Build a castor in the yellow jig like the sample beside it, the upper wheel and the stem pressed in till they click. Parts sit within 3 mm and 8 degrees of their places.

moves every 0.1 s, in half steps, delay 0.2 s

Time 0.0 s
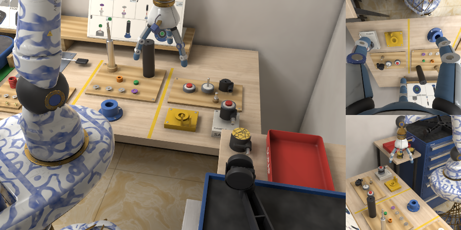C540 R493625478500600501428499569142t500418647i571541647m429541647e440531423

hold
B503500500
B512500500
B523499500
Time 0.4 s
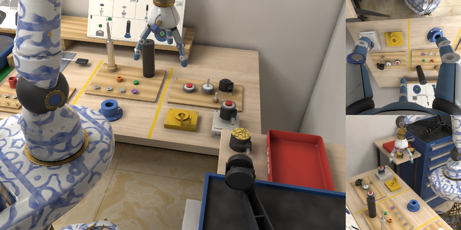C540 R493625478500600501428499569142t500418647i571541647m429541647e440531424

B531499500
B534499500
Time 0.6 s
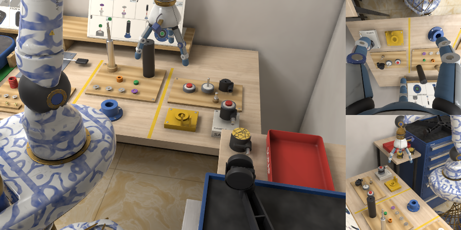C540 R496625481500600501428499569142t500418647i571541647m429541647e443531427

B532499500
B526499500
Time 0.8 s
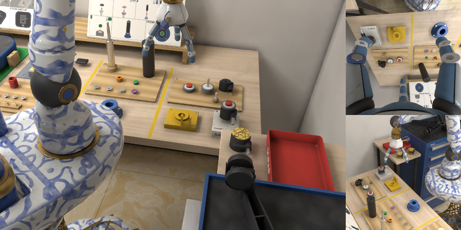C540 R502625486500600501428499569142t500418647i571541647m429541647e448531432

B515499499
hold
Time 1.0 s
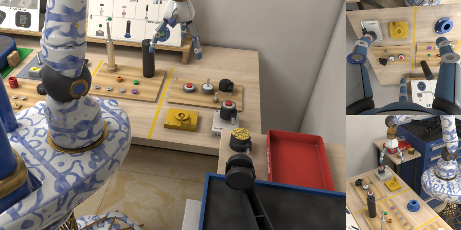C540 R506625491500600501428499569142t500418647i571541647m429541647e452531436

hold
hold
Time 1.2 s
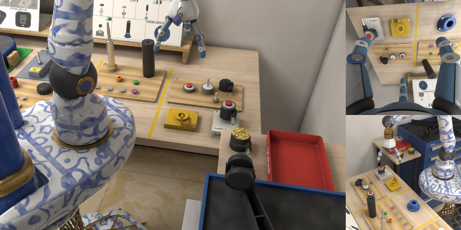C540 R507625491500600501428499569142t500418647i571541647m429541647e453531437

hold
R508504509500510500500t500502500i498499500m502499500
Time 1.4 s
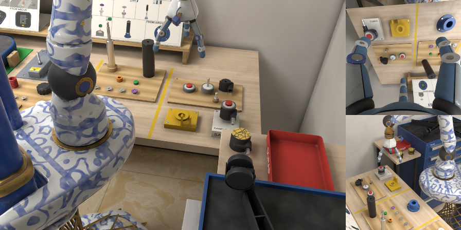C540 R507625491500600501428499569142t500418647i571541647m429541647e453531437

R514508517500522500500t500508500i493496500m507496500
R519514526500530500500t500512500i490494500m510494500
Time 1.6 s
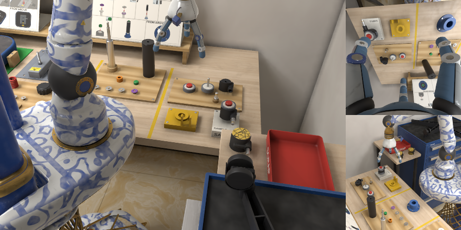C540 R507625492500600501430499571142t500418647i570541647m430541647e454531438

R523516528500534500500t500511500i490495500m509495500
R524516530500538500500t500509500i491495500m509495500
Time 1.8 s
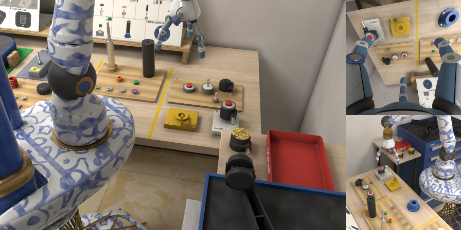C540 R509626494500600501438499578133t500425647i564537647m436537647e456532440

R524516530502538499500t500506500i491495500m509495500
R524516530502538499500t500505500i491494500m509495500
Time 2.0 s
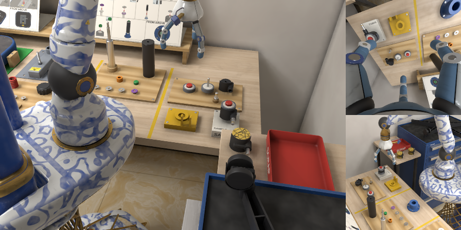C540 R512628498500600500449499586121t500432647i559534647m441534647e459534443

R523516528501538497500t500505500i491495500m509495500
R523518528499536498500t500506500i491494500m509495500
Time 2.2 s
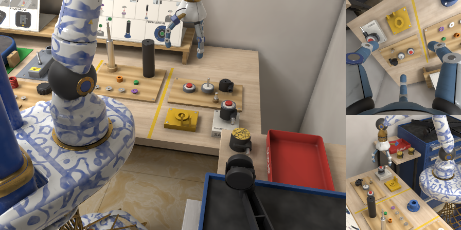C540 R514630501500600501462499592110t500435647i553531647m446531647e462535447

R520518528500536500500t500507500i490495500m509495500
R519518526502538499500t500508500i490494500m510494500
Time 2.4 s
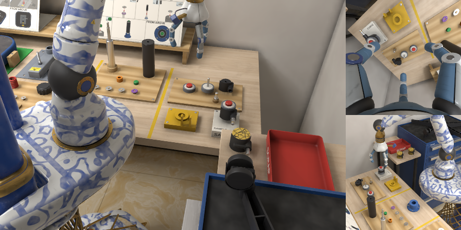C540 R517632504500600500475500597100t500438647i548528647m451528647e464537450

R518516524502538499500t500508500i491495500m510494500
R520516523502538499500t500508500i496497500m504498500
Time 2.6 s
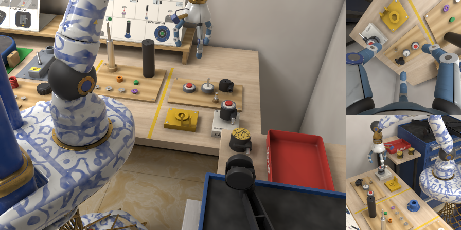C540 R519634507500600500488500599089t500443647i543525647m456525647e466539453

R520518523500538500500t500508500i496498500m504498500
R517518522500536500500t500509500
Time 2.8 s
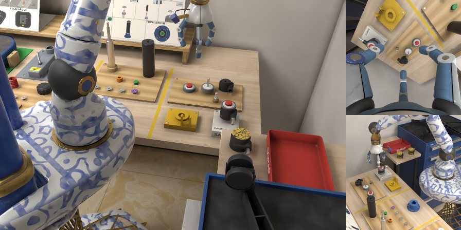C540 R521636509500600501503499600078t500448647i538522647m462522647e467541456

R517518522501536497500t500503500i494496499m506496499
R516518521501538497500t500514497i480488494m521488494
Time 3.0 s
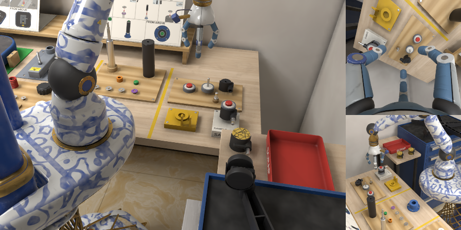C540 R523638512500600500516500599073t500453647i537522647m462522647e469543459

R515518522500538500500t500503500i500500499m500500499
R515518519500538500500t500502500i505503501m496503501
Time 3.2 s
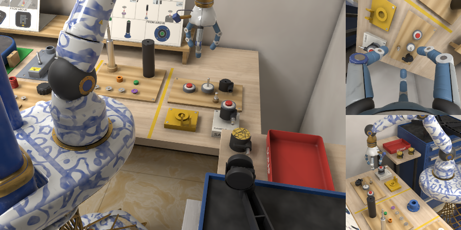C540 R525640514501600500530500595062t500456647i532518646m468519646e470545461

R515518519502536499500
R514518517502536499500
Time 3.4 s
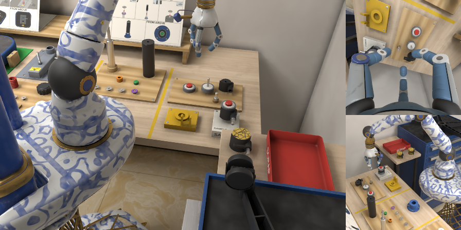C540 R526642516500600500543500590059t500460646i531518645m469518646e471547464

R515522519502538499500m498501500
R524544530500534500500
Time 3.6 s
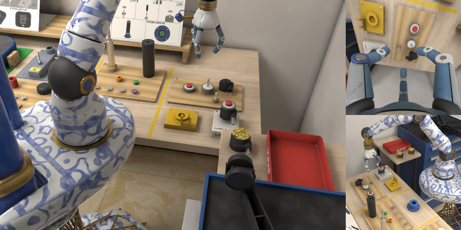C540 R528644518500600500555500584067t500459647i536521647m465521647e472549466

R533566541500530500500
R533588541500528500500
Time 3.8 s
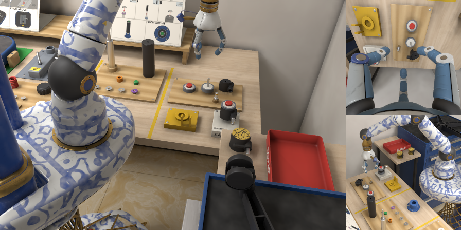C540 R530648521500600500565500576068t500458647i536521647m464521647e474552470

R524594530500528500500
R513586515502524499500
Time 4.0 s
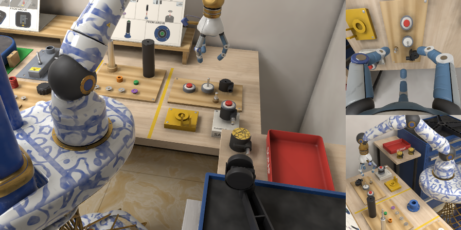C540 R534657525500600499573501568068t500458647i536521647m464521647e478560476

R506568506502518499500
R500538500502510499500
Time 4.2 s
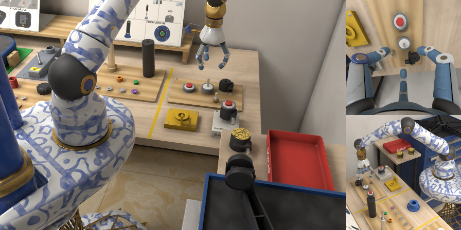C540 R535666527499600499579501561068t500458647i536521647m464521647e481566479

R500512500
hold
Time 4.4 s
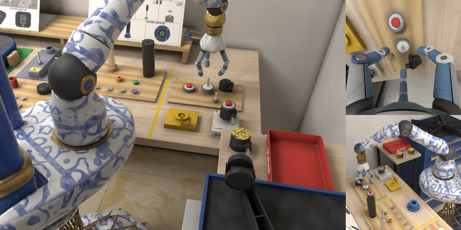C540 R535671527500600500582501557068t500458647i536521647m464521647e482568481

hold
R501528497
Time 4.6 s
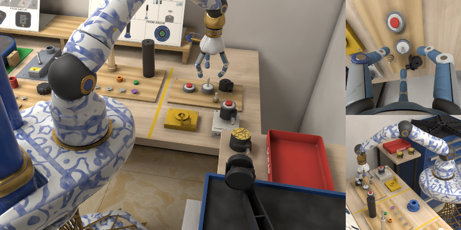C540 R535671528500600500582500557068t500458647i536521647m464521647e482568481

R502556496
R502564496
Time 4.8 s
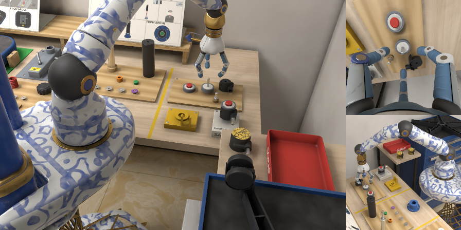C540 R535673527500600500582500557068t500458647i536521647m464521647e482569481

R501558497t500503500i497498500m502498500
R500552500t500509500i492496500m507495500
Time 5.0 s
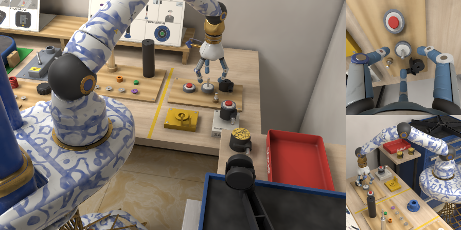C540 R536681527500600500582500557068t500458647i536521647m464521647e484573482

R500544500t500512500i489494500m510494500
R500526500t500504499i495497499m505498499
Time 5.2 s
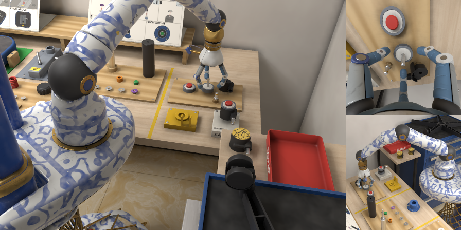C540 R536686527500600500582500557063t500461647i534520647m465520647e485576484

Rt500515495i481489493m519489493
Rt500526489i468481482m532482483
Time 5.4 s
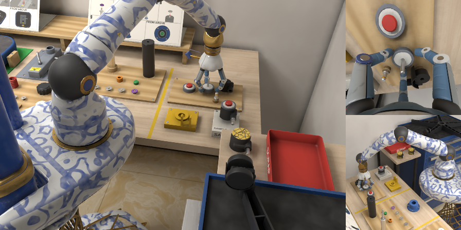C540 R536690527500600500582500557049t500468647i528516647m471517647e486578484

Rt500534484i461478474m539478475
Rt500533483i461478473m538478474
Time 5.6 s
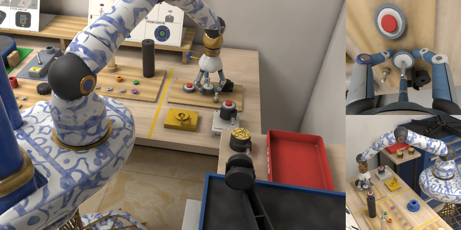C540 R536690527500600500582500557044t500470645i526515646m474515645e486578484

Rt500531485i463478476m535479477
R500494500t500528487i466479479m532480480
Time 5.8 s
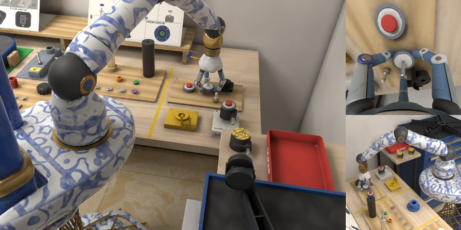C540 R536690527500600500582500557043t500471645i525515645m475515645e486578484

R500468500t500526487i468480480m531481481
R497442495t500526488i469481481m530482482
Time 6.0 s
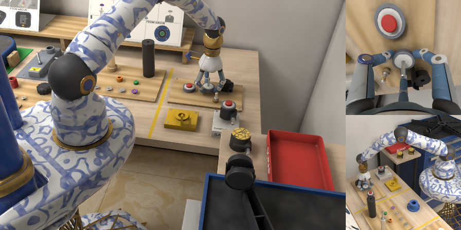C540 R536689527500600500582500557043t500471645i525515645m475515645e486578484

R484432477500498500500t500525489i469481482m530482483
R472438454500496500500
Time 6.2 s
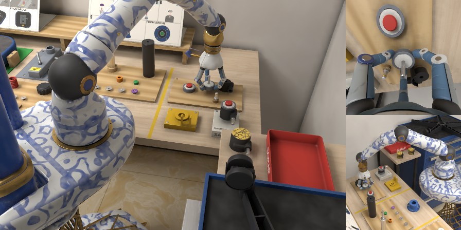C540 R536684527500600500582500557043t500471645i525515645m475515645e485574483

R460458433500494500500m529482484e466428464
R452482419498490501500i470481482
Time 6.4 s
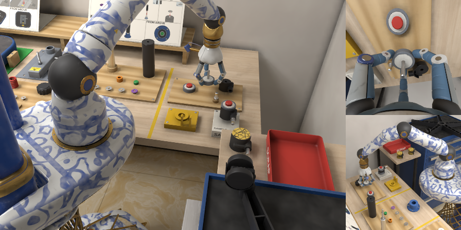C540 R533677522500600501581499559043t500471645i525515645m475515645e482566479

R447496415498490501500
R449500414498490501500
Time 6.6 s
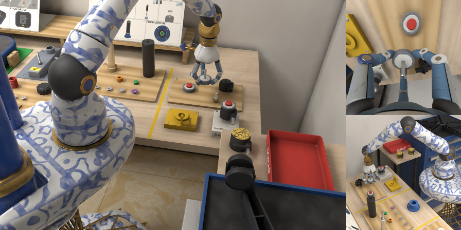C540 R528675514501600501579499561043t500471645i525515645m475515645e478559475

R449500414499490503500
R449500414499490503500
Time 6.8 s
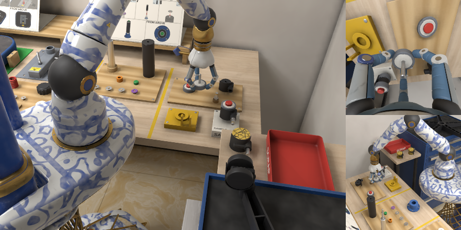C540 R523675505501600501577499564043t500471645i525515645m475515645e476553470

R448508417498490501500
R452518424498490501500t500524489i471481483m529483484
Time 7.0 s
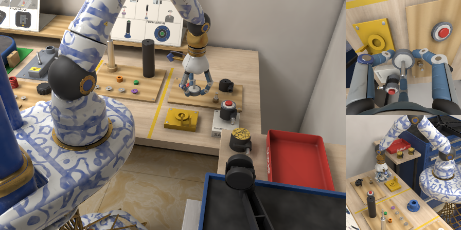C540 R517675496500600501574499567043t500471645i525515645m475515645e474549465

R467532445
R482540469498498501500
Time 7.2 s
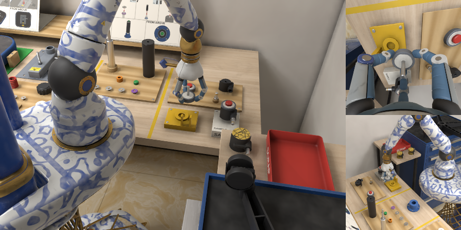C540 R512676488501600501572499570043t500471645i525515645m475515645e473546462

R493530488
hold
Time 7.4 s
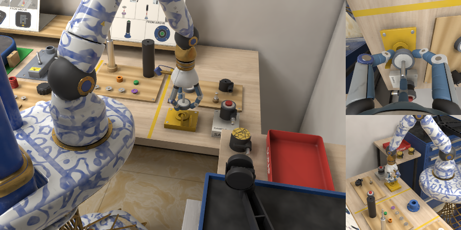C540 R510681484500600500571500570043t500471645i526515645m475515645e475547462

hold
hold
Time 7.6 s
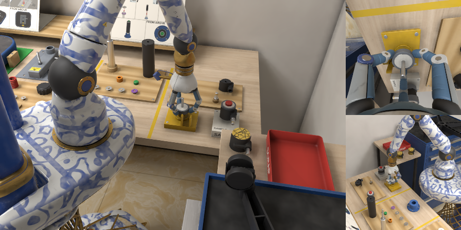C540 R510682483500600500571500570043t500471645i526515645m475515645e476548462

hold
R500504500
R500508500
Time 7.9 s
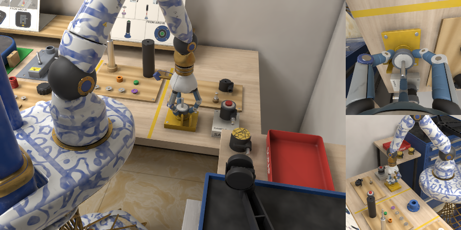C540 R510682483500600500571500570043t500471645i526515645m475515645e476548462

R500510500
R500510500
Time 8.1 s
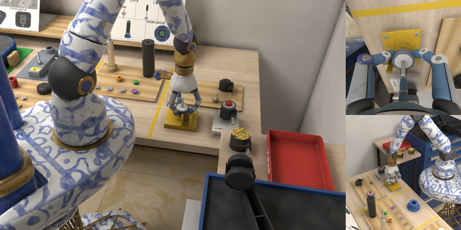C540 R510683483500600500571500570043t500471645i526515645m475515645e476549463

R500510500
R500510500
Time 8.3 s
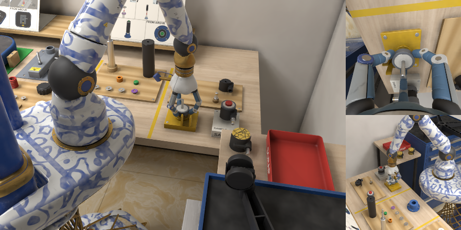C540 R510684483500600500571500570043t500471645i526515645m475515645e477549463

R500510500
R500510500t500519493i477486489m522486490
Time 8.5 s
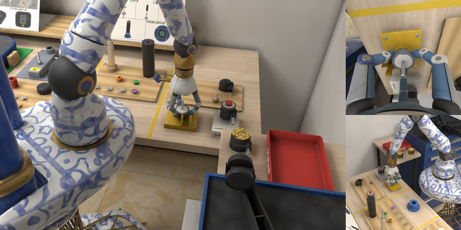C540 R510685483500600500571500570043t500471645i526515645m475515645e478550464

Rt500506498i492495497m508495497
R500504500t500499500i501500500m500501500
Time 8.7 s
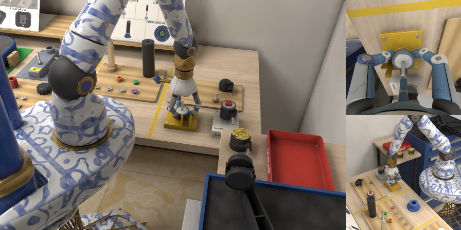C540 R510686483500600500571500570043t500471645i526515645m475515645e479551464

Rt500499500i501500500m499501500
Rt500499500i501501500m499501500
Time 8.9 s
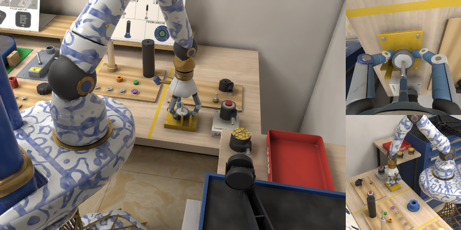C540 R510687484500600500571500570044t500470646i526515646m474515646e479551464

Rt500499500i501501500m499501500
Rt500499500
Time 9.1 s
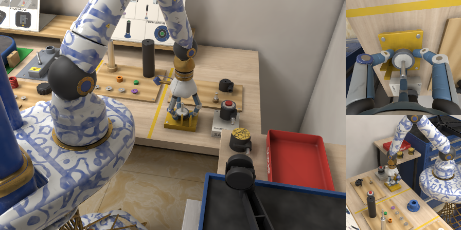C540 R510687483500600500571500570049t500468646i528516646m473517646e479551464

R502494499t500498500i502501500m499501500
R500468500t500492500i507504500m493504500
R504440502t500490500i509505500m491505500
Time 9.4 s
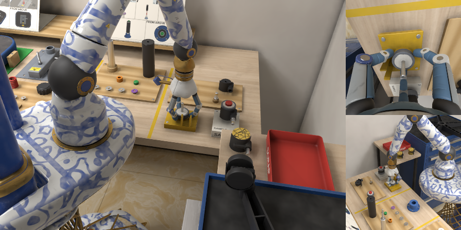C540 R510687483500600500571500570050t500467646i529517646m472517646e479551464

R517430518m491504501
R534436536t500495501
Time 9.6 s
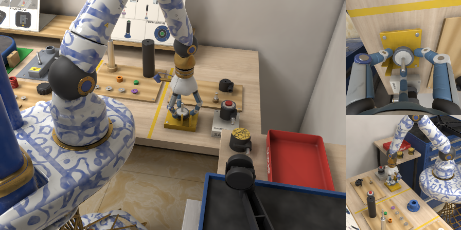C540 R510681484500600500571500570061t500461646i533519646m468520646e475547462

R552462556
R565486566
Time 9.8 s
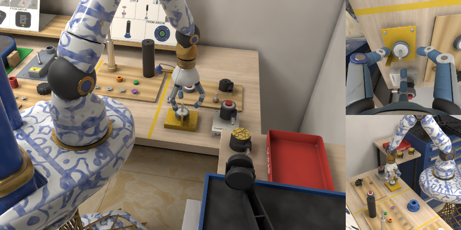C540 R513674487500600500571500570069t500458646i537521646m463521647e473545460

R571500572i501500501
R572504574
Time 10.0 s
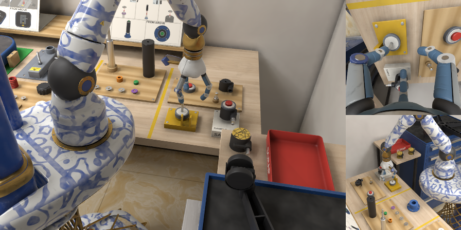C540 R520672494500600500571500570071t500456647i537522646m463522647e475548463

R571504572
R571504572
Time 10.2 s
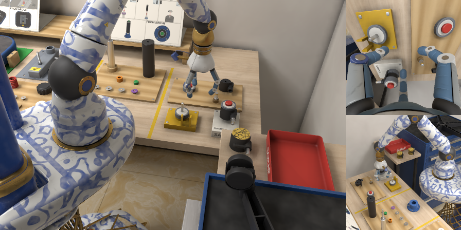C540 R527672502499600500571501570071t500456647i538522647m463522647e479553468

R569504573
R570506575
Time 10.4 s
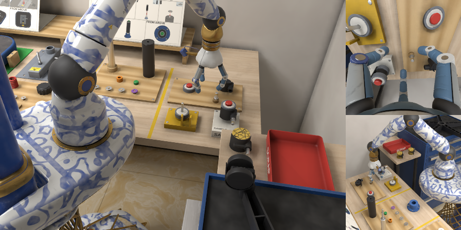C540 R535672510499600499571501570071t500456647i538522647m463522647e483560472

R572506574
R570508571
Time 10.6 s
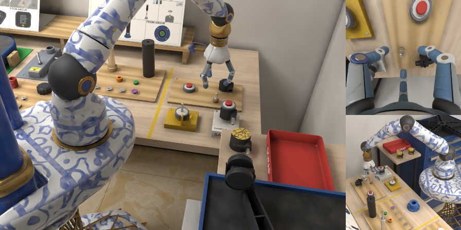C540 R542673518499600499571501570071t500456647i538522647m463522647e487567476

R557512560
R544516546
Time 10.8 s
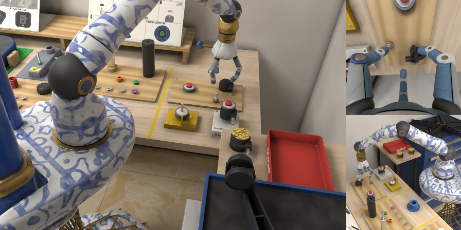C540 R550674525499600499571501570071t500456647i538522647m463522647e492577479

R525512525
R509504508
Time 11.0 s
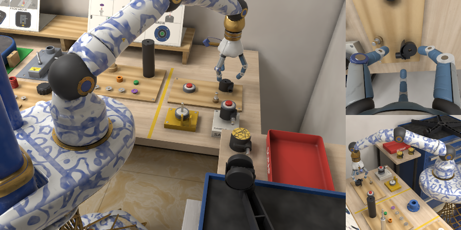C540 R554675530499600500571501570071t500456647i538522647m463522647e495587481

hold
hold
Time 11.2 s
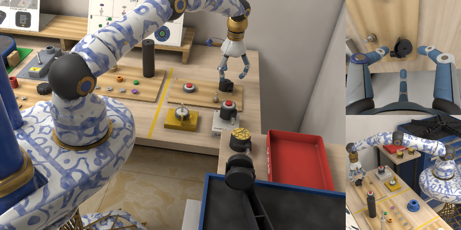C540 R556676531499600500571500570071t500456647i538522647m463522647e496589481

R496526500
R493550499t500503500i497499500m503498500
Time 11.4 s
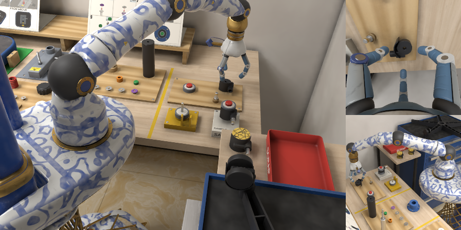C540 R556676531500600500571500570071t500456647i538522647m463522647e496589481

R496558500t500509500i492496500m507496500
R497548499t500513500i489494500m511494500
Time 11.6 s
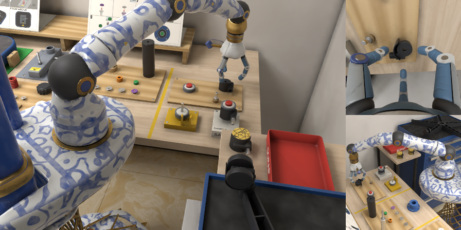C540 R555681531500600500571500570071t500457647i538522647m463522647e496591482

R499528498t500505500i496497500m504498500
R500510500t500511497i487492496m513492496
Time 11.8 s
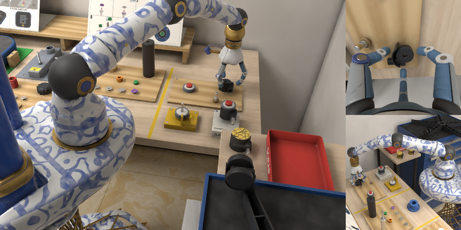C540 R554686531500600500571500570058t500464647i532519647m468519647e497593482

Rt500522492i474485488m526485488
Rt500532486i463479478m537479478
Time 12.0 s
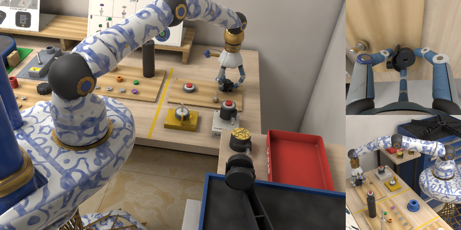C540 R554688531500600500571500570051t500466647i529517647m471517646e497594482

Rt500531486m535480479
Rt500529487i467480480m533481481
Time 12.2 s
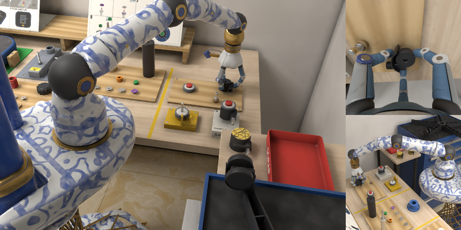C540 R554688531500600500571500570047t500468646i527516646m474515646e497594482

R500494500t500525489i470481484m529483484
R500466500t500524490i471482485m528484486
R499434498i472483485m527484486
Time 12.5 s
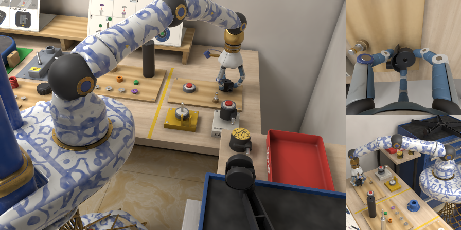C540 R554688531500600500571500570046t500469646i527516646m474515646e497594482

R488414486t500523491i473483486m526484487
R474414471i475481486m523486488
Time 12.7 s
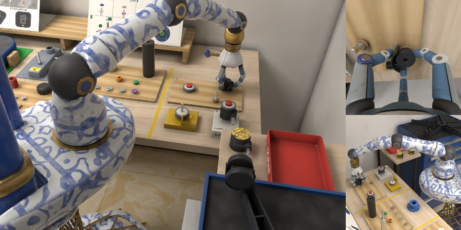C540 R555683531500600501571500570046t500468646i527517646m475515645e496590481

R455438449t500522491i476481487m523487489e456398479
R438468432t500521491m522487489
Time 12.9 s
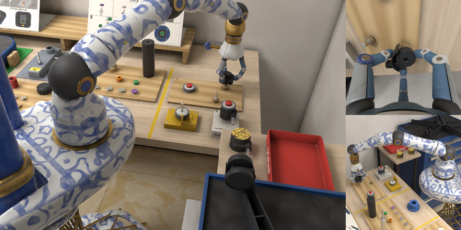C540 R553674529500600501571499570046t500468646i527518646m475514645e493580479

R430488420t500521492i477480488
R428496417
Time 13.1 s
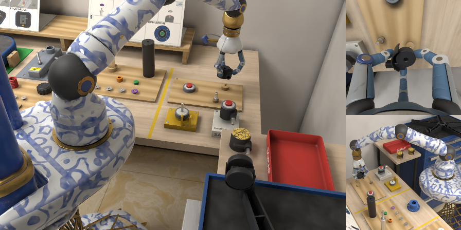C540 R548669524500600501571499570046t500468646i527518646m475515645e487569477

R427500420t500522491i476480487
R426500422
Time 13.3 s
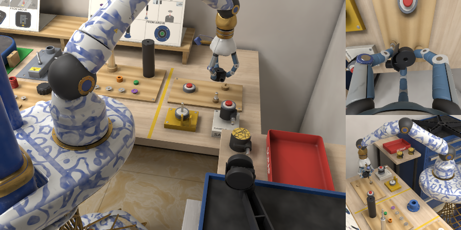C540 R540668515501600501571499570046t500468646i527517646m475514645e483560472

R427500420
R429500419
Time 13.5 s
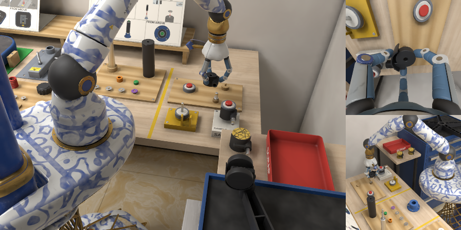C540 R533668507501600501571499570046t500468646i527517646m475514645e478553468

R430500420i476479486m522487489
R432502424
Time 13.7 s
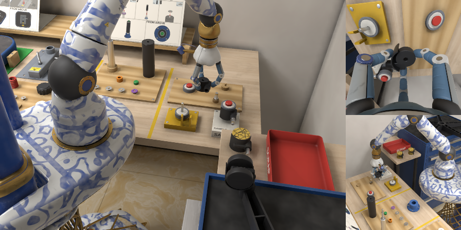C540 R525668498501600501571499570046t500468646i527517646m475514645e474548463

R444512438
R461522455
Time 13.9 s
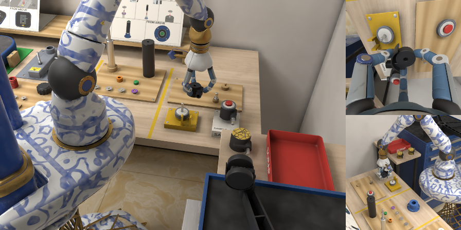C540 R518668490501600501571499570046t500468646i528517646m476514645e471543458

R480516477
R493506492t500524491i475479486m522487489
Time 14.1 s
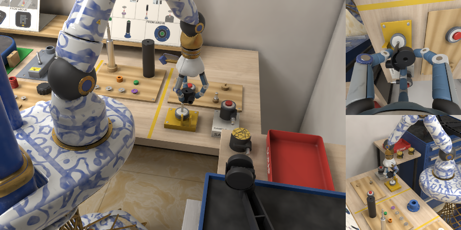C540 R512670484501600501571499570046t500468646i528516646m476514645e470542457

hold
hold
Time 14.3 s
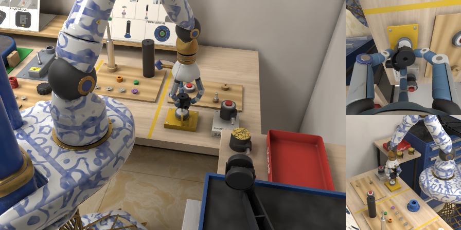C540 R511671482501600500571499570046t500468646i528516646m476514645e470542456

R501502502500498500500
R503504501499494503500t500523491i476479487m521487490
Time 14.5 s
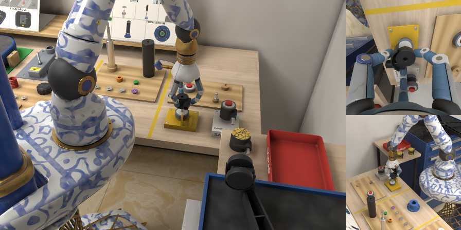C540 R511671482500600500571500570046t500468646i528516646m476514645e470542457

R503508501499492503500
R503510501
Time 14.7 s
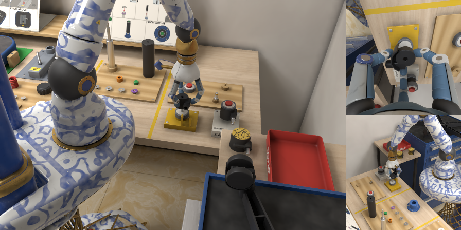C540 R511672482500600500570500571046t500468646i528516646m476514645e471542457

R500510500i476479487m519488491
R500510500
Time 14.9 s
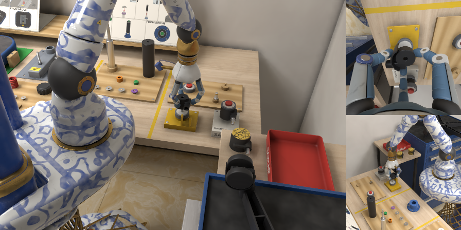C540 R511673482499600500568501573046t500467646i529516646m476514645e472543457

R500512500
R500512500
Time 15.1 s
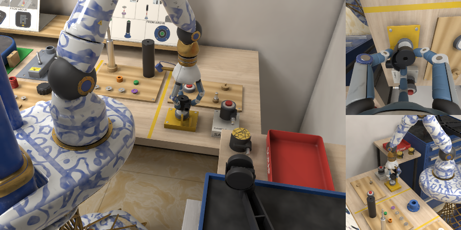C540 R511674482499600500568501573046t500467646i529516646m477514645e472544458

R500510500t500522491i477480487m517488492
R500510500
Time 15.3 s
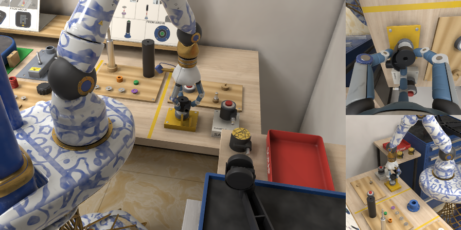C540 R511675482499600500568501573046t500467646i529516646m477514645e473544458

R500510500
R499510498t500523491i475479486
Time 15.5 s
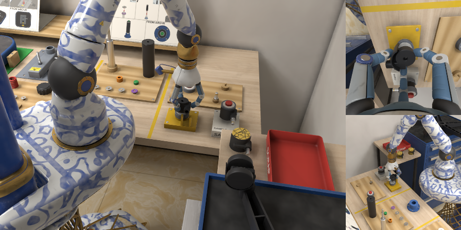C540 R511676482499600500568501573046t500467646i529515646m476514645e474545459

R499510498t501524490i475479485m518487491
R500512500
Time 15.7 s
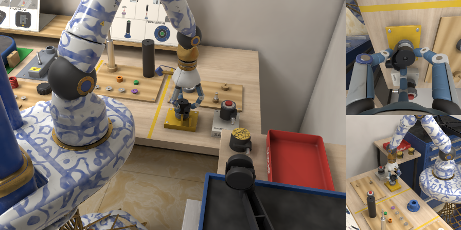C540 R511677482499600500568501573046t500467646i529515646m476514645e475546459

R500512500
R500510500
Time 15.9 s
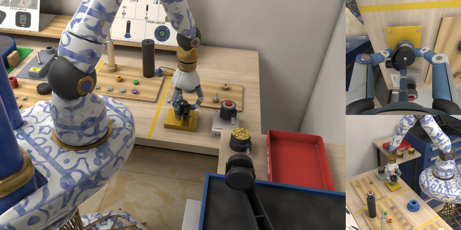C540 R511679482499600500568501573046t500467646i529515646m476514645e475546460

R500510500i474478485
R500510500
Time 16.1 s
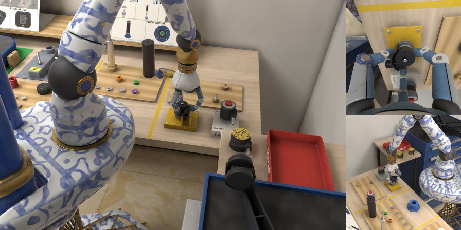C540 R511680482499600500568501573046t500467646i528515646m476514645e476547461

R500510500t500513496i486488494m510493496
R500506500t500501500i499500500m501500500
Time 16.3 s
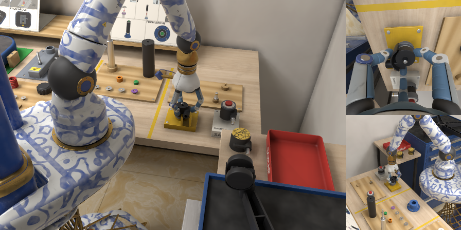C540 R511681482499600500568501573046t500467646i528515646m476514645e477548461

R500502500t500499500i501500500m499501500
Rt500499500i501501500m499501500
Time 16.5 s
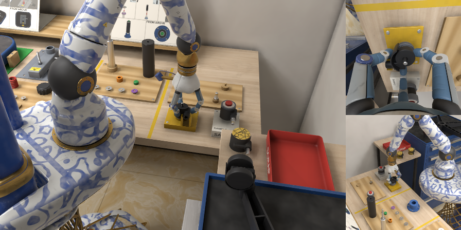C540 R511682482499600500568501573047t500466646i529515646m476514645e477548461

Rt500498500i502500500m498501500
Rt500498500i502501500m498501500
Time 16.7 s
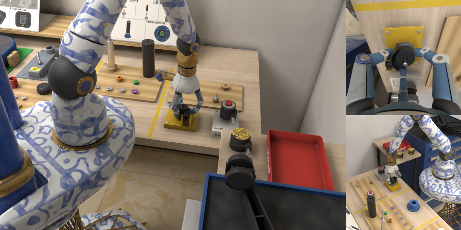C540 R511682482499600500568501573051t500464647i530517647m474515646e477548461

Rt500497500i503501500m498501500
R500482500t500496500i504502500m494503500
R501450502t500495500i505503500m492505501
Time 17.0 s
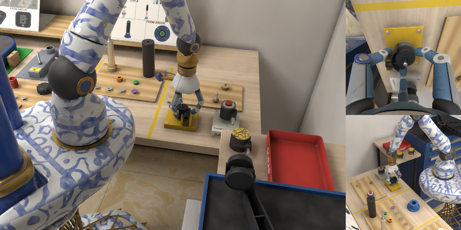C540 R511682482499600500568501573054t500463647i532517647m473516646e477548461

R504438523m492504501
R511450560i502502500
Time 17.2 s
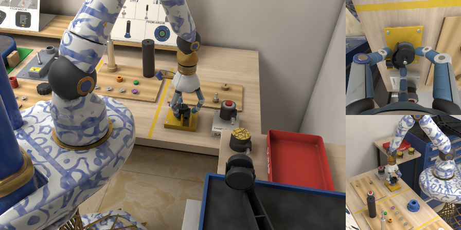C540 R511678482499600500568501573060t500460647i534519647m469518646e474545459

R516474592500502500500
R518492605499504498500
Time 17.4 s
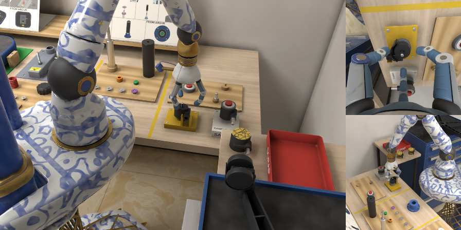C540 R512672488499600500568501573066t500458647i536520647m465520647e472544460

R516502606m499501500
R517506607502502499500
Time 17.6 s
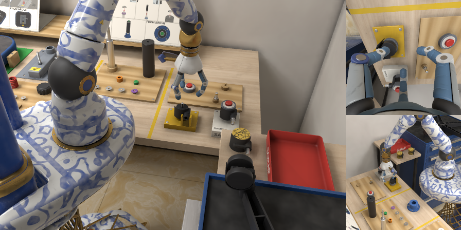C540 R514671499499600499569501572067t500458647i536520647m464520647e471547465

R518512605502504499500
R517520603
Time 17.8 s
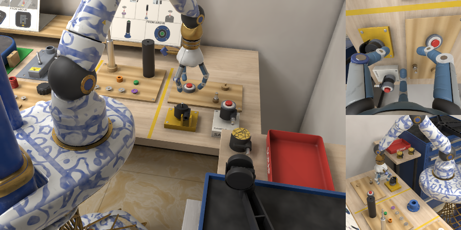C540 R516671510499600499570501572067t500458647i536520647m464521647e472552471

R514532586502502499500
R510546559
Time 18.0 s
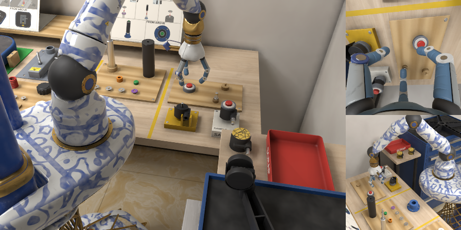C540 R517673521499600499571501571068t500458647i536520647m464521647e473558477

R507540528
R503522510
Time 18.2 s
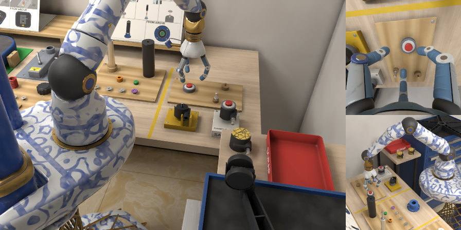C540 R518678528499600499571501570068t500458647i536520647m464521647e475564482

hold
hold
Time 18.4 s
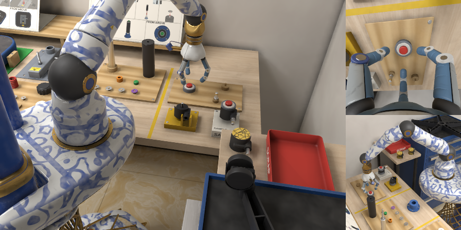C540 R519681529499600499571501570068t500458647i536520647m464521647e476566483

hold
R497522499
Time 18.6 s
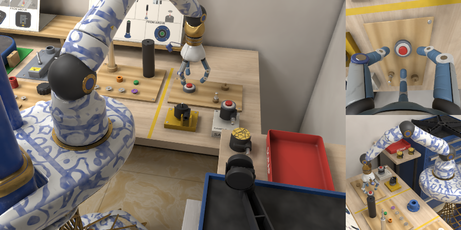C540 R519681530500600500571500570068t500458647i536520647m464521647e476566483

R493544499t500503500i498499500m503498500
R496552500t500509500i493496500m507496500
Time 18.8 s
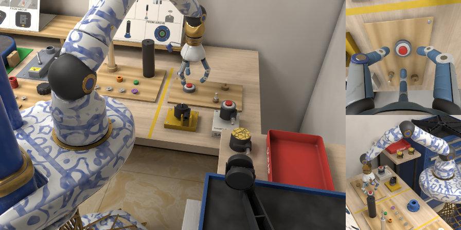C540 R519682529500600500571500570068t500458647i536520647m464521647e476567484

R497544499t500512500i490494500m511494500
R499526498t500505499i494497499m506497499
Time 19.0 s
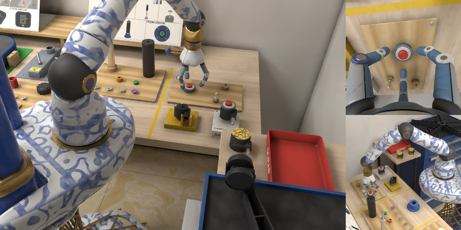C540 R518688530500600500571501570063t500461647i534520647m466520647e477570485

Rt500516494i480489492m520488492
Rt500501500i497499500m503498500
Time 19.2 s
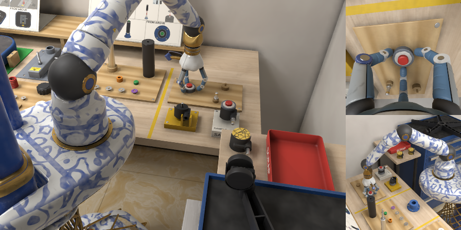C540 R518691530500600500571500570049t500468647i529516646m472516647e478572486

R502500499t500510497i489493496m511493496
Rt500522491i474485487m526485487
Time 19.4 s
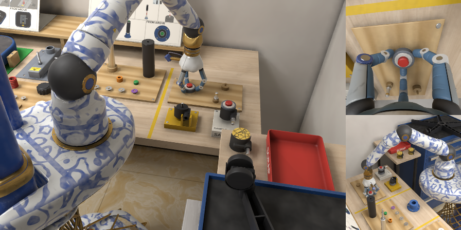C540 R518691529500600500571500570045t500469645i526515645m474515645e478572486

Rt500534482i461477473m539478472
R500494500t500531485i464479477m535480477
R500464500t500529487i466479479m533481479
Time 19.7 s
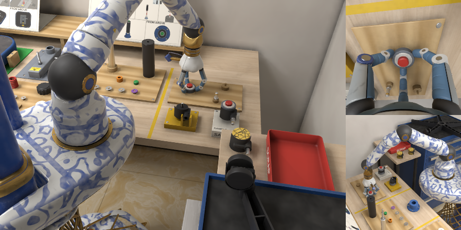C540 R518691529500600500571500570043t500470646i526515645m475514646e478572486

R499430498t500527487i468480480m532482480
R497406486t500526488i469480481m531482481
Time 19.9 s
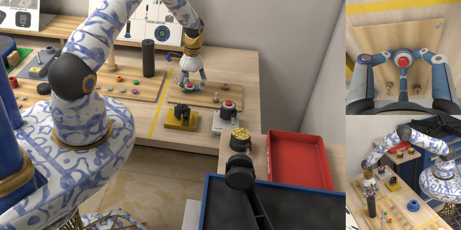C540 R518690529500600500571500570042t500471645i526516645m476514645e477570485

R495404466t500525489i470481482m530482482e468432460
R489430432500500500500
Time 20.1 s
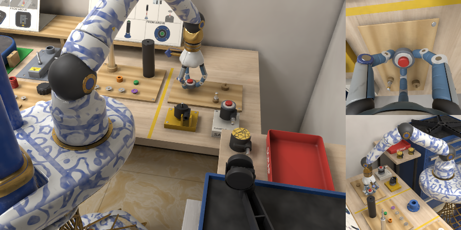C540 R518682529500600500571500570043t500471645i526516645m476515645e475564482

R483462406m529483483
R480486392i470481483
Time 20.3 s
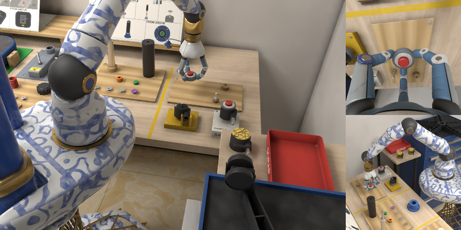C540 R517672524500600501571499570043t500471645i526515645m476514645e472556477

R480496387
R480500387
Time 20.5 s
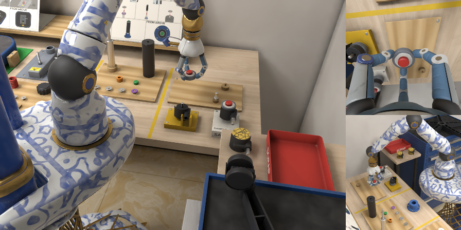C540 R515669514501600501571499570043t500471645i526515645m476514645e470550470

R482502391t500524490i471481483
R483510406
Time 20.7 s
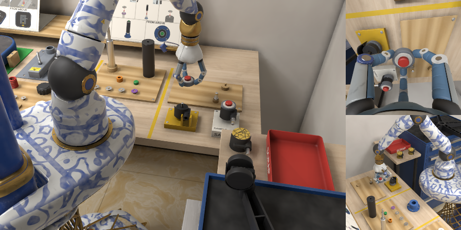C540 R513669502501600501571499570043t500471645i526515645m476515645e469545464

R487514429
R492512461m528484484
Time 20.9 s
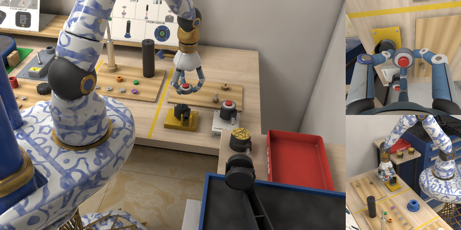C540 R511669490501600501571499570043t500470645i526515645m476514645e469543459

hold
hold
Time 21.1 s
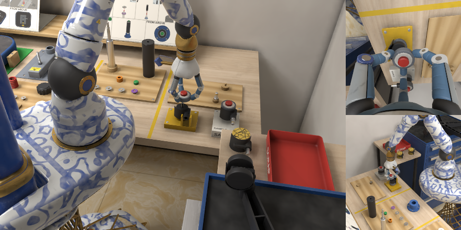C540 R510671484500600501571499570043t500470645i526515645m476514645e469542457

hold
Rt500524490i472482484m527484485
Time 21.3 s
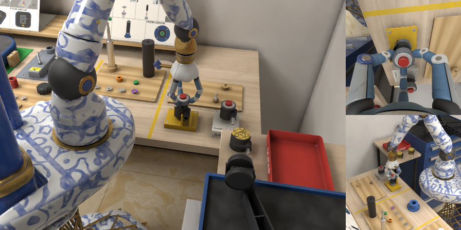C540 R510671483500600500571500570043t500470645i526515645m476515645e469542457

R500504500
R500508500
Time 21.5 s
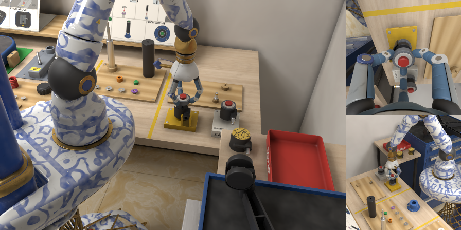C540 R510671483500600500571500570043t500470645i526515645m476515645e469542458

R501510502
R500512500t500523490
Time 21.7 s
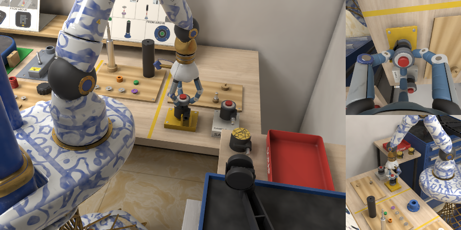C540 R510672483500600500571500570043t500470645i526515645m476514645e470543458

R500512500
R500510500t500518493i478486489m521488489
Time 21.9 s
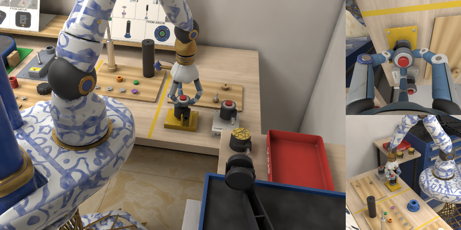C540 R510673483500600500571500570043t500470645i526515645m476514645e471543459

R500508500t500506498i492495497m508496497
Rt500499500i501500500m499500500
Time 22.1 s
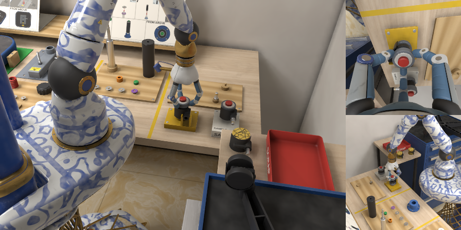C540 R510675484500600500571500570043t500470645i526515645m476514645e471544459

R500502500t500499500i501501500m499501500
Rt500498500i501501500m499501500
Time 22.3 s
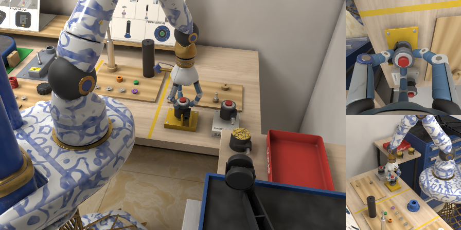C540 R510675483500600500571500570045t500469646i527516646m475515646e472544459

Rm499501500
hold
Rt500499500i501500500
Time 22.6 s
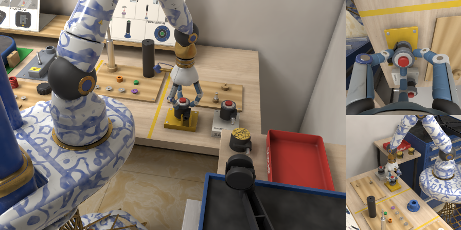C540 R510675483500600500571500570048t500468646i528516646m474516646e472544460

R500496500
R500492500
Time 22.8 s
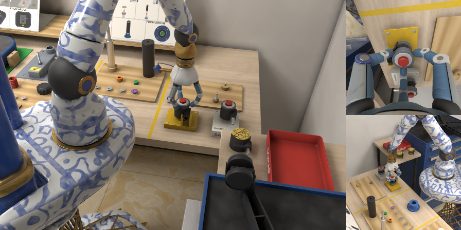C540 R510675484500600500571500570049t500467646i528517646m473516646e472544460

R500490500
R500490500t500500501i499500501m501499501
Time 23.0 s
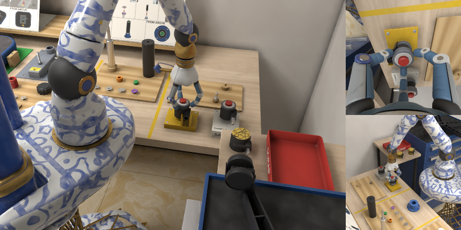C540 R510675484500600500571500570050t500467646i529516646m473516646e471544459

R502490499t500506501i494497501m505496501
R502492499t500510501i491495501m503498501
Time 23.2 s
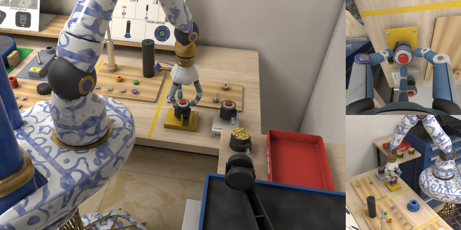C540 R510674484500600500571500570050t500466646i529516646m473516646e471543459

Rt500510500i496498500m504497500
Rt500505500i495497500m504497500
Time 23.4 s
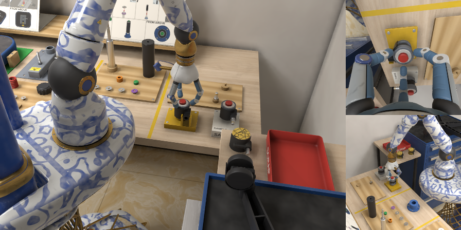C540 R510673483500600500571500570045t500469646i527515647m475515647e470543458

R500504500t500503499i495497498m506496498
R500508500t500509496i485491494m515492494
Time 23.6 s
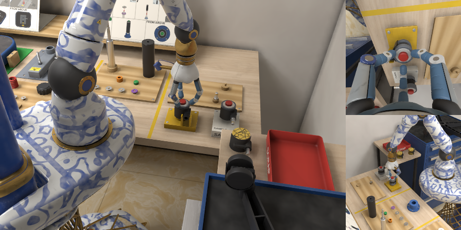C540 R510673483500600500571500570036t500476647i523513647m477513647e470543458

R500510500t500502499i497498499m503499499
R498514501t500504499i496498498m505497498
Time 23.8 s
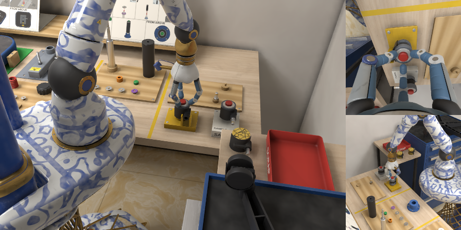C540 R510673483500600500571500570031t500477646i521512646m480511646e471543458

R498516501t500504499i497498499m506496498
R498520501i496497499m508495497
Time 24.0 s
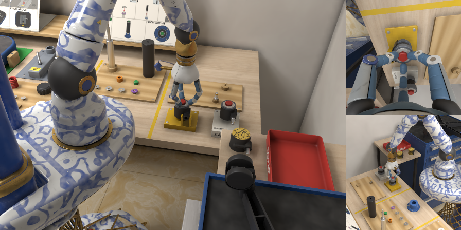C540 R510673483501600500571500570025t500479645i517509645m481511646e471543459

R498522501t500505499i495496498m509495496
R498526501t500506499i493496498m510494496
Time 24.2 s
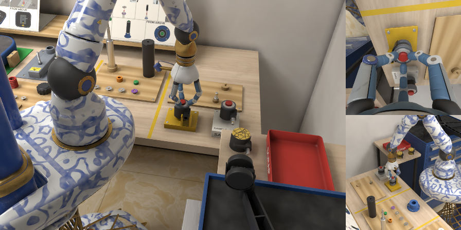C540 R510674483500600500571500570025t500480645i516510644m481511646e471543459

R501500502t500507498i492495497m511493495
Rt500507498m512492495
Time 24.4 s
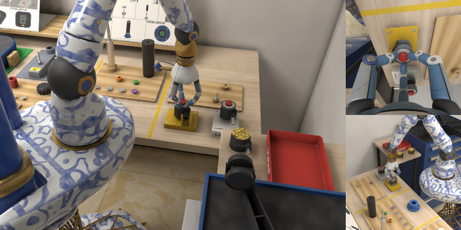C540 R510674483500600500571500570025t500480644i516510644m481512646e471544459

Rt500508497i490494496m513492494
Rt500509496i489494494m514492493
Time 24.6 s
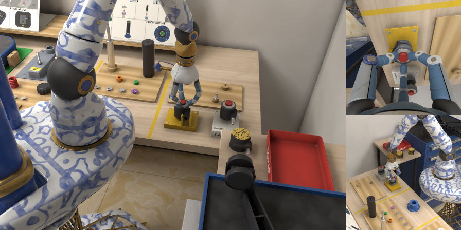C540 R511673484500600500571500570025t500480645i516510645m481511646e471543459

Rt500510496i488493494m515491493
Rt500511495i487493493m516491492
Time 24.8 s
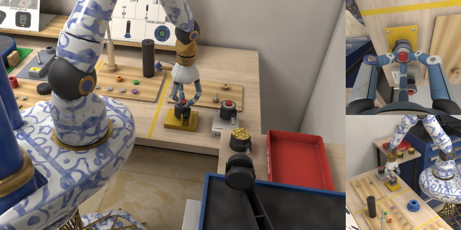C540 R511673483500600500571500570024t500480645i516510645m481511646e471543459

R504492507500502500500t500505498i494496497m508495496
R517474518500506500500t500499500i500500501m500500499
R543470535500514500500i501500500m499501500
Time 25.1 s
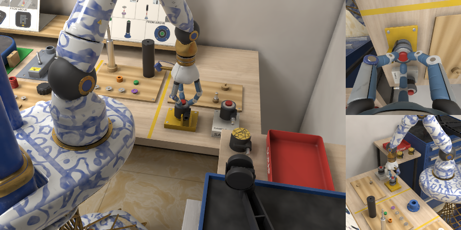C540 R511673483500600500571500570024t500480645i516510645m481511646e471543459

R567484554501526502500t500495501i505503502m493504503
R582500568500534500500t500495501i507504501m494503502
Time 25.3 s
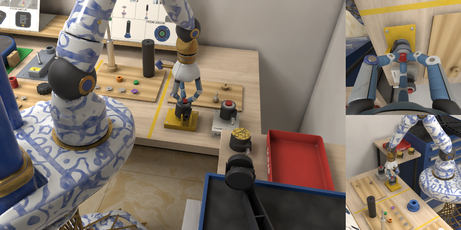C540 R513670486501600500573500568018t500482644i513508644m485509644e471544460

R589506572500534500500t500495501i506503501m496502501
R585510569502536499500t500496501i505503501
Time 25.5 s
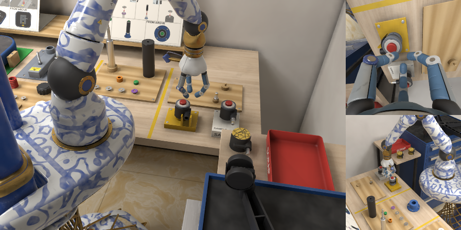C540 R521669492499600500580501560026t500479645i516510645m481511646e474548464

R579516563501538497500t500497501
R565528553501530497500i502501501
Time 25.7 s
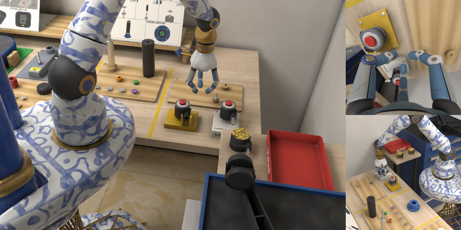C540 R530670500499600499587501549033t500476646i520512645m478512646e479555470

R547542538
R529540523
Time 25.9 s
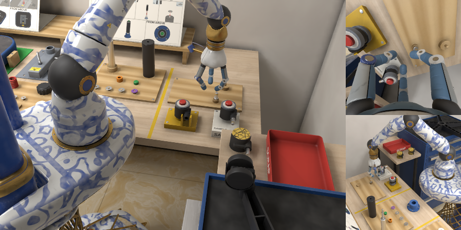C540 R538672506499600499593501537035t500474646i522513646m478513646e483562474

R512522509
hold
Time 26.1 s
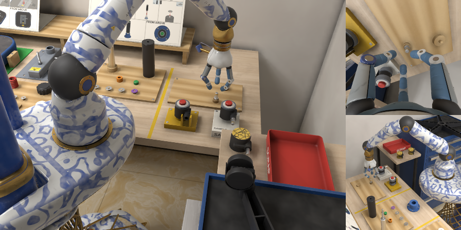C540 R542677510499600499594501534036t500474646i522513646m478513646e486567476

hold
hold
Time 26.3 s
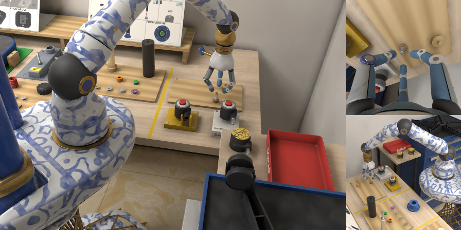C540 R543678511500600500594500534036t500474646i523513646m478513646e486568477

R497516499
R495534498t500502500i498499500m502499500
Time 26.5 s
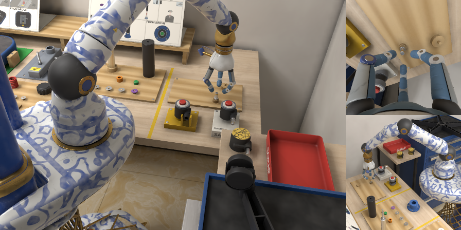C540 R543678510500600500594500534036t500474646i523513646m478513646e486567477

R496540500t500504500i496497500m504498500
R497534499
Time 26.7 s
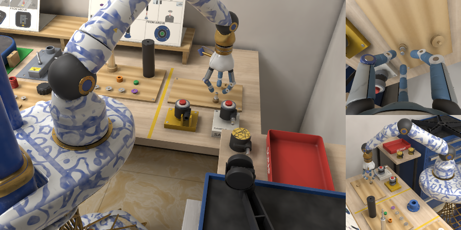C540 R543681510500600500594500534036t500474646i523513646m478513646e487569477

R500520500t500504500i496497500m504498500
R500508500t500504500i496498500m504498500
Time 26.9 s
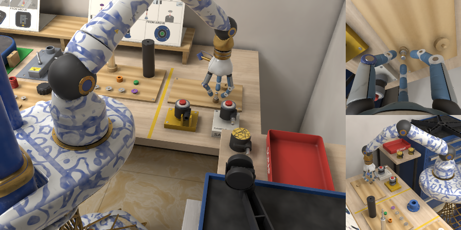C540 R542685510500600500594500534031t500476646i521512647m480512646e488571478

Rt500504500i496498500m504498500
Rt500504500i496498500m504498500
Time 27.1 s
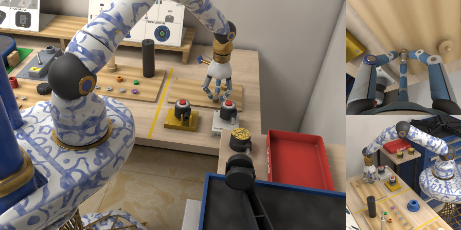C540 R543687510500600500594500534027t500478646i518510647m482511646e488572478

R500498500t500504500i496498500m504498500
Rt500504500i496498500m504497500
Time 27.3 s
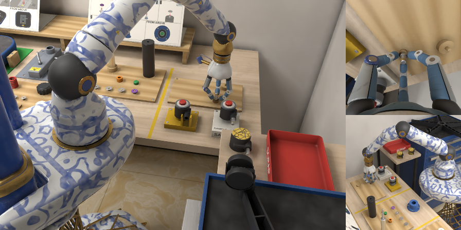C540 R542687510500600500594500534022t500481646i516509647m484510646e488572478

Rt500504500i496497500m504497500
Rt500504500i496497500m504497500
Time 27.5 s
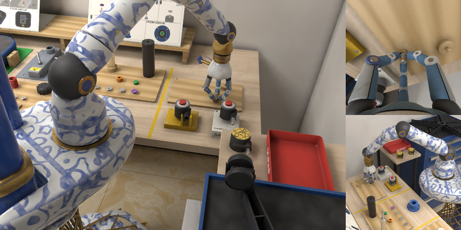C540 R542687510500600500594500534017t500483646i514508647m486508647e488572478

Rt500504500i495497500m504498500
Rt500504500i495497500m504498500
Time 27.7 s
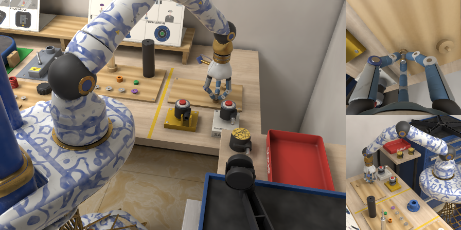C540 R542687510500600500594500534012t500486646i512507647m488507647e488572478

Rt500499500i500500499m505498500
Rt500507497i490494494m509495495
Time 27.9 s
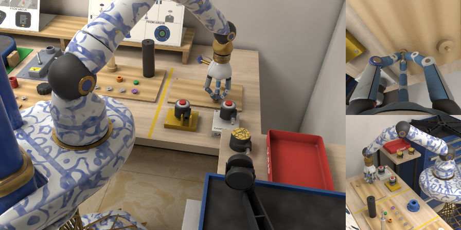C540 R542687510500600500594500534009t500487647i511506647m490506647e488571478

R500496500502502499500t500520488i474485480m524486481
R500466500506502499500t500526484i468482474m529483474
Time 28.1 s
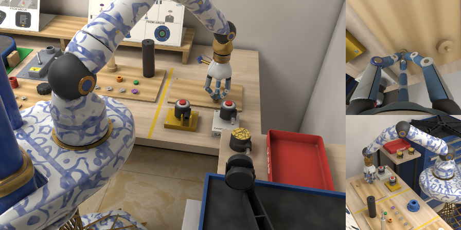C540 R542686510500600500594500534008t500487647i511506648m491505648e488571478

R498432497511500499500t500524484i470483475m527484476
R491412484517500497500
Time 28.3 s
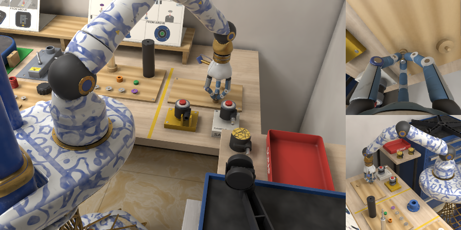C540 R542686510500600501594499533005t500488646i509505646m493504646e487569477

R487410473523500496500t500525484i469482473m528484475
R483432466529500498500t500527481i466480468m531482470
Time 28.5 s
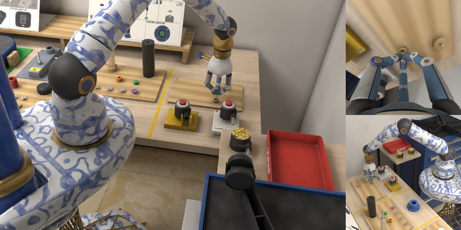C540 R542677510501600506594497533004t500489646i509505646m493504646e485561472

R481460462535498496500t500530478i463478463m534480465
R478482457536498495500t500531477i462477461m535479463
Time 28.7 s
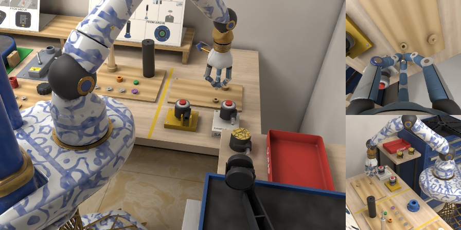C540 R541668507503599515594492533004t500489646i509505646m493504646e483553463

R477490451535500494500
R475496448535500494500
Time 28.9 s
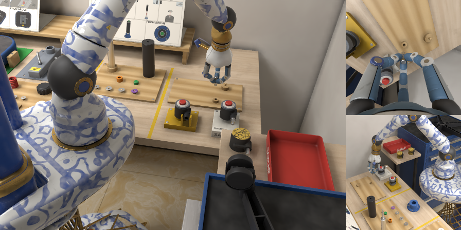C540 R539665503505596528594486532004t500489645i509505646m493504646e484548453

R471502445536500495500
R469506442538498494500e539508358
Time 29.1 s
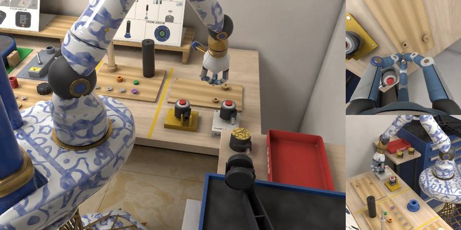C540 R536664498508591540593479529004t500489645i509505646m493504646e486545441

R471506441538498494500e540526347
R472504442539498496500e534542341
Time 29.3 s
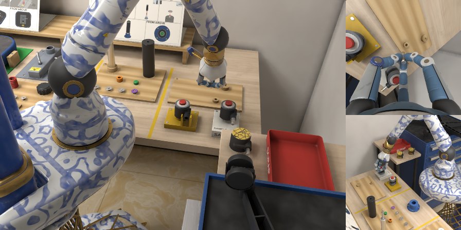C540 R533664493510585551593474526004t500489645i509505646m493504646e489545427

R470504443539500496500e524550351
R471504445540500493500
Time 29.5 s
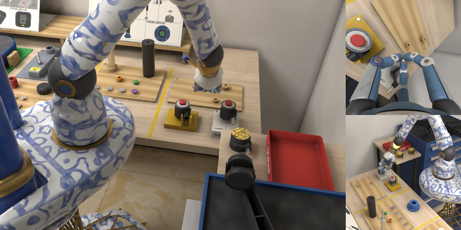C540 R530664487512577562592468522004t500489645i509505646m493504646e493549410

R472504447540498493500
R474504446540498493500
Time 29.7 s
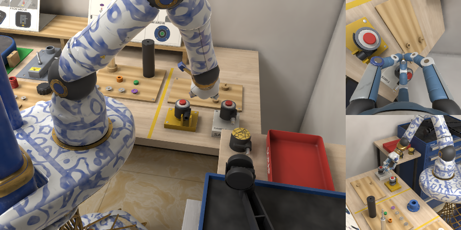C540 R527664481513568572592464517004t500489645i509505646m493504646e494554396

R472504447538500494500
R473508449538500494500
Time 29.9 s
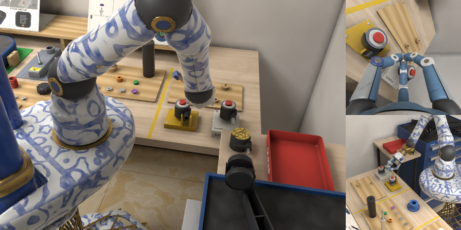C540 R525664475515556581590459512004t500489645i509505646m493504646e494560386

R473512453538498494500
R477518460537498493500
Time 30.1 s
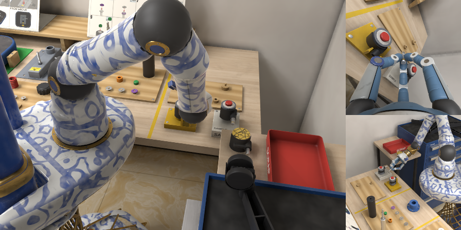C540 R522664469517544588589455506004t500489645i509505646m493504646e493567377

R477526467537500493500
R473552472535500494500t501529479i464478464m533480466
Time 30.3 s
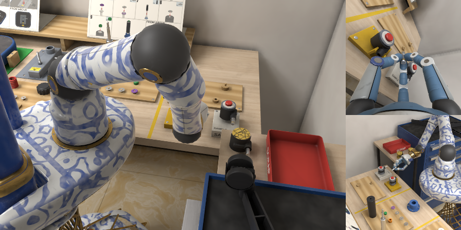C540 R519666464517531594588453500004t500489645i509505646m493504646e493576369

R468576479532500496500t501524485i469480473m528483475
R473580492526500497500t501522486i471481475m526484477
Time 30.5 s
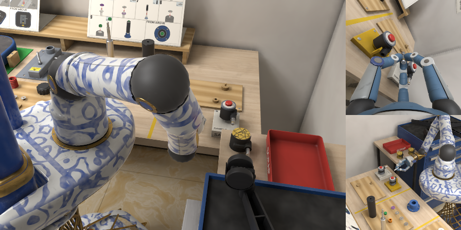C540 R516669461518517597587450493004t500489645i509505646m493504646e494589363

R480566505520500498500
R490538506
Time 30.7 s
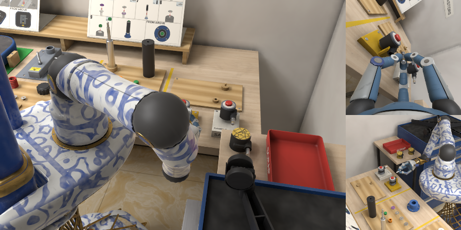C540 R513677459518506598586450487004t500489646i509505646m493504646e494605359

hold
Rt501523485
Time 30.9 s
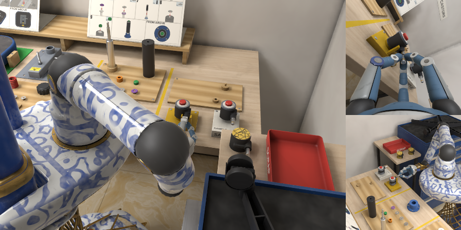C540 R511684460518499598585450484004t500489646i509505646m493504646e495613359

Rt501523485
Rt501523485
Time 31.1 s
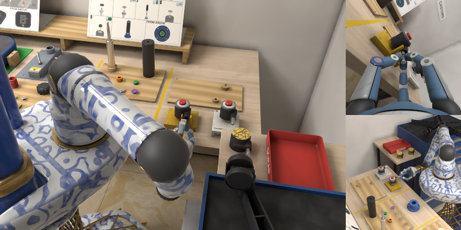C540 R511684460518500598585450484004t500489646i509505646m493504646e495613359

hold
hold
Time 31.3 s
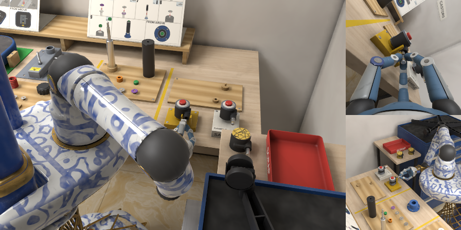C540 R511684460518500598585450484004t500489646i509505646m493504646e495612359

R503498501
hold
hold
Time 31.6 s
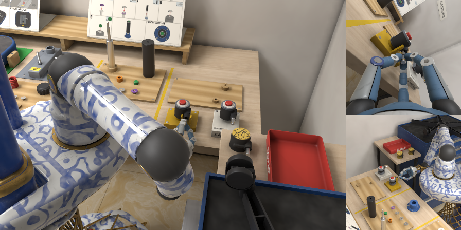C540 R511684460518500598585450484004t500489646i509505646m493504646e495612359

hold
R501500502
R505500504502498499500
R507500505
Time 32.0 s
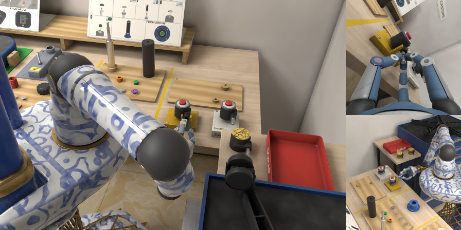C540 R511684460518500598585450484004t500489646i509505646m493504646e495612359

R506500506
R504500507503500501500
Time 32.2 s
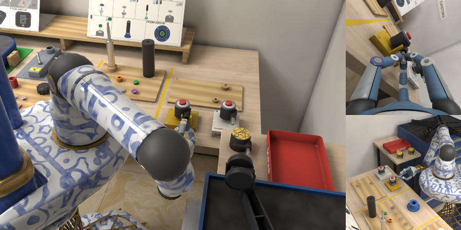C540 R512684461518499598585450484004t500489646i509505646m493504646e496613360

R503500510
R501500511500500500500
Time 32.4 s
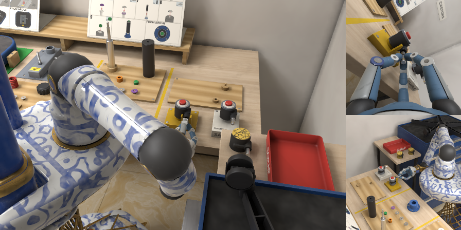C540 R512684461517499598585450484004t500489646i509505646m493504646e496613360

R501498511
R501498511
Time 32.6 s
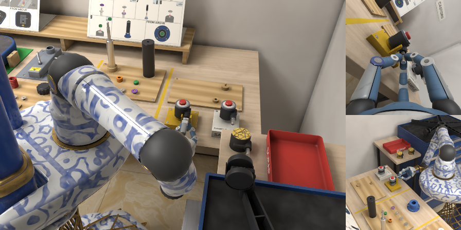C540 R513684462517498598585451484004t500489646i509505646m493504646e496614361

R501500511
R501500511
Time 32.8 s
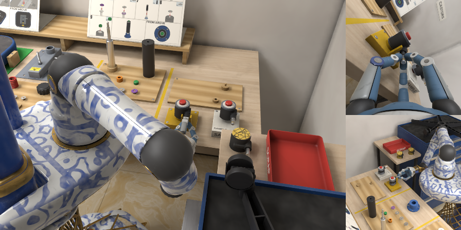C540 R513684463517498598585450484004t500489646i509505646m493504646e497614361

R501500511
hold
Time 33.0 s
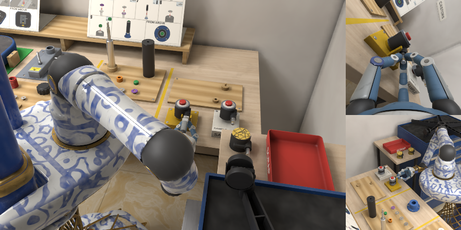C540 R513684465517498598585450484004t500489646i509505646m493504646e497615361

hold
R500498500
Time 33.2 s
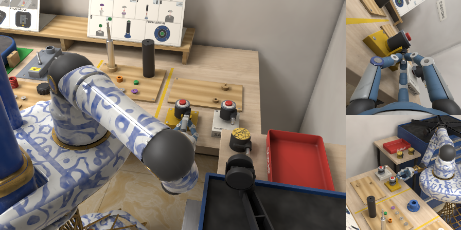C540 R513684466517498598585450484004t500489646i509505646m493504646e497615362

hold
hold
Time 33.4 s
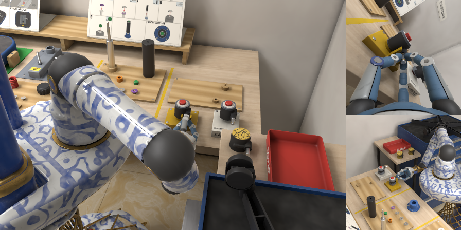C540 R513684466517498598585450484004t500489646i509505646m493504646e497615362

R502500503t501523486i471480475m525484478
R501502506t501523485
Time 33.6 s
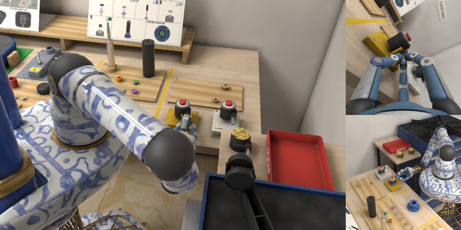C540 R513684466517498598585450484004t500489646i509505646m493504646e497615362

R501502511
R502500512t501525484i469480472m527483476
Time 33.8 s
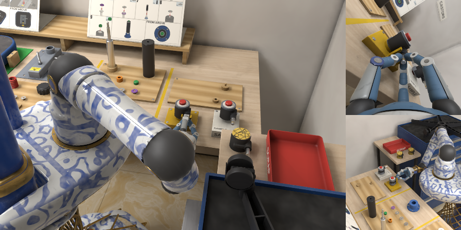C540 R513684466517498598585450484004t500489646i509505646m493504646e498615362

R503500514t501528481i466478467m530482472
R504500519t501531478i463477463m532480468
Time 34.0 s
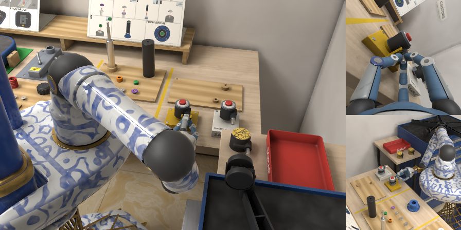C540 R513684466518498598585451484004t500489646i510505646m493504645e498616362

R504502523t501532476i462477460m533480465
R505502525i461479460m535480463
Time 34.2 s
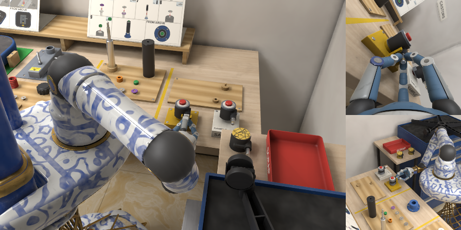C540 R514684466518498598585451484004t500489646i510504646m494504645e498616362

R501500502
hold
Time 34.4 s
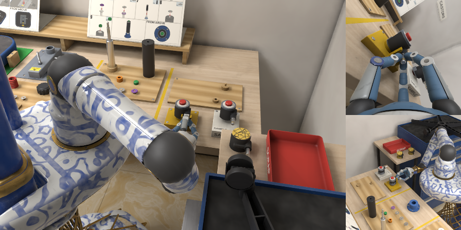C540 R514684467518498598585451483004t500489646i510504646m494504645e498616362

hold
hold
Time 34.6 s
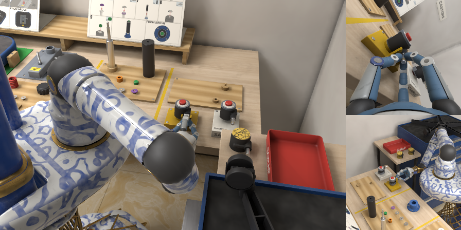C540 R514684466518498598585451484004t500489645i510505646m494504645e498616362

hold
hold
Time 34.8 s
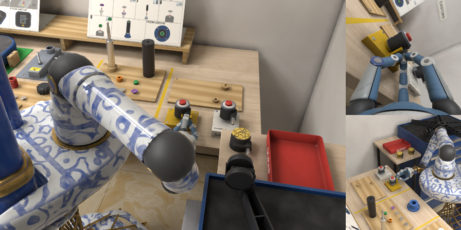C540 R514684466517498598585451484004t500489645i510505646m494504645e498616362

R499498503
R499498498
R499498494
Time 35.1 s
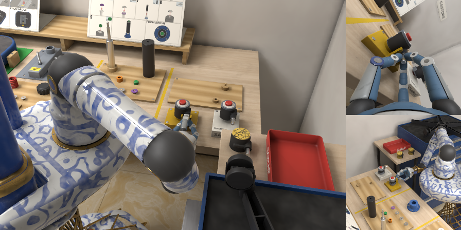C540 R513684466517498598585451484004t500489645i510505646m494504645e498616362

R500498491t500529479i463479464m533481466
R499498494t500524485i469482473m528484475
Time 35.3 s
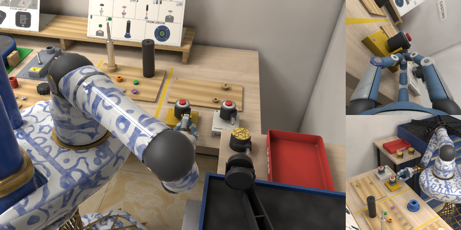C540 R513684466517498598585451484004t500489645i510505646m493504645e497615362

Rt500524484m528484474
Rt500527481i466480468m531482469
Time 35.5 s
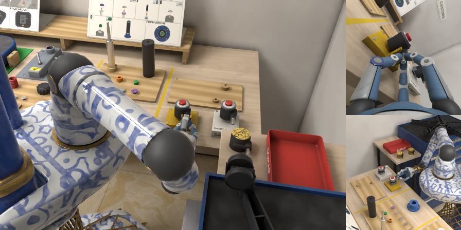C540 R513684466517499598585450484004t500489646i509505646m493504645e497615362

Rt500530478i463479463m534480464
Rt500532477i462478461m535480462
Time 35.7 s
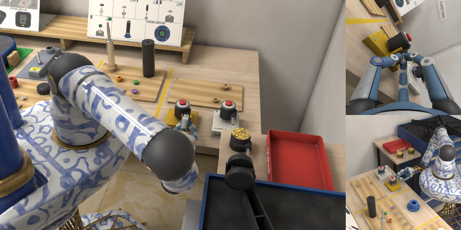C540 R513684466517499598585450484004t500489646i509505646m493504645e497615362

R500500500
R502500503t500525484i469482473m529483474
Rt500509496i488493493m511493493
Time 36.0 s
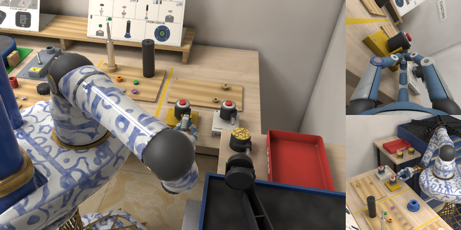C540 R513684466517499598585450484004t500489646i509505646m493504645e497615362

Rt500499500i501500500m499500500
Rt500499500
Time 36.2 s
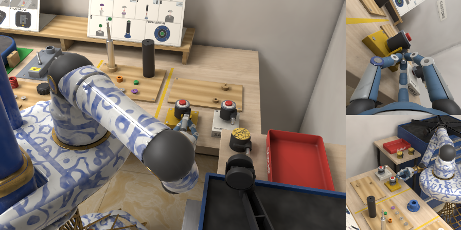C540 R513684466517498598585450484004t500489646i510505646m493504645e497615362

Rt500498500i501501500m499501500
Rt500498499i501501499m499501499
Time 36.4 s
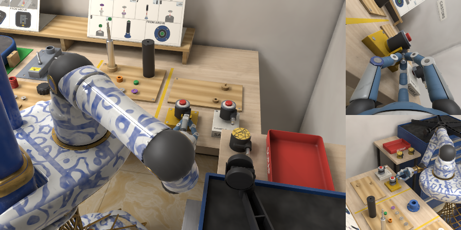C540 R513684466517498598585450484008t500487646i511506647m491505646e497615362

Rt500498499i502501499m498501499
Rt500498499
R498498497t500498500i502501500m498501500
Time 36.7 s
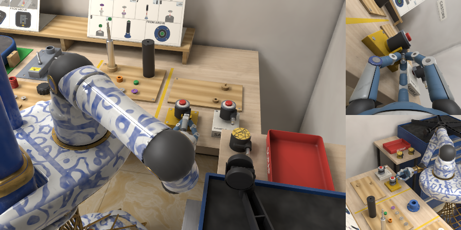C540 R513684466517498598585450484011t500485646i512506646m491506645e497615362

R495498475t500492501i507505501m491505501
R490496450t500487501i512507500m486508501
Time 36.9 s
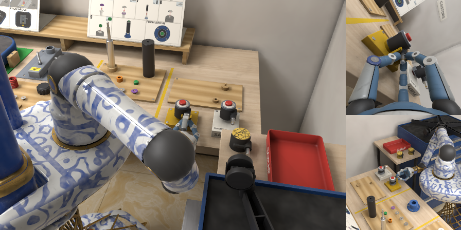C540 R513684466517498598585451484013t500484645i513507646m489506645e497615362

R489476444t500482501i515510500m482510501
R490450450t500484500i515509500m484510501
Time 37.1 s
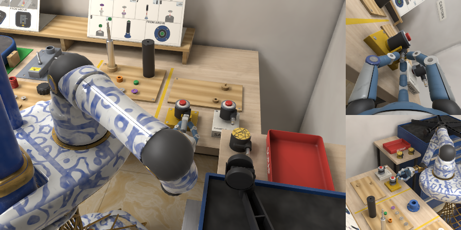C540 R512683461518499598585451484025t500478646i518510647m484509646e496613360

R497428470t500490500
R498420488m494504500
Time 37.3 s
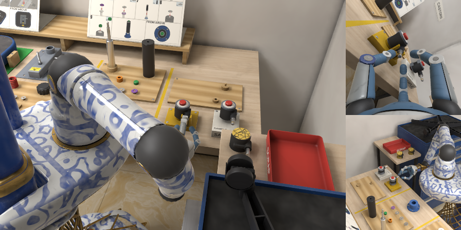C540 R511679455518499598585450484048t500467647i527516646m473515646e493606358

R498428497
R499446498
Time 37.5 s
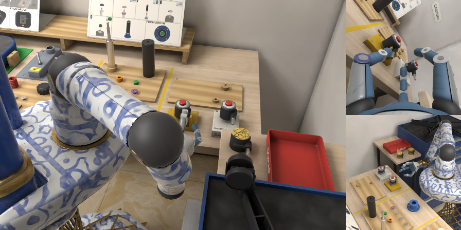C540 R511670454518499598585450484058t500462646i532518647m469519647e491597358

R500470500
hold
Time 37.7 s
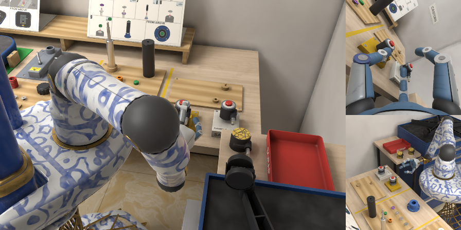C540 R511664453517499598585450484060t500462647i533519647m468519646e489591358

R500498500
hold
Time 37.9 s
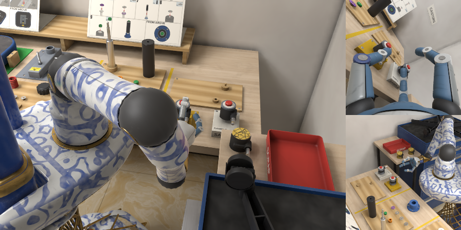C540 R511663453517499598585450484060t500462647i533519647m467519646e489590358

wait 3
R500502500
hold
hold
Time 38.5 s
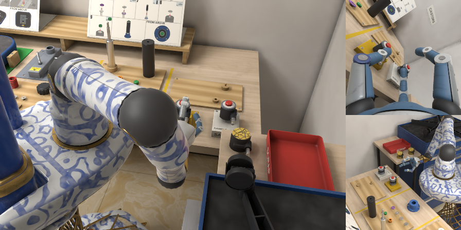C540 R511663453517498598585450484060t500462647i533519647m467519646e489590358

hold
hold
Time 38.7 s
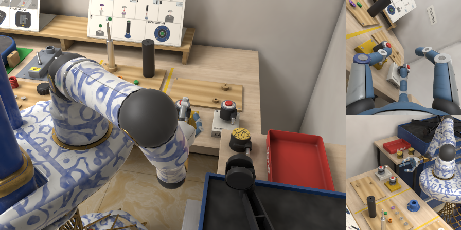C540 R511663453517498598585450484060t500462647i533519647m467519646e489590358

hold
hold
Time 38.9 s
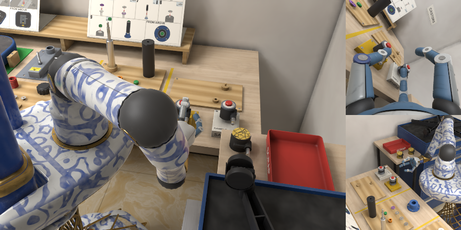C540 R511663453517498598585450484060t500462647i533519647m467519646e489590358

hold
hold
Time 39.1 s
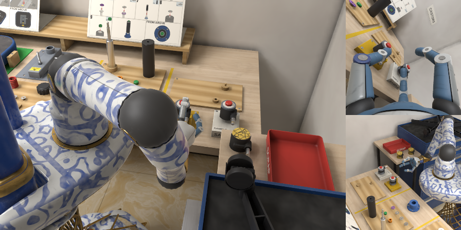C540 R511663453517498598585450484060t500462647i533519647m467519646e489590358

hold
hold
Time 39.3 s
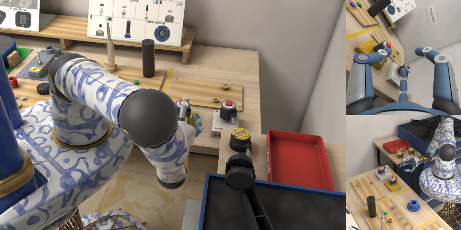C540 R511663453517498598585450484060t500462647i533519647m467519646e489590358

done
